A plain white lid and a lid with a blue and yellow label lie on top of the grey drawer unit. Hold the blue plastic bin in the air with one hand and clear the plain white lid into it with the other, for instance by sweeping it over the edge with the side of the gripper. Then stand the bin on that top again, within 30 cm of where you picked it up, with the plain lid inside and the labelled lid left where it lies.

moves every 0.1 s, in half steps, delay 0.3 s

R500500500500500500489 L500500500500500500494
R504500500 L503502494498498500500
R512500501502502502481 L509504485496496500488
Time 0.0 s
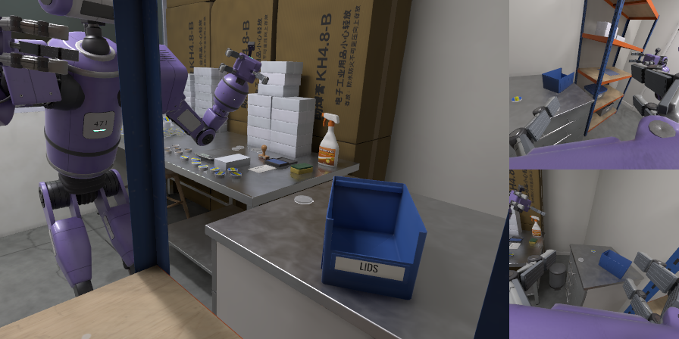C517 R416501416594513532533496406128e314566401 L492509540498507400409459499128e446574611

R524498500506506503500 L519510468494492501500
R538498501510508503485 L534516449490486501491
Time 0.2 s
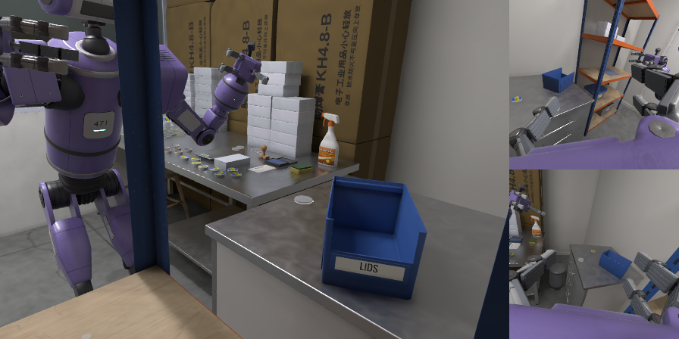C517 R416501416594513532533496406128e314566401 L492509540498507400409459499128e446574611

R552498501512512505500 L544522432488482501500
R560498501515514507494 L551526421490480499494
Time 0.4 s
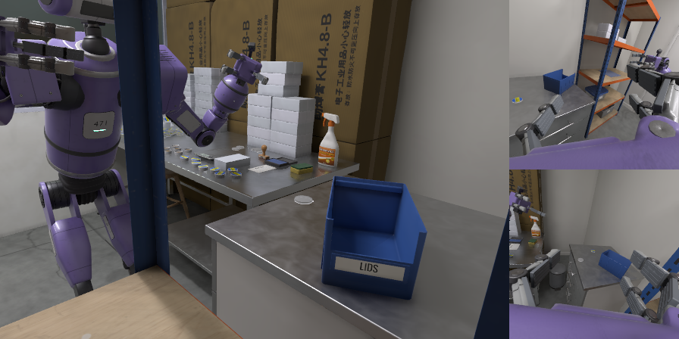C517 R418501416594513531532497405111e314565401 L494509537500505400409458498116e446575610

R564500502517514507500 L555526417494478499500
R565502504517514507494 L555528415498476500494
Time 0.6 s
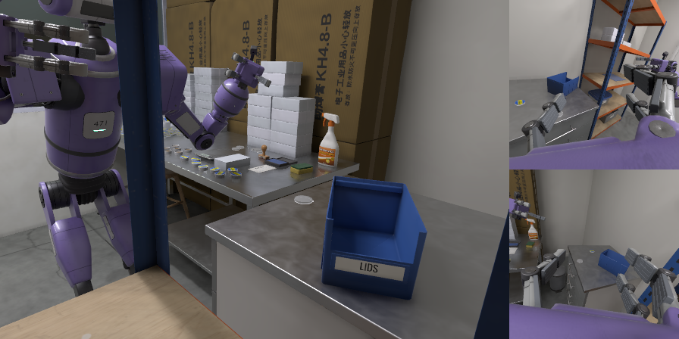C517 R422501416595513529529502404103e315562399 L498511531506501400410458494109e446578608

R563502504517514507500 L557528417502476500500e525504484
R561504507517516507495e530456473 L561528420506476499494e537494489
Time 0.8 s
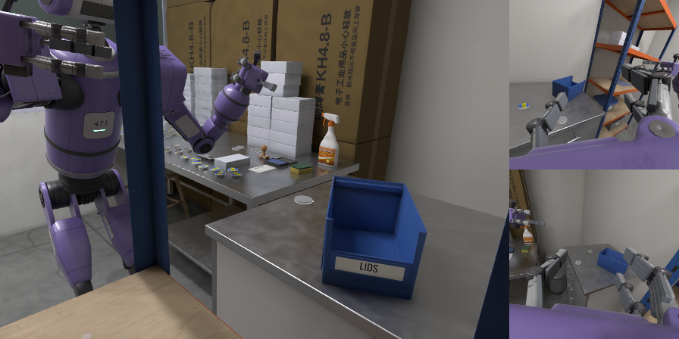C517 R430501416596514525524508403097e315557396 L503514521514498401410458489104e447582604

R561508509517516507500 L563528420510476501500e548480494
R559510511517514507494 L561528420512476501494e560472493
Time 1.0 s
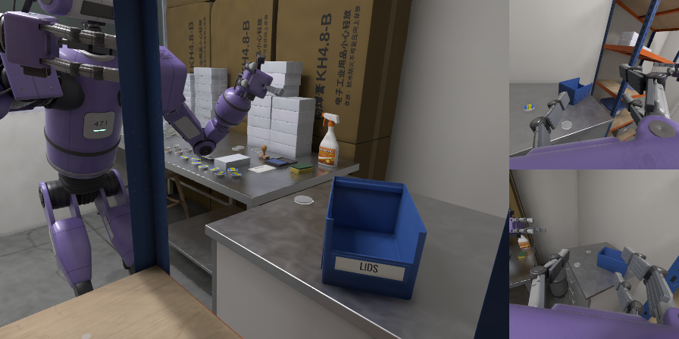C517 R437501417597516521518515403091e317551393 L509517512522497403411458481098e448583602

R557512511517514507500 L557528419516476501500e573470481
R557514513517514507495 L555530417520476502494e583472464
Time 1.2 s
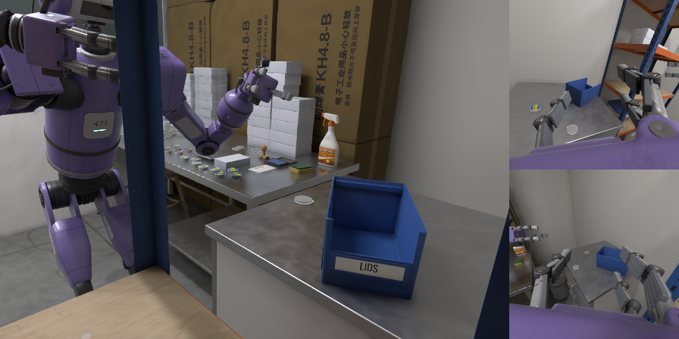C517 R444502417597517516512522403087e320546389 L516521503530500405413458472093e453582600

R558514515517516507500 L551528417522474504500
R556518515517516507494 L545528418523474506494
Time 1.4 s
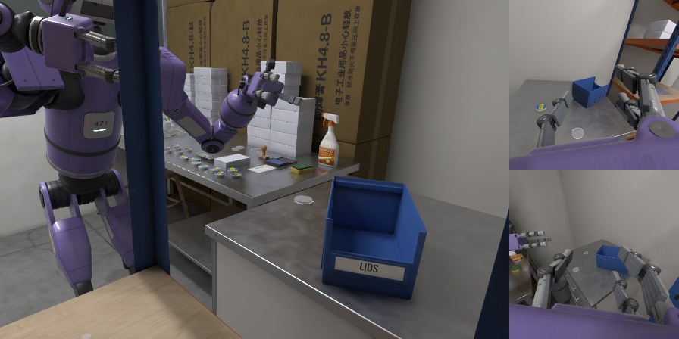C517 R450503418598519512506528404081e325542387 L523524494538505408416460463087e459579599

R554520517517514507500 L541528420525474508500
R552522517517514509495 L541528422527476508495
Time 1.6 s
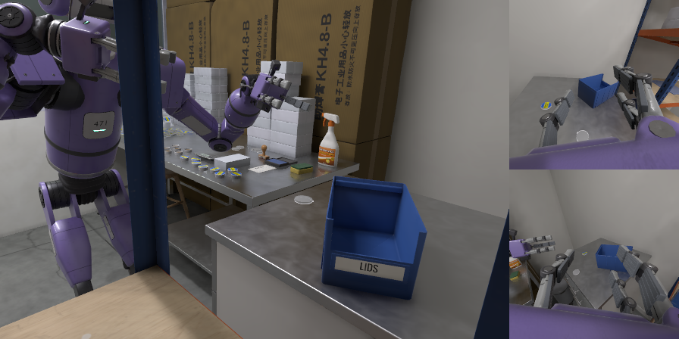C517 R457505420598520508500534406076e333541384 L528527484546512412420462453081e468576595

R552522517517514509500 L542526426527476508500
R552524517517514507494 L544526428527476510495
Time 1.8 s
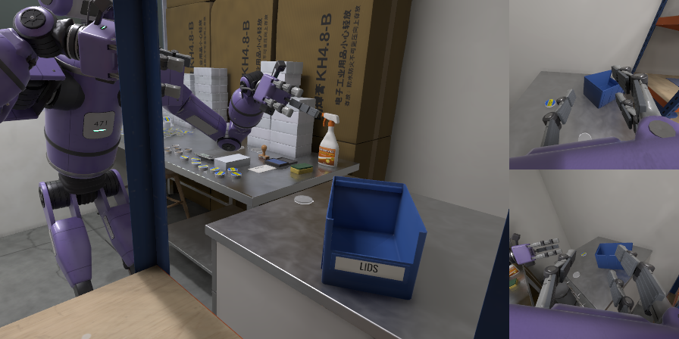C517 R463507422597522503494540409070e342542383 L533530475554521418426465442075e478574588

R550526520517514507500 L546524430527476512500
R550526520517514507495 L546524432529478513495
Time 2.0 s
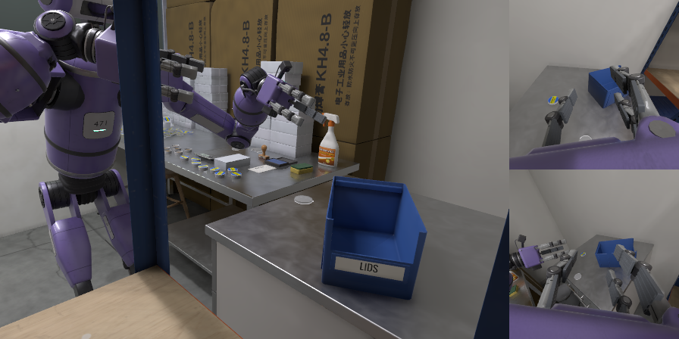C517 R469509423597525500488546412065e352543383 L537533466560530426433470433070e488569579

R550526520517514507500 L546524432527478516500
R548528522517514507494 L546524432526478516495
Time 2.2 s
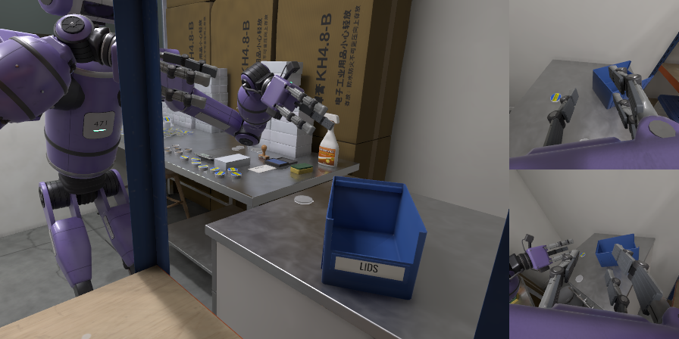C517 R474512425596528496482551416059e361545384 L542536458565540435440475424065e497563568

R548530522517514509500 L544524430526480516500e528448385
R548530522517514507500 L542524428526482518500e527426397
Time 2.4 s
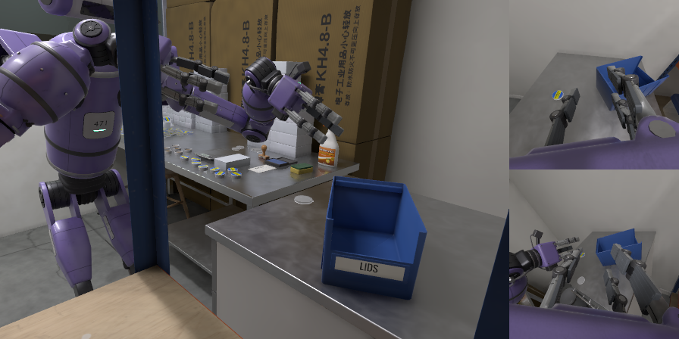C517 R480515427595531493476556421054e370547385 L547539450568549446448480417060e504557556

R544528520515512507500 L540522436524482516500e520418408
R538528517513510507500 L537522444522482516500e508430415
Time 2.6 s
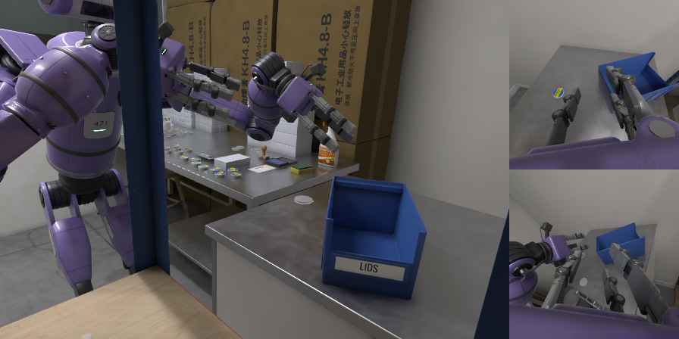C517 R486518430594534490470560426048e378548388 L551542442569558457456486411055e507553543

R527520514510508503500 L528514457515488513500e502444432
R517514511508506501500 L518508472509492507500e500462458
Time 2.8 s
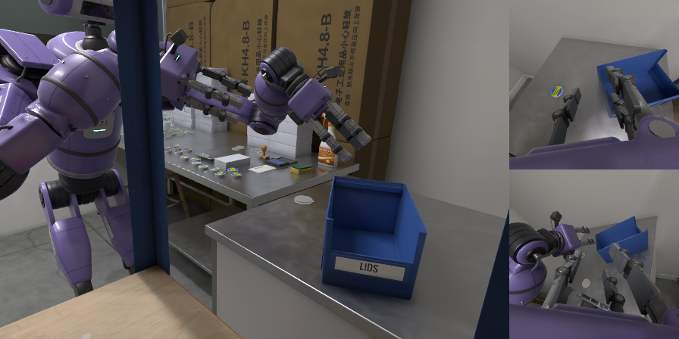C517 R491522432592537487465564432048e385550391 L556544434568566468463492407055e510545531

R509504507504504502500 L509502487504496504500
hold
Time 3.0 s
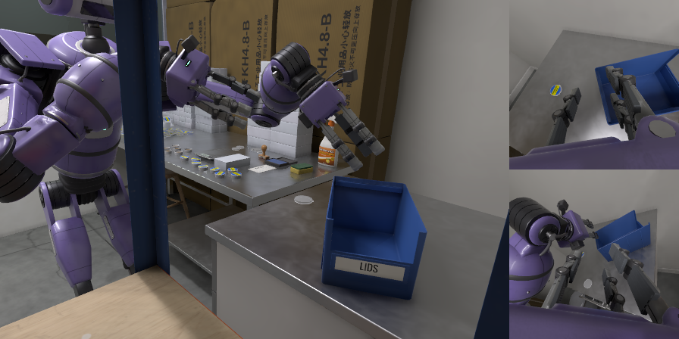C517 R495525434591540486461566436048e391550394 L560546428566572477470498405055e511537521

R500500500
L500500500
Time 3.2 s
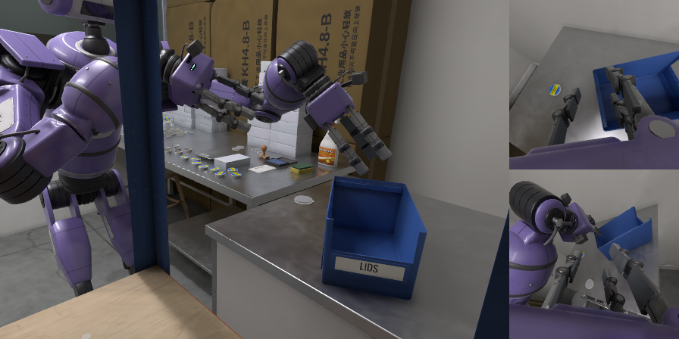C517 R497526435590540485459568439048e393552396 L561547426565574481472500404055e511532516

L500500500498500500492
L502506500
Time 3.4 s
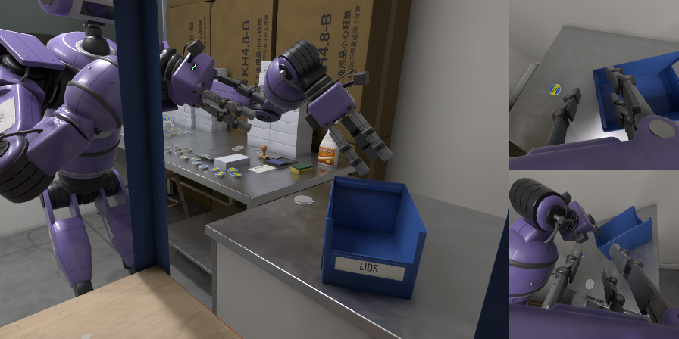C517 R497526435590541485459568439048e394551396 L561547426564574482472500404055e511532515

L504516500500500500485
L508532497
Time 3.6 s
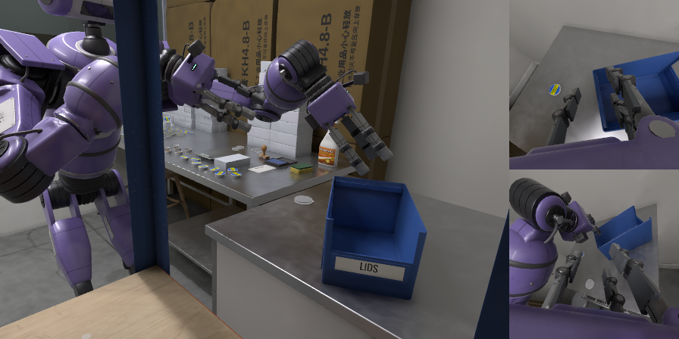C517 R497526435590541485459568439048e394552396 L561547426564574481472500404055e511532515

L512550495500500500479
L514558497
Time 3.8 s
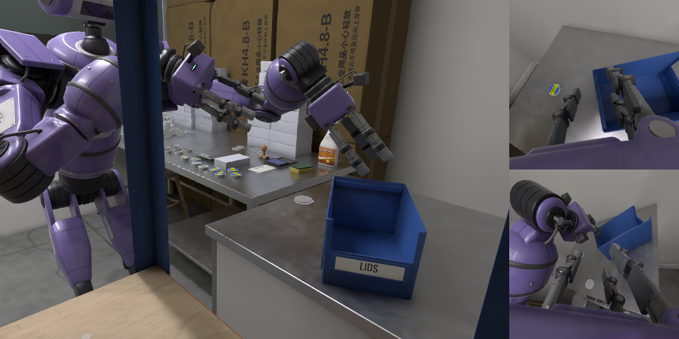C517 R497526435590541485459568439048e394552396 L562548426564574481472500404055e511532515

L512556497500500500492
L510550497
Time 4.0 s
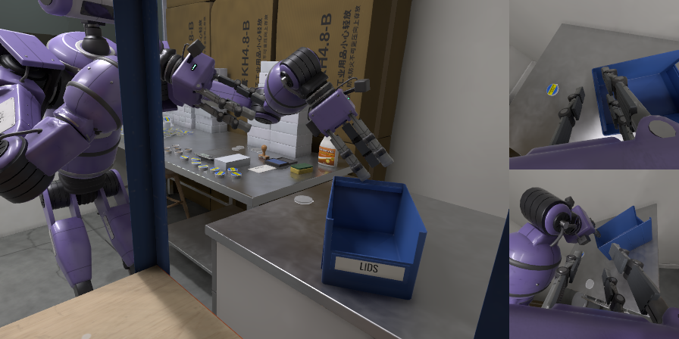C517 R497526435590541485459568439048e394552396 L563552425564574481472500404038e511534515

L510540495
L508528497
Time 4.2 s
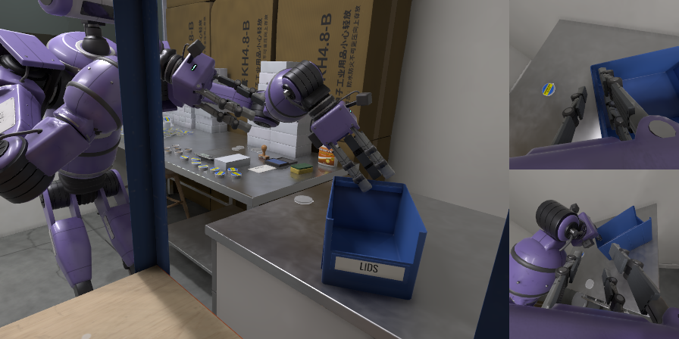C517 R497526435590541485459568439048e394552396 L564559425564574481472500404028e510536516

L504518500
L502508500
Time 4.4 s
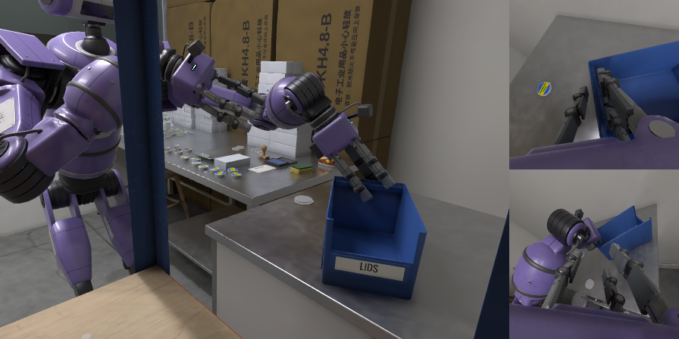C517 R497526435590541485459568439048e394552396 L565564424564574481472500404025e510539516

hold
hold
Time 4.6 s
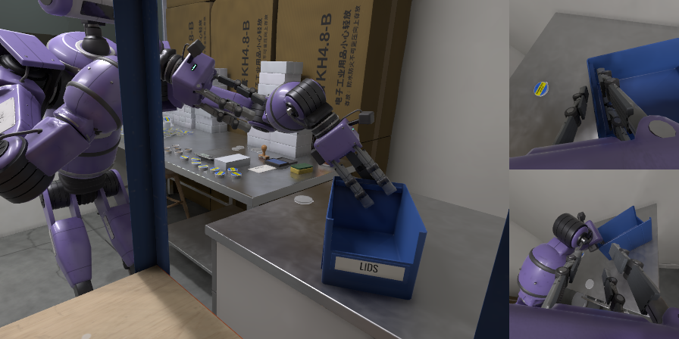C517 R497526435590541485459568439048e394552396 L566567424564574482472500404025e509540516

L500500500500500500476
hold
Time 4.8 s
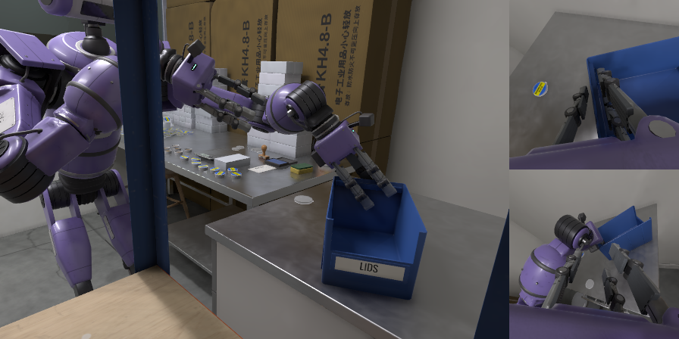C517 R497526435590541485459568439048e394552396 L566567424564574481472500404025e509541516

hold
hold
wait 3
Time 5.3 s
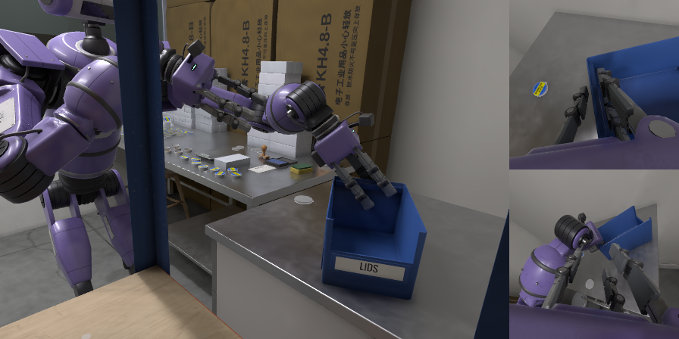C517 R497526435590541485459568439048e394552396 L566567424564574481472500404023e509541516

hold
L498496500
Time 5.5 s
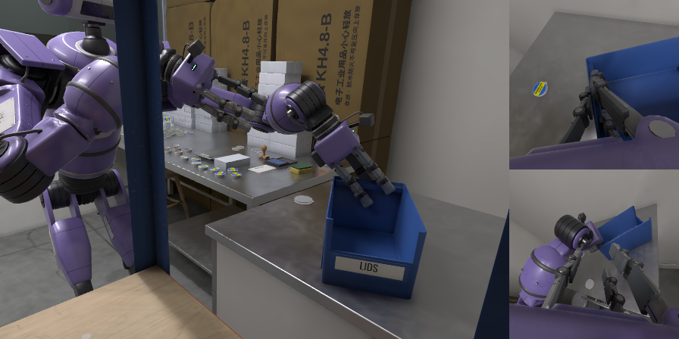C517 R497526435590541485459568439048e394552396 L566567424564574481472500404003e509541516

L498488500
L498474502
L493454507
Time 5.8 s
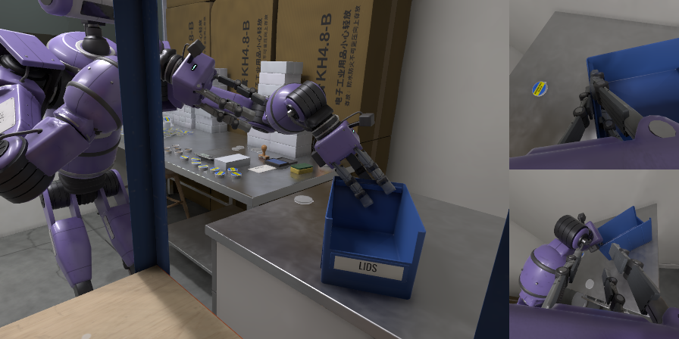C517 R497526435590541485459568439048e394552396 L566567424564574481473499404003e509541516

L489442511
L487450511
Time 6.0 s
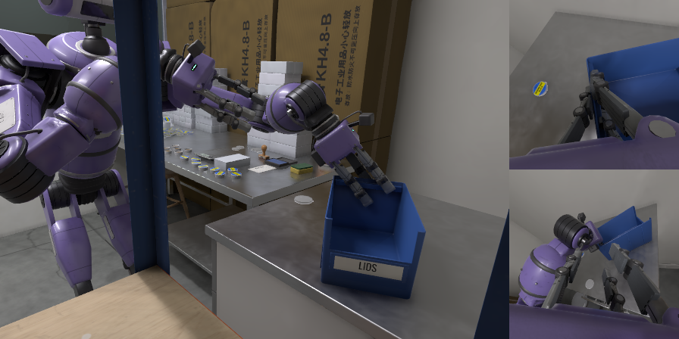C517 R497526435590541485459568439048e394552396 L566567424564574481472500404003e509540516

R500500500 L489466509
hold
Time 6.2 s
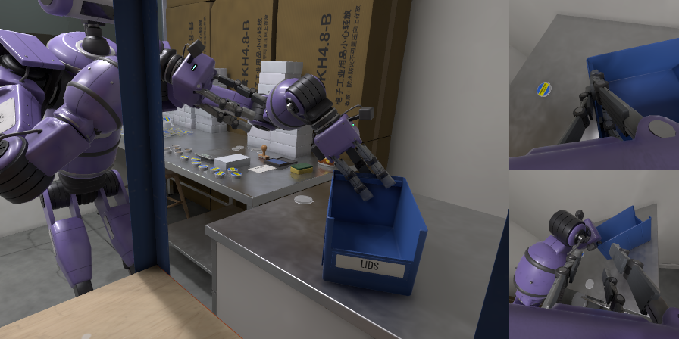C517 R497526435590541485459568439048e394552396 L566562425564574482472501404003e510538516

L500496502
hold
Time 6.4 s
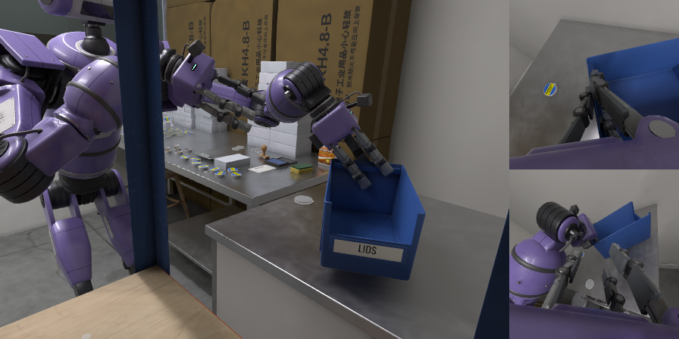C517 R497526435590541485459568439048e394552396 L564557426564574482472501404003e510536517

hold
L493498511498502502500
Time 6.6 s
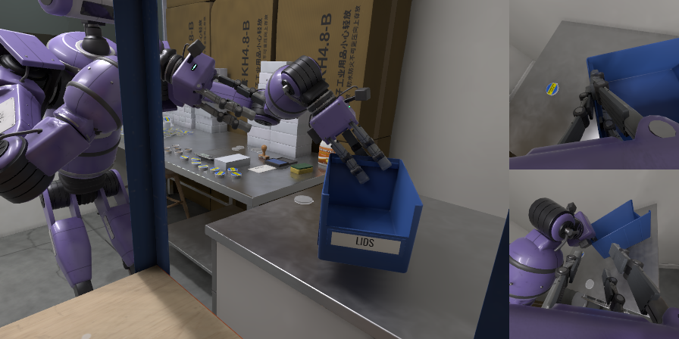C517 R497526435590541485459568439048e394552396 L563555427564574482472501404003e511535517

L486498523498506504500
L478498546499510506500
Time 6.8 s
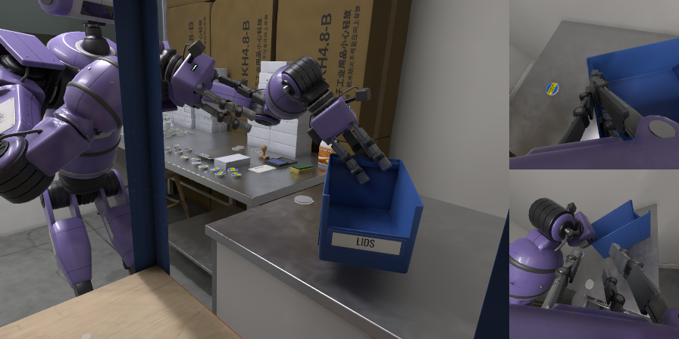C517 R497526434590541485459568439048e394552396 L564555427564574482472501404003e511535517

L470498565501512510500
L461500582503516512500
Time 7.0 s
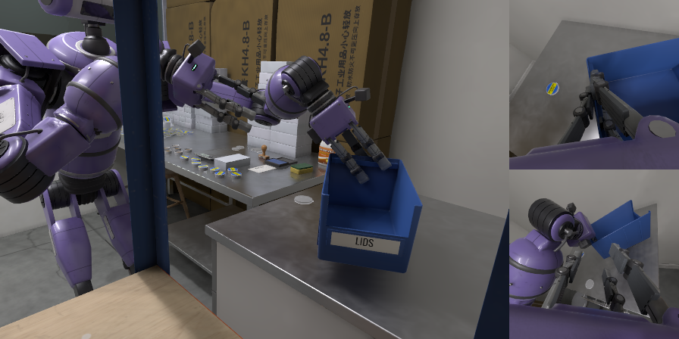C517 R497526434590541485459568439048e394552396 L563555428564575482472501404003e511535518

R500500502500500500494 L456500592503518514500
R505506506502502502500 L453502599505518514500
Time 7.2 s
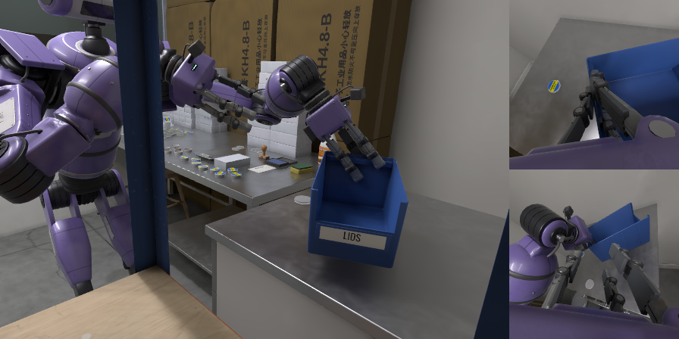C517 R497526434590541485459568439048e394552396 L561555432562576480468501405003e512535524

R513514511504504502488 L453500599505520514500
R528526518510510503500e530506521 L454502596505520516500
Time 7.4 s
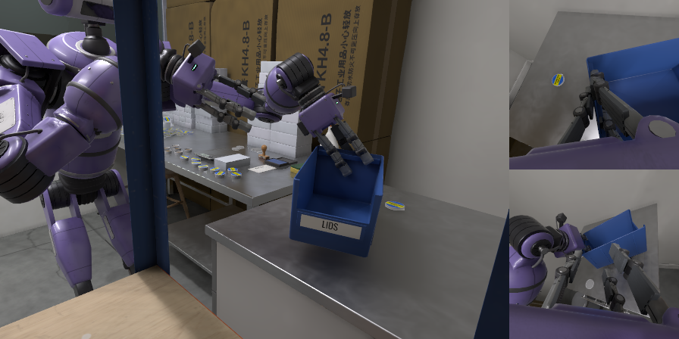C517 R497526434590541485459568439048e394552396 L557555441557579477462501408003e513535534

R540538525517514507481 L454502596505518516500
R547542530517516509500 L458502590505516514500
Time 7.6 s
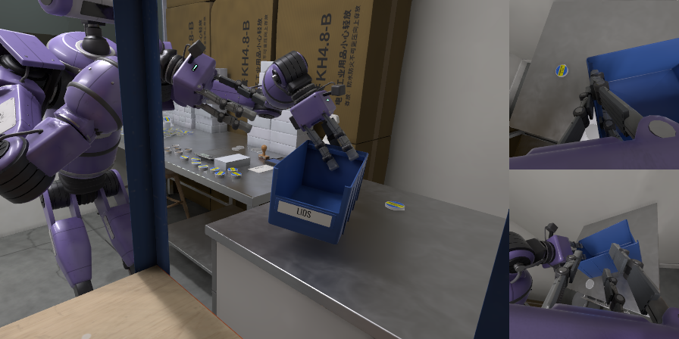C517 R497526435590541485458568440048e395552397 L552555452552582474455501411003e512533547

R547544532517516509500 L461500584503516512500e459410598
R541542528517514507494 L466500571503514512500e453396582
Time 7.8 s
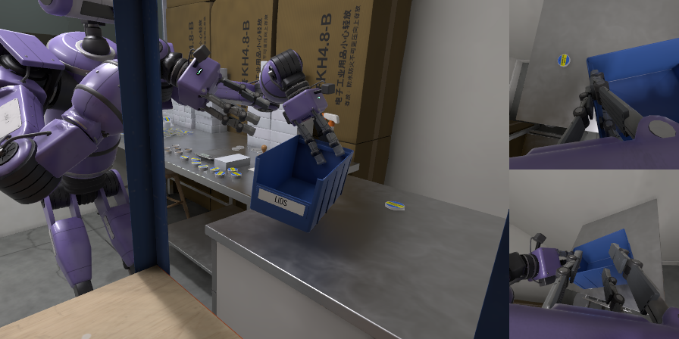C517 R500529437589543483456570443042e398553399 L547556463546585472447501415003e511529560

R532534523514512505500e531504529 L469498555503510510500e465438555
R528528518512510505500e523488514 L474500543503508508500e479508538
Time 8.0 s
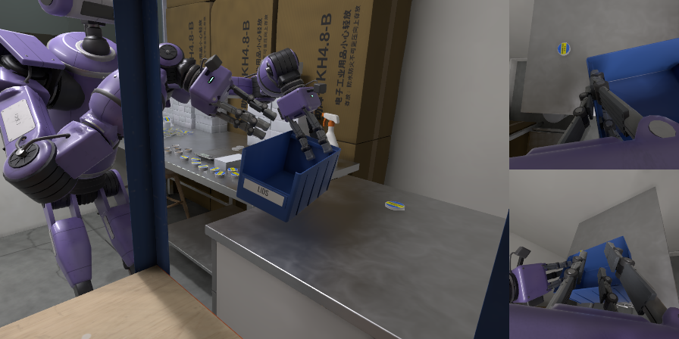C517 R506534440586547481450572451029e403554403 L542556473540587471442500419003e507523572

R528524518510508505500e521478508 L480500542503508508500e485552531
R532532523513508507493e523472508 L478504550501510508500e483570532
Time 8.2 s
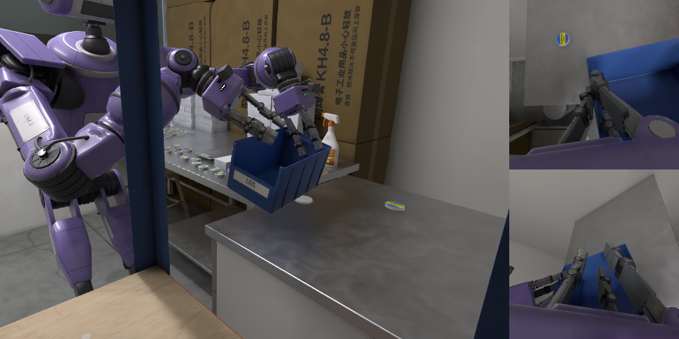C517 R511538443584550480446573459023e408556408 L539556481535589470437499422003e502511582

R543542530517514509500e534468517 L471518563501510508500e475582538
R553550535521518508493e543464526 L468538565503510510500e468584541
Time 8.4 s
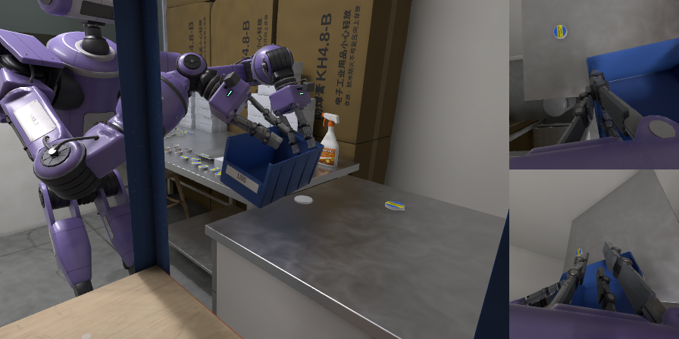C517 R514542445582553479443574465023e411554410 L536556486532590470434499425003e499511586

R558556539523520510500e545466536 L471562555503506508500
R560556537523520510497e546474546 L477580538501502506500
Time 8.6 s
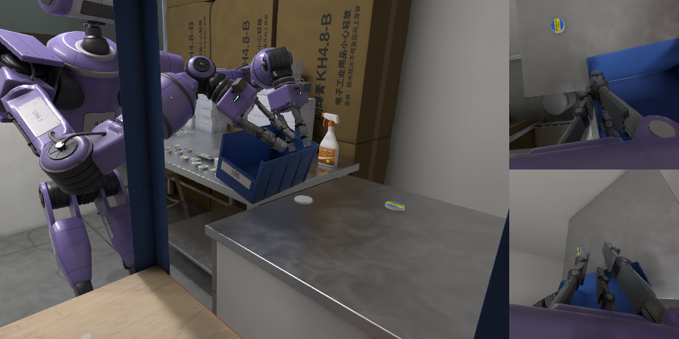C517 R518545447580556479440574470016e413552411 L533557491529591470431498428003e498519590

R560556539525518510500e545476550 L480592524
R558558539525518510495e544488560 L483594518
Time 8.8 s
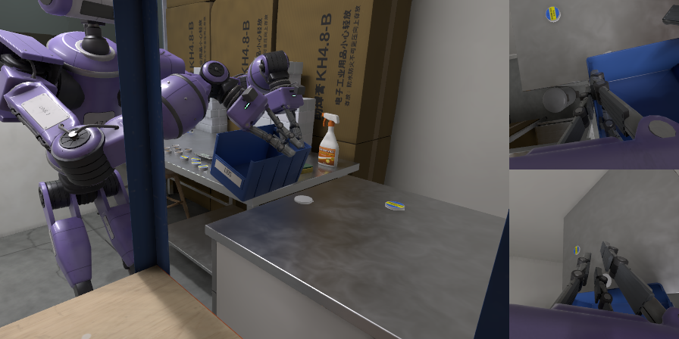C517 R523551451577560478436574480010e418548414 L530560498525592470428497431003e494528595

R556556539523518510500e540500571 L491584511
R552558538521518508500e535506573 L496572504498502504500
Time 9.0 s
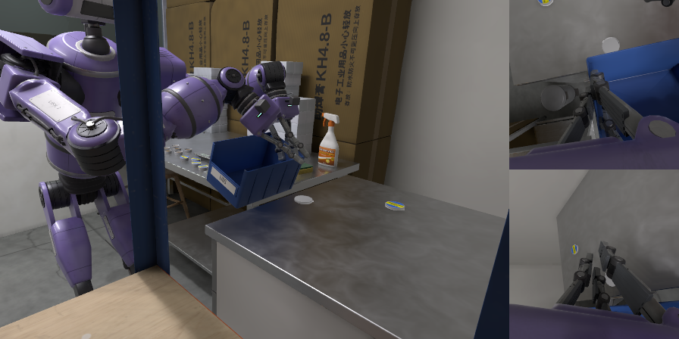C517 R530557455572565477432573492004e423545419 L527569502524592470427497431003e490535598

R543554528517514507500 L500556498
R530548519512510503500 L502540496
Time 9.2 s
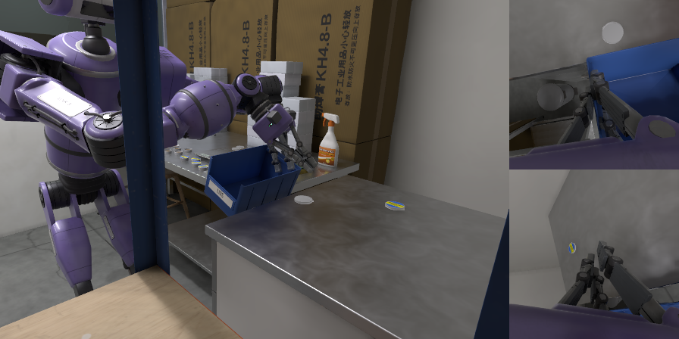C517 R537564459568570478429570504000e428543426 L526580504524593471428497431003e486541601

R515534511508506501500 L502524496
R505522506 L502512498
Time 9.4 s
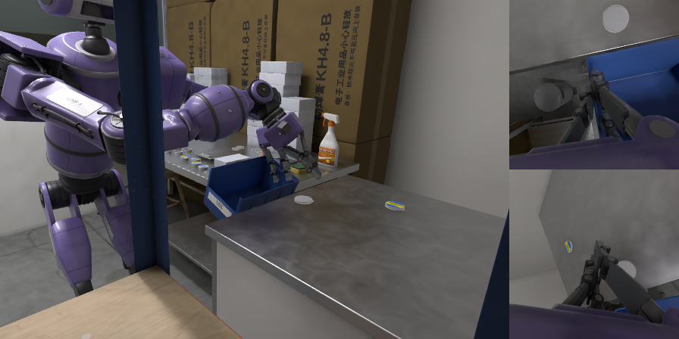C517 R543570463564574480427567515000e433543434 L525588505524593471427497432003e484544602

L500504500
R500504500
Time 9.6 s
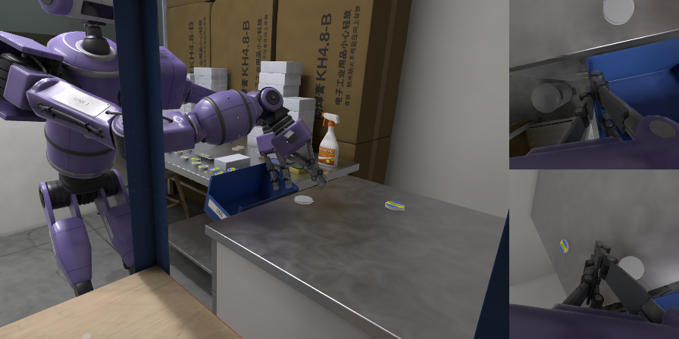C517 R547576465562576480427565521000e435544439 L526593504523593471427497432003e484546602

hold
hold
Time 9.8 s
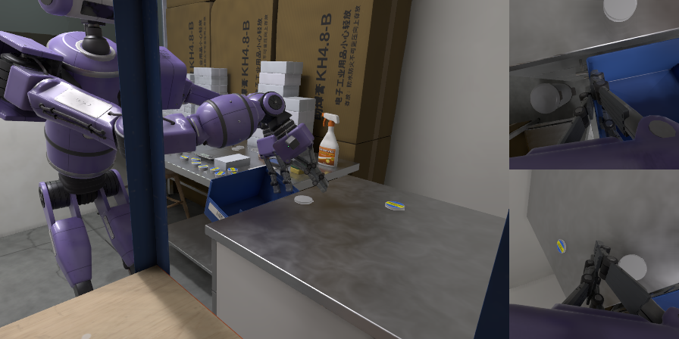C517 R547578466561577481427564523000e435545441 L526595504523593470427496432003e484547601

hold
hold
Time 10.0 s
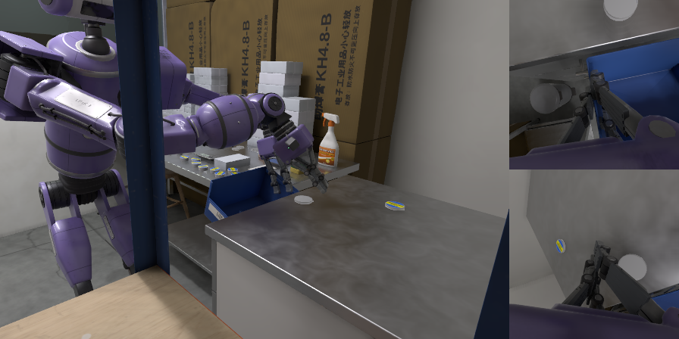C517 R547579466561577481427564522000e435545441 L526595504523593470427496432003e484547601

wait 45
R500510500
R500522500e497500494
R498536500e497500490
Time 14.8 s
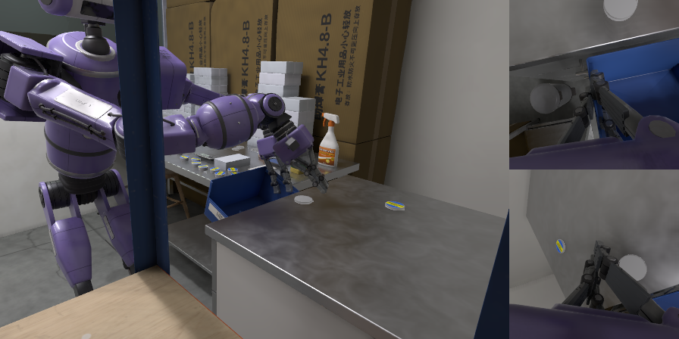C517 R547579466561577481427564522000e435545441 L526595504523593470427496432003e484547601

R496542498e493508493
R486536503
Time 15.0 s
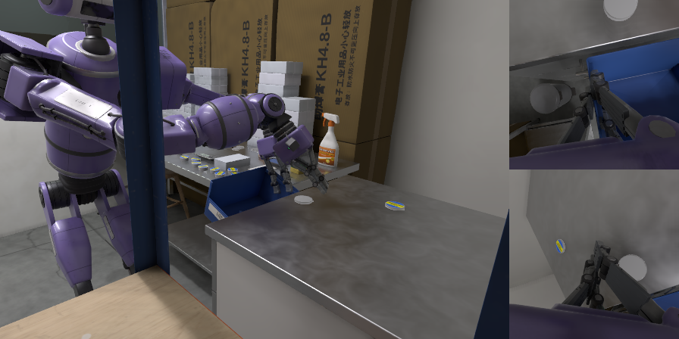C517 R547579466561577481427564522000e435545441 L526595504523593470427496432003e484547601

R474522506
R461510510
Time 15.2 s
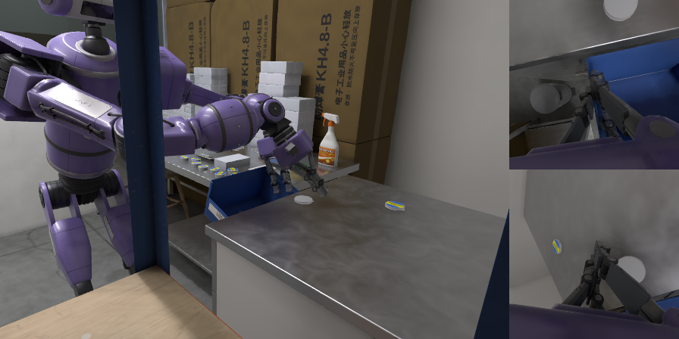C517 R547583466561577481427564522000e435545440 L526595504523593470427496432003e484547601

R451502512
R441500517
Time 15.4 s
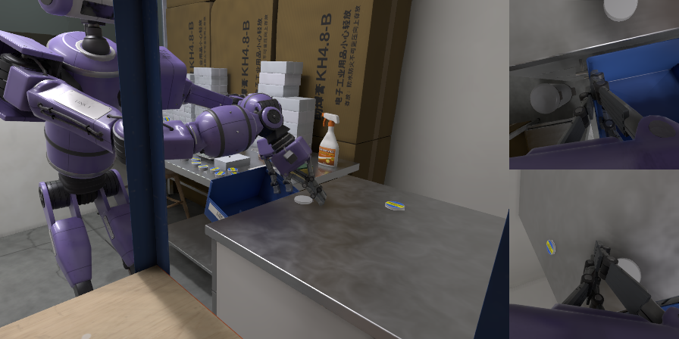C517 R546588466561577481427564522000e433547439 L526595504523593470427496432003e484547601

R433500518
R434500520
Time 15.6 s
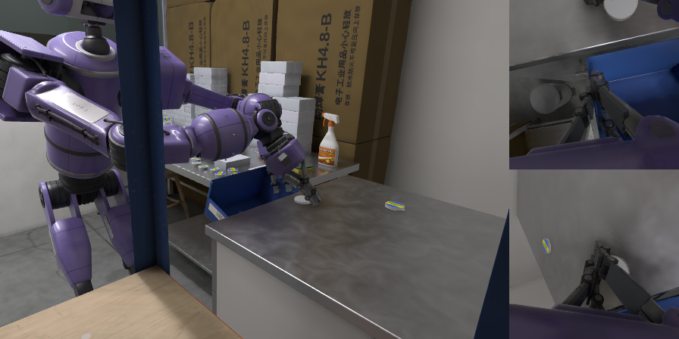C517 R542589467562576481427565522000e431550437 L526595504523593470427496432003e484547601

R437502520
R445502515
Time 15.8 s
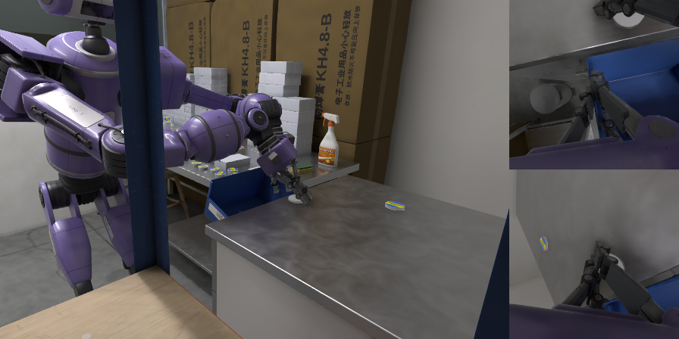C517 R536589469562576481427565522000e429552433 L526595504523593470427496432003e484547601

R455500512
R469500509
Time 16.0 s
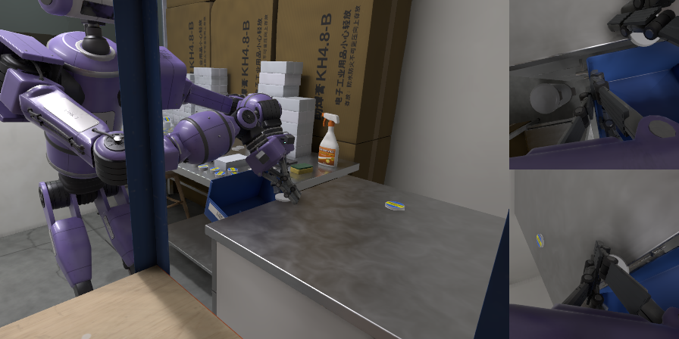C517 R528589472562576481427565522000e426555430 L526595504523593470427496432003e484547601

R480500506
Re499496494
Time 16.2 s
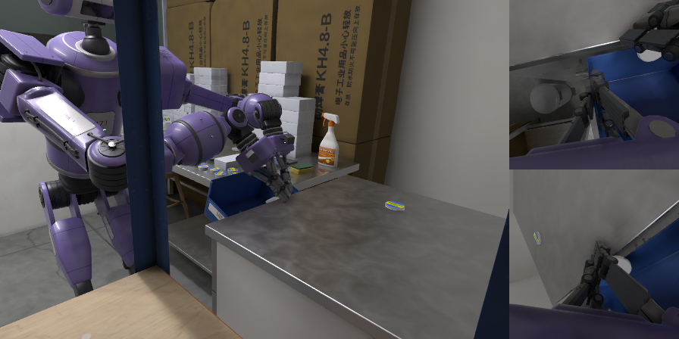C517 R522589474562576481427565522000e423558428 L526595504523593470427496432003e484547601

R498500502
hold
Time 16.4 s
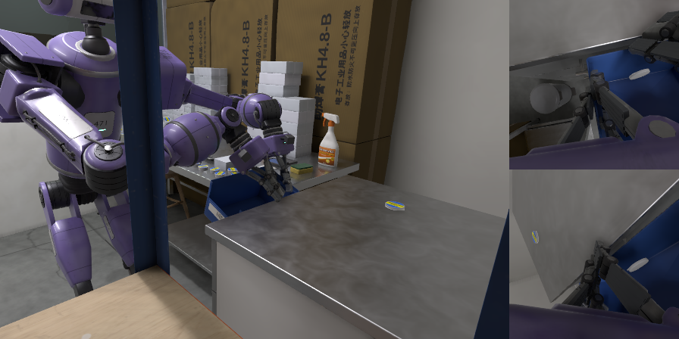C517 R518589475562576481427565522000e422559427 L526595504523593470427496432003e484547601

hold
hold
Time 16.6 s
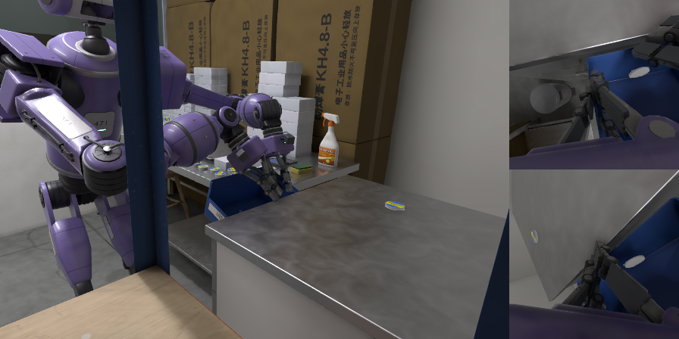C517 R517589475562576481427565522000e422559427 L526595504523593470427496432003e484547601

hold
hold
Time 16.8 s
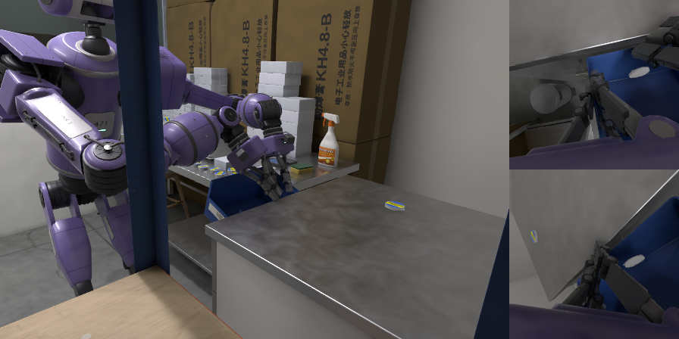C517 R517589475561577481427564522000e422558427 L526595504523593470427496432003e484547601

hold
hold
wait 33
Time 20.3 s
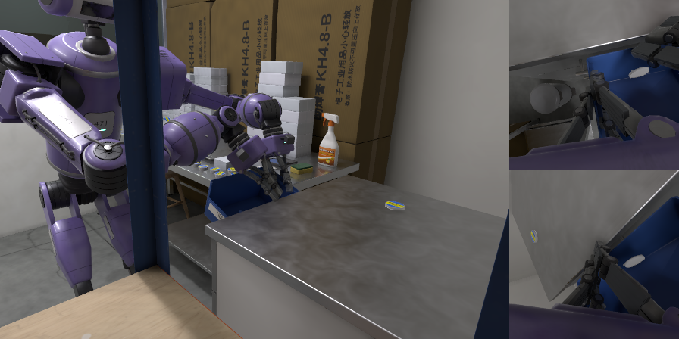C517 R517589475561577481427564522000e422558427 L526595504523593470427496432003e484547601

hold
hold
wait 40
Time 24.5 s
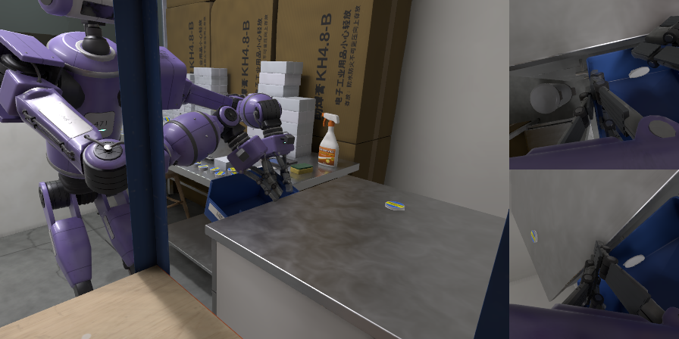C517 R517589475561577481427564522000e422558427 L526595504523593470427496432003e484547601

hold
hold
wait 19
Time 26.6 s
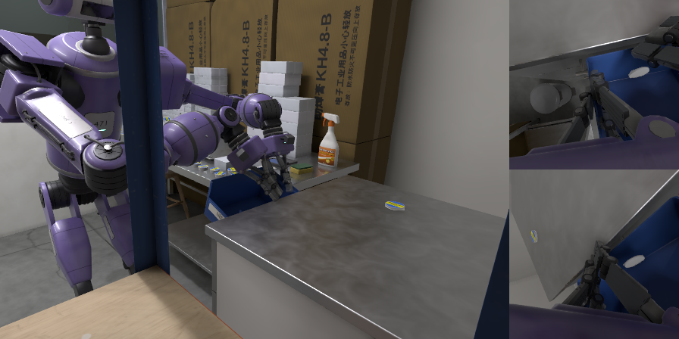C517 R517589475561577481427564522000e422558427 L526595504523593470427496432003e484547601

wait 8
R499492492
R499480484500498500514
R497462470 L498490500
R496446458500496500525 L498478502
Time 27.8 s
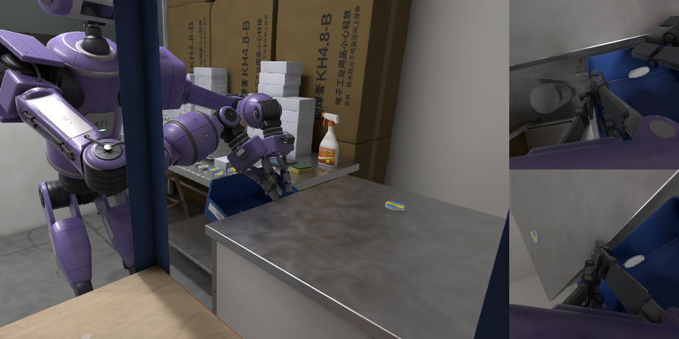C517 R517589475561577481427564522000e422558427 L526595504523593470427496432003e484547601

R495432446500492500500 L498458502498500504500
R493424442500488500536 L498440500
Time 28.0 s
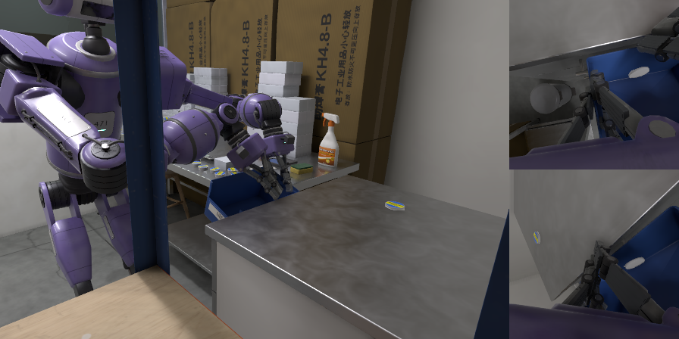C517 R517586473562577482427564522000e422558425 L526595504523593470427496432003e484547601

R493420440500486500500e479452446 L502424496
R492420438500486500535 L505414493
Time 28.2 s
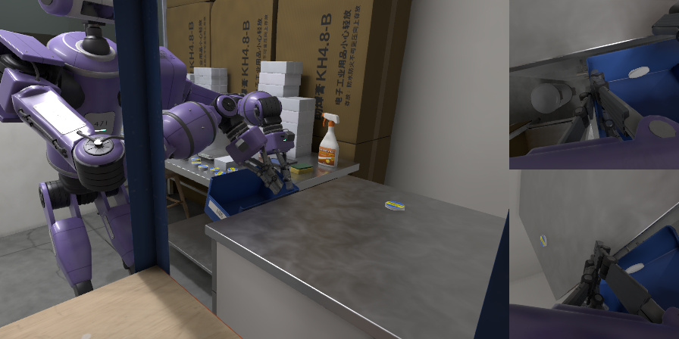C517 R516579467562576483426564520000e421555422 L526592504523593470427496432003e484546602

R492418438500486500500 L513406487
R491420441500486502511 L518406482
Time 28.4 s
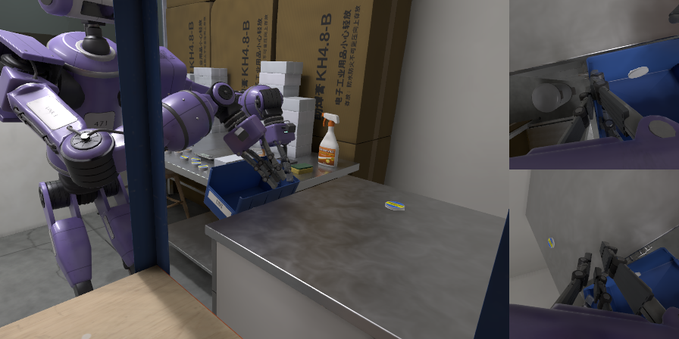C517 R515570461563576486425564517022e419551416 L526585504522593470427495432003e485544602

R493420440500486500500 L526418474498498498500
R492422438500486500515 L533434465494498497500
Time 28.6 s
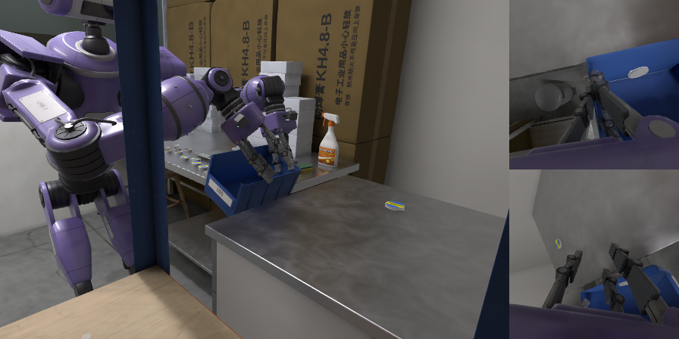C517 R514561454564576489425564512047e416545410 L527575504522593470427495432003e487539600

R491420439500486500500 L544456452489500491500
R491420441500486500500 L555474443487500487500
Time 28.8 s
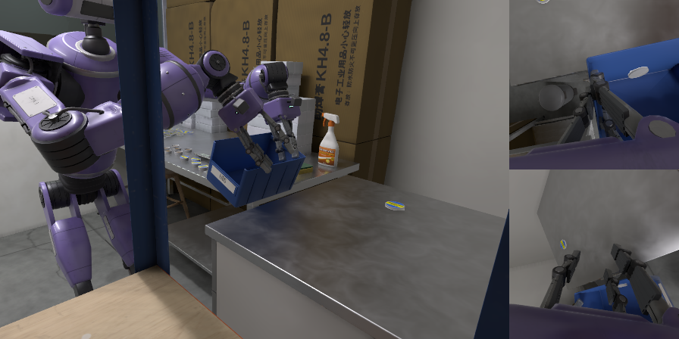C517 R513552447564577493424564508058e413540406 L529565501522593470427495432003e491534598

R493428446500488500500 L562490434487500485500
R494440454500490500500 L568498430484500483500
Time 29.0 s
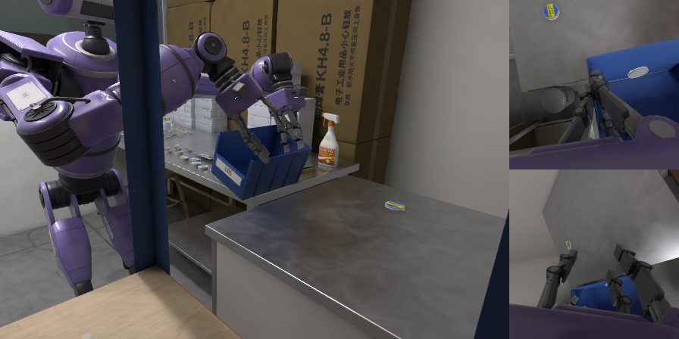C517 R512543441564577497423564504069e411536402 L533559497525591468427496432003e494528594

R495458468500492500500 L570500428482500483500e525498460
R498474482 L568502428482502483500e526526455
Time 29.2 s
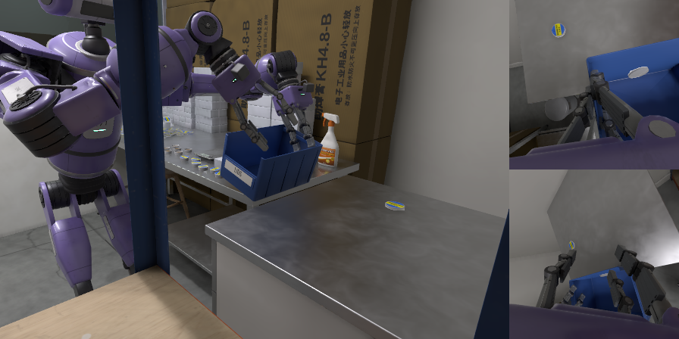C517 R511535434564577500423564500069e408531399 L539557490530588464427497432003e497524591

R499488492500498498500 L564508430485502485500e526546452
L559518437487500489500e522556452
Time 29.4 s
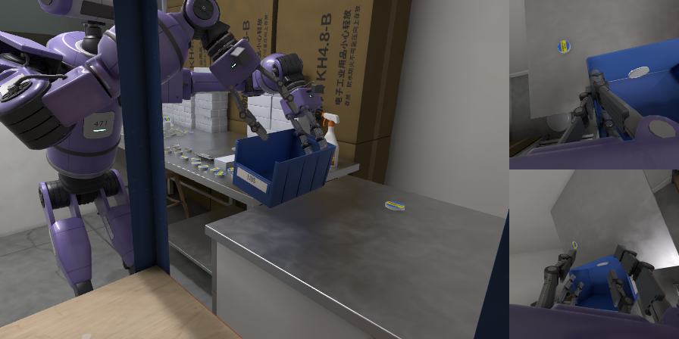C517 R510529430564577503423564497069e407527397 L547557482536584460428499431003e499520587

R500498500 L547524446489500493500e516554454
L534534459
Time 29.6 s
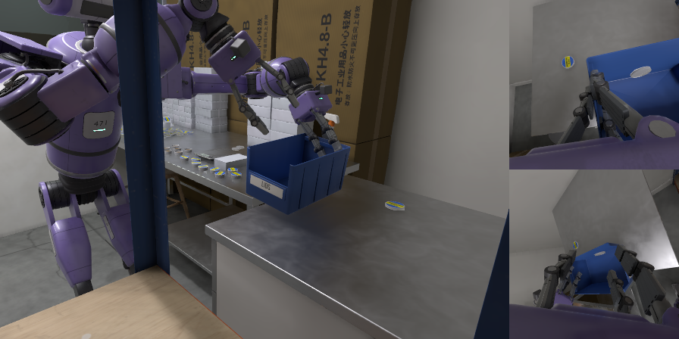C517 R510526428564577504423564496069e406525397 L554558474542579456427500431003e502522582

L520534474496502500500
L509528485
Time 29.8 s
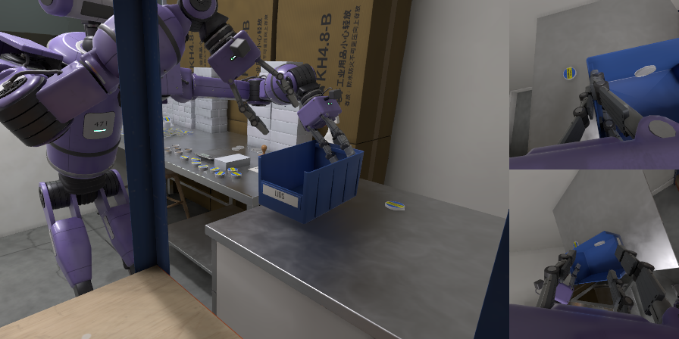C517 R510526428565576504424565496069e406525396 L561560467545576453428500431003e505528576

L501518494
L500512500
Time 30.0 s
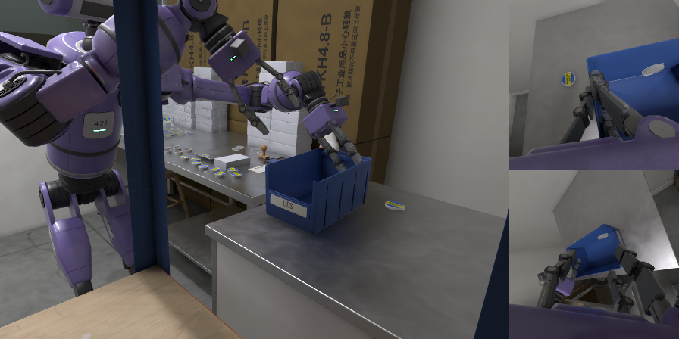C517 R510526428565576504424565496069e406525396 L564564463545575452427500431003e506533571

hold
hold
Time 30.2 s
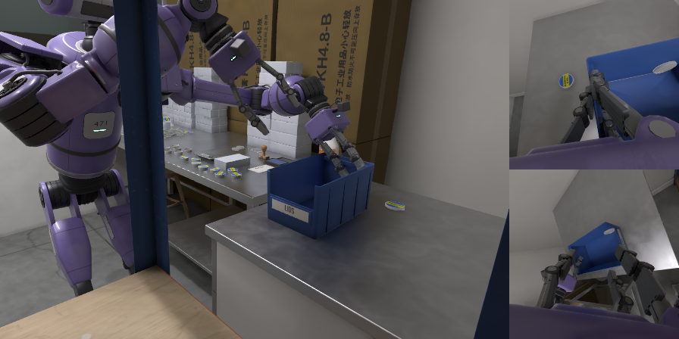C517 R510526428565576504424565496069e406525396 L565566462545575451427499432003e506535570

hold
hold
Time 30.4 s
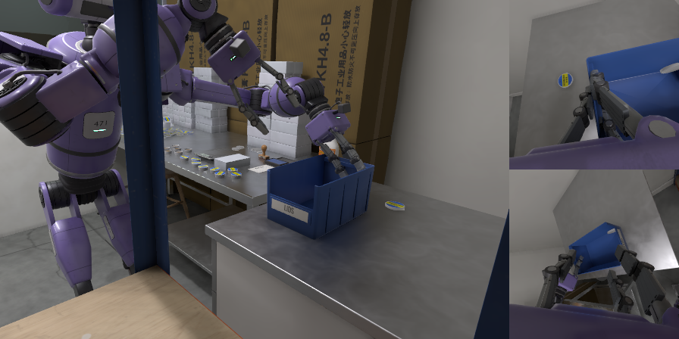C517 R510526428565576504424565496069e406525396 L565567462545575451427498431003e506536569

L500500500502500496529
hold
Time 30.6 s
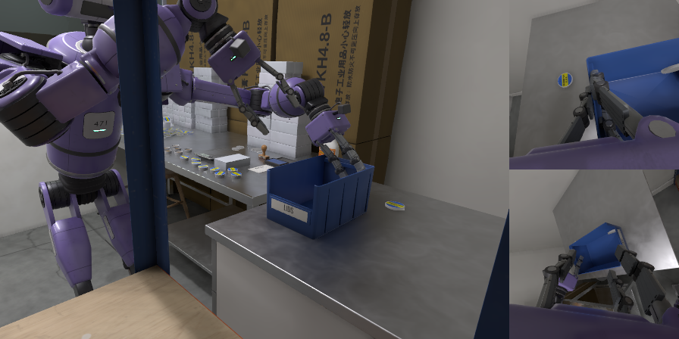C517 R510526428565576504424565496069e406525396 L565567462545575451427498431003e506536569

hold
hold
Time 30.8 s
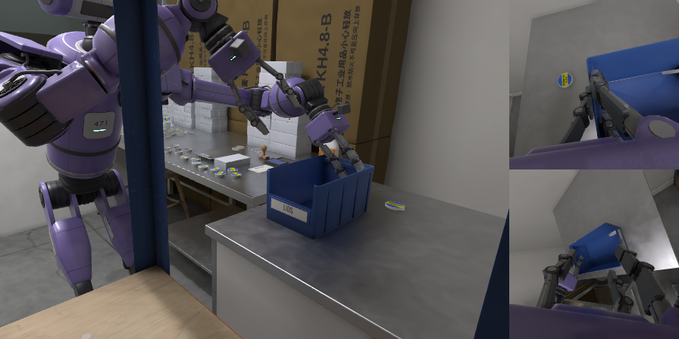C517 R510526428565576504424565496069e406525396 L565567462545575451427499431003e506536569

hold
hold
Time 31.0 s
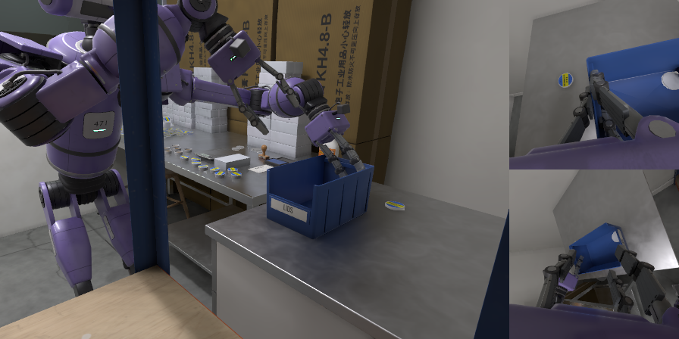C517 R510526428565576504424565496069e406525396 L565567462546574451427499431006e506536569

L498494500500502500510
L496484502
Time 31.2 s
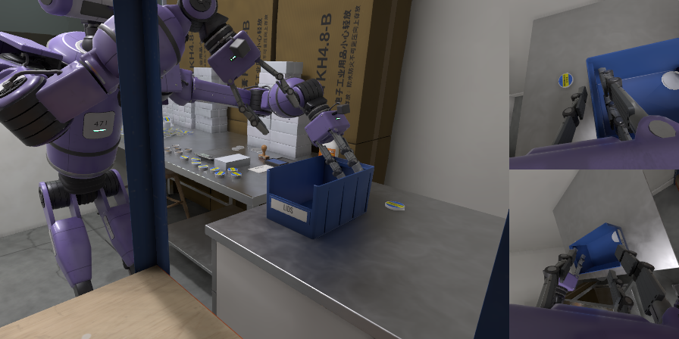C517 R510526428565576504424565496069e406525396 L565567462546574451427500431035e506536569

L495466507500500500518
L491442509
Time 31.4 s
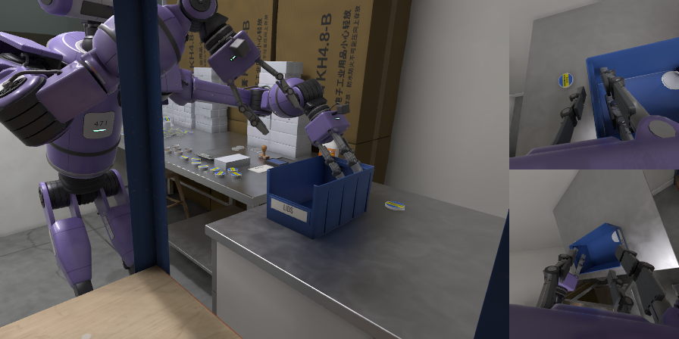C517 R510526428565576504424565496069e406525396 L565567462546574451427500431037e506536570

L487422513500500500527
L483410518
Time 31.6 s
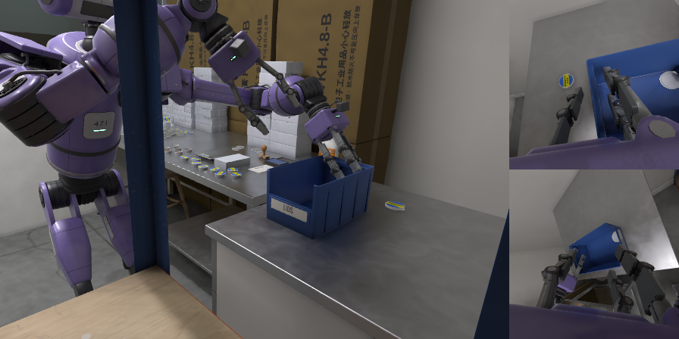C517 R510526428565576504424565496069e406525396 L565565463546574451427500432047e506535570

L482408518
L482418518
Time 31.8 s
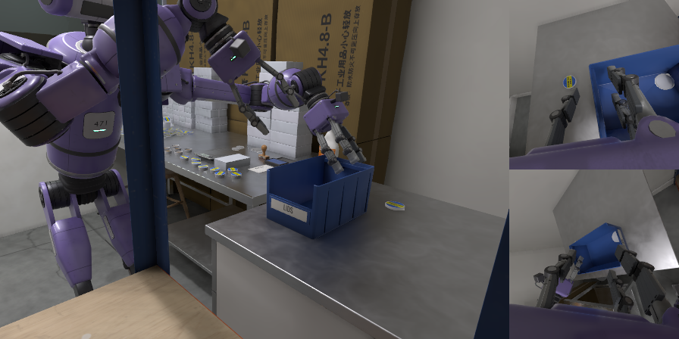C517 R510526428565576504424565496069e406525396 L563557464546574451427500432063e507532571

L487438515
L491460511
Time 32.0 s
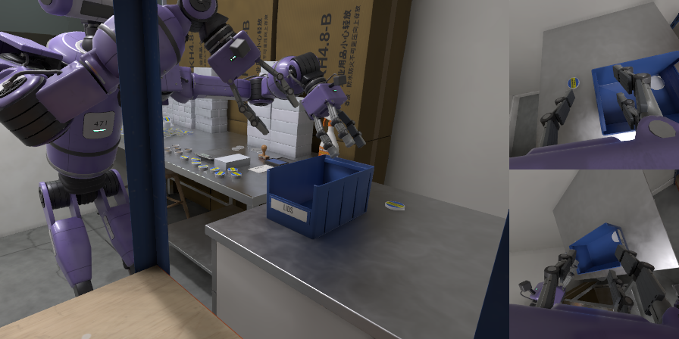C517 R510526428565576504424565496069e406525396 L562547466546574451427500432080e507527572

L494480505
hold
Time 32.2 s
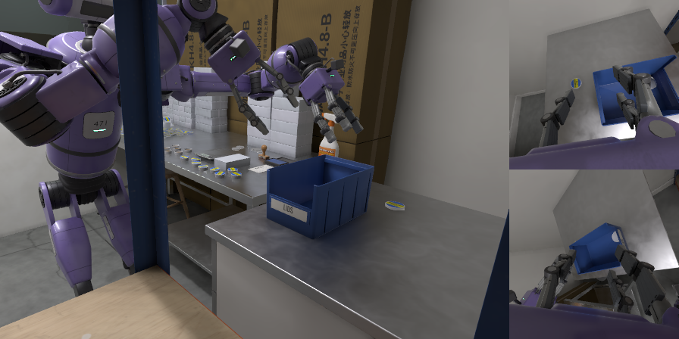C517 R510526428565576504424565496069e406525396 L560539468546574451427500432080e506522574

hold
hold
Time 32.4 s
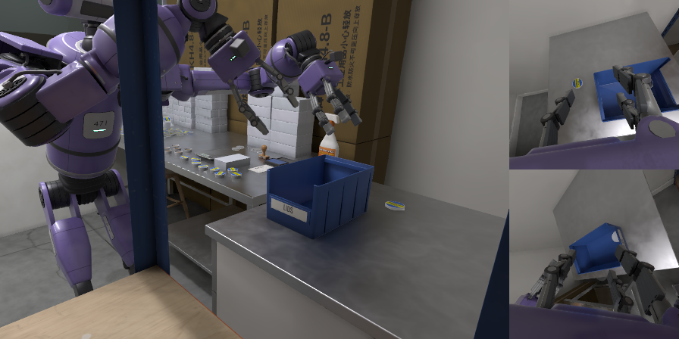C517 R510526428565576504424565496069e406525396 L559535469546574451427500432080e506519574

L500500500
hold
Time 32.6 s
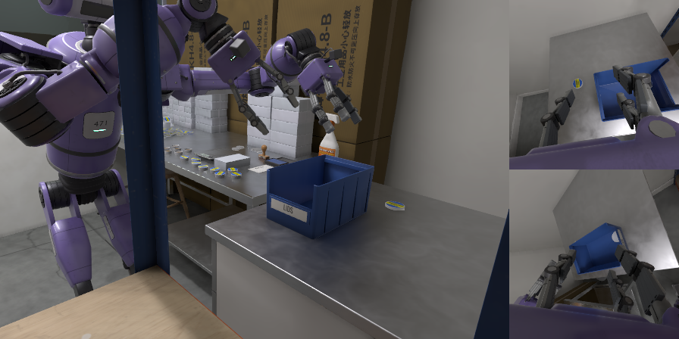C517 R510526428565576504424565496069e406525396 L559535469546574451427500432080e506518574

hold
hold
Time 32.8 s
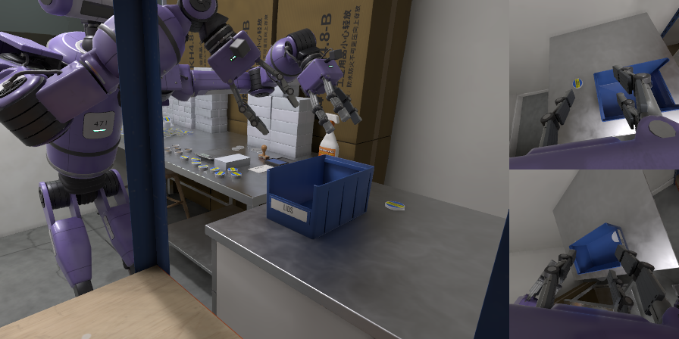C517 R510526428565576504424565496069e406525396 L559535469546574451427500432080e506518574

hold
hold
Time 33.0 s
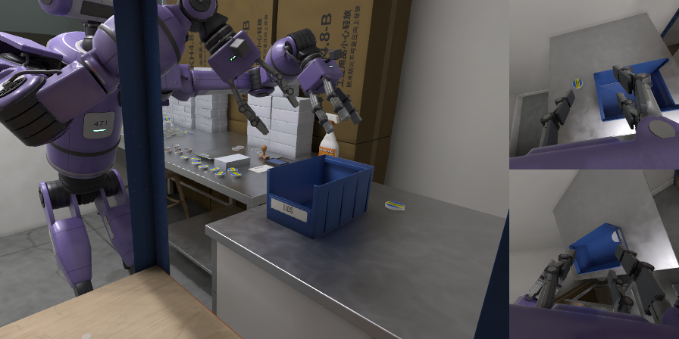C517 R510526428565576504424565496069e406525396 L559535469546574451427500432080e506518574

hold
hold
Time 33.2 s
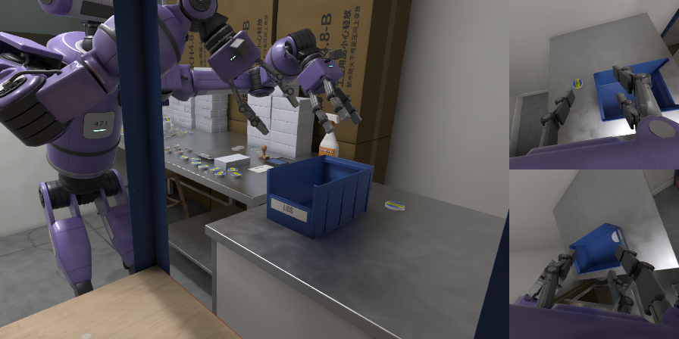C517 R510526428565576504424565496069e406525396 L559535469546574451427500432080e506518574

done
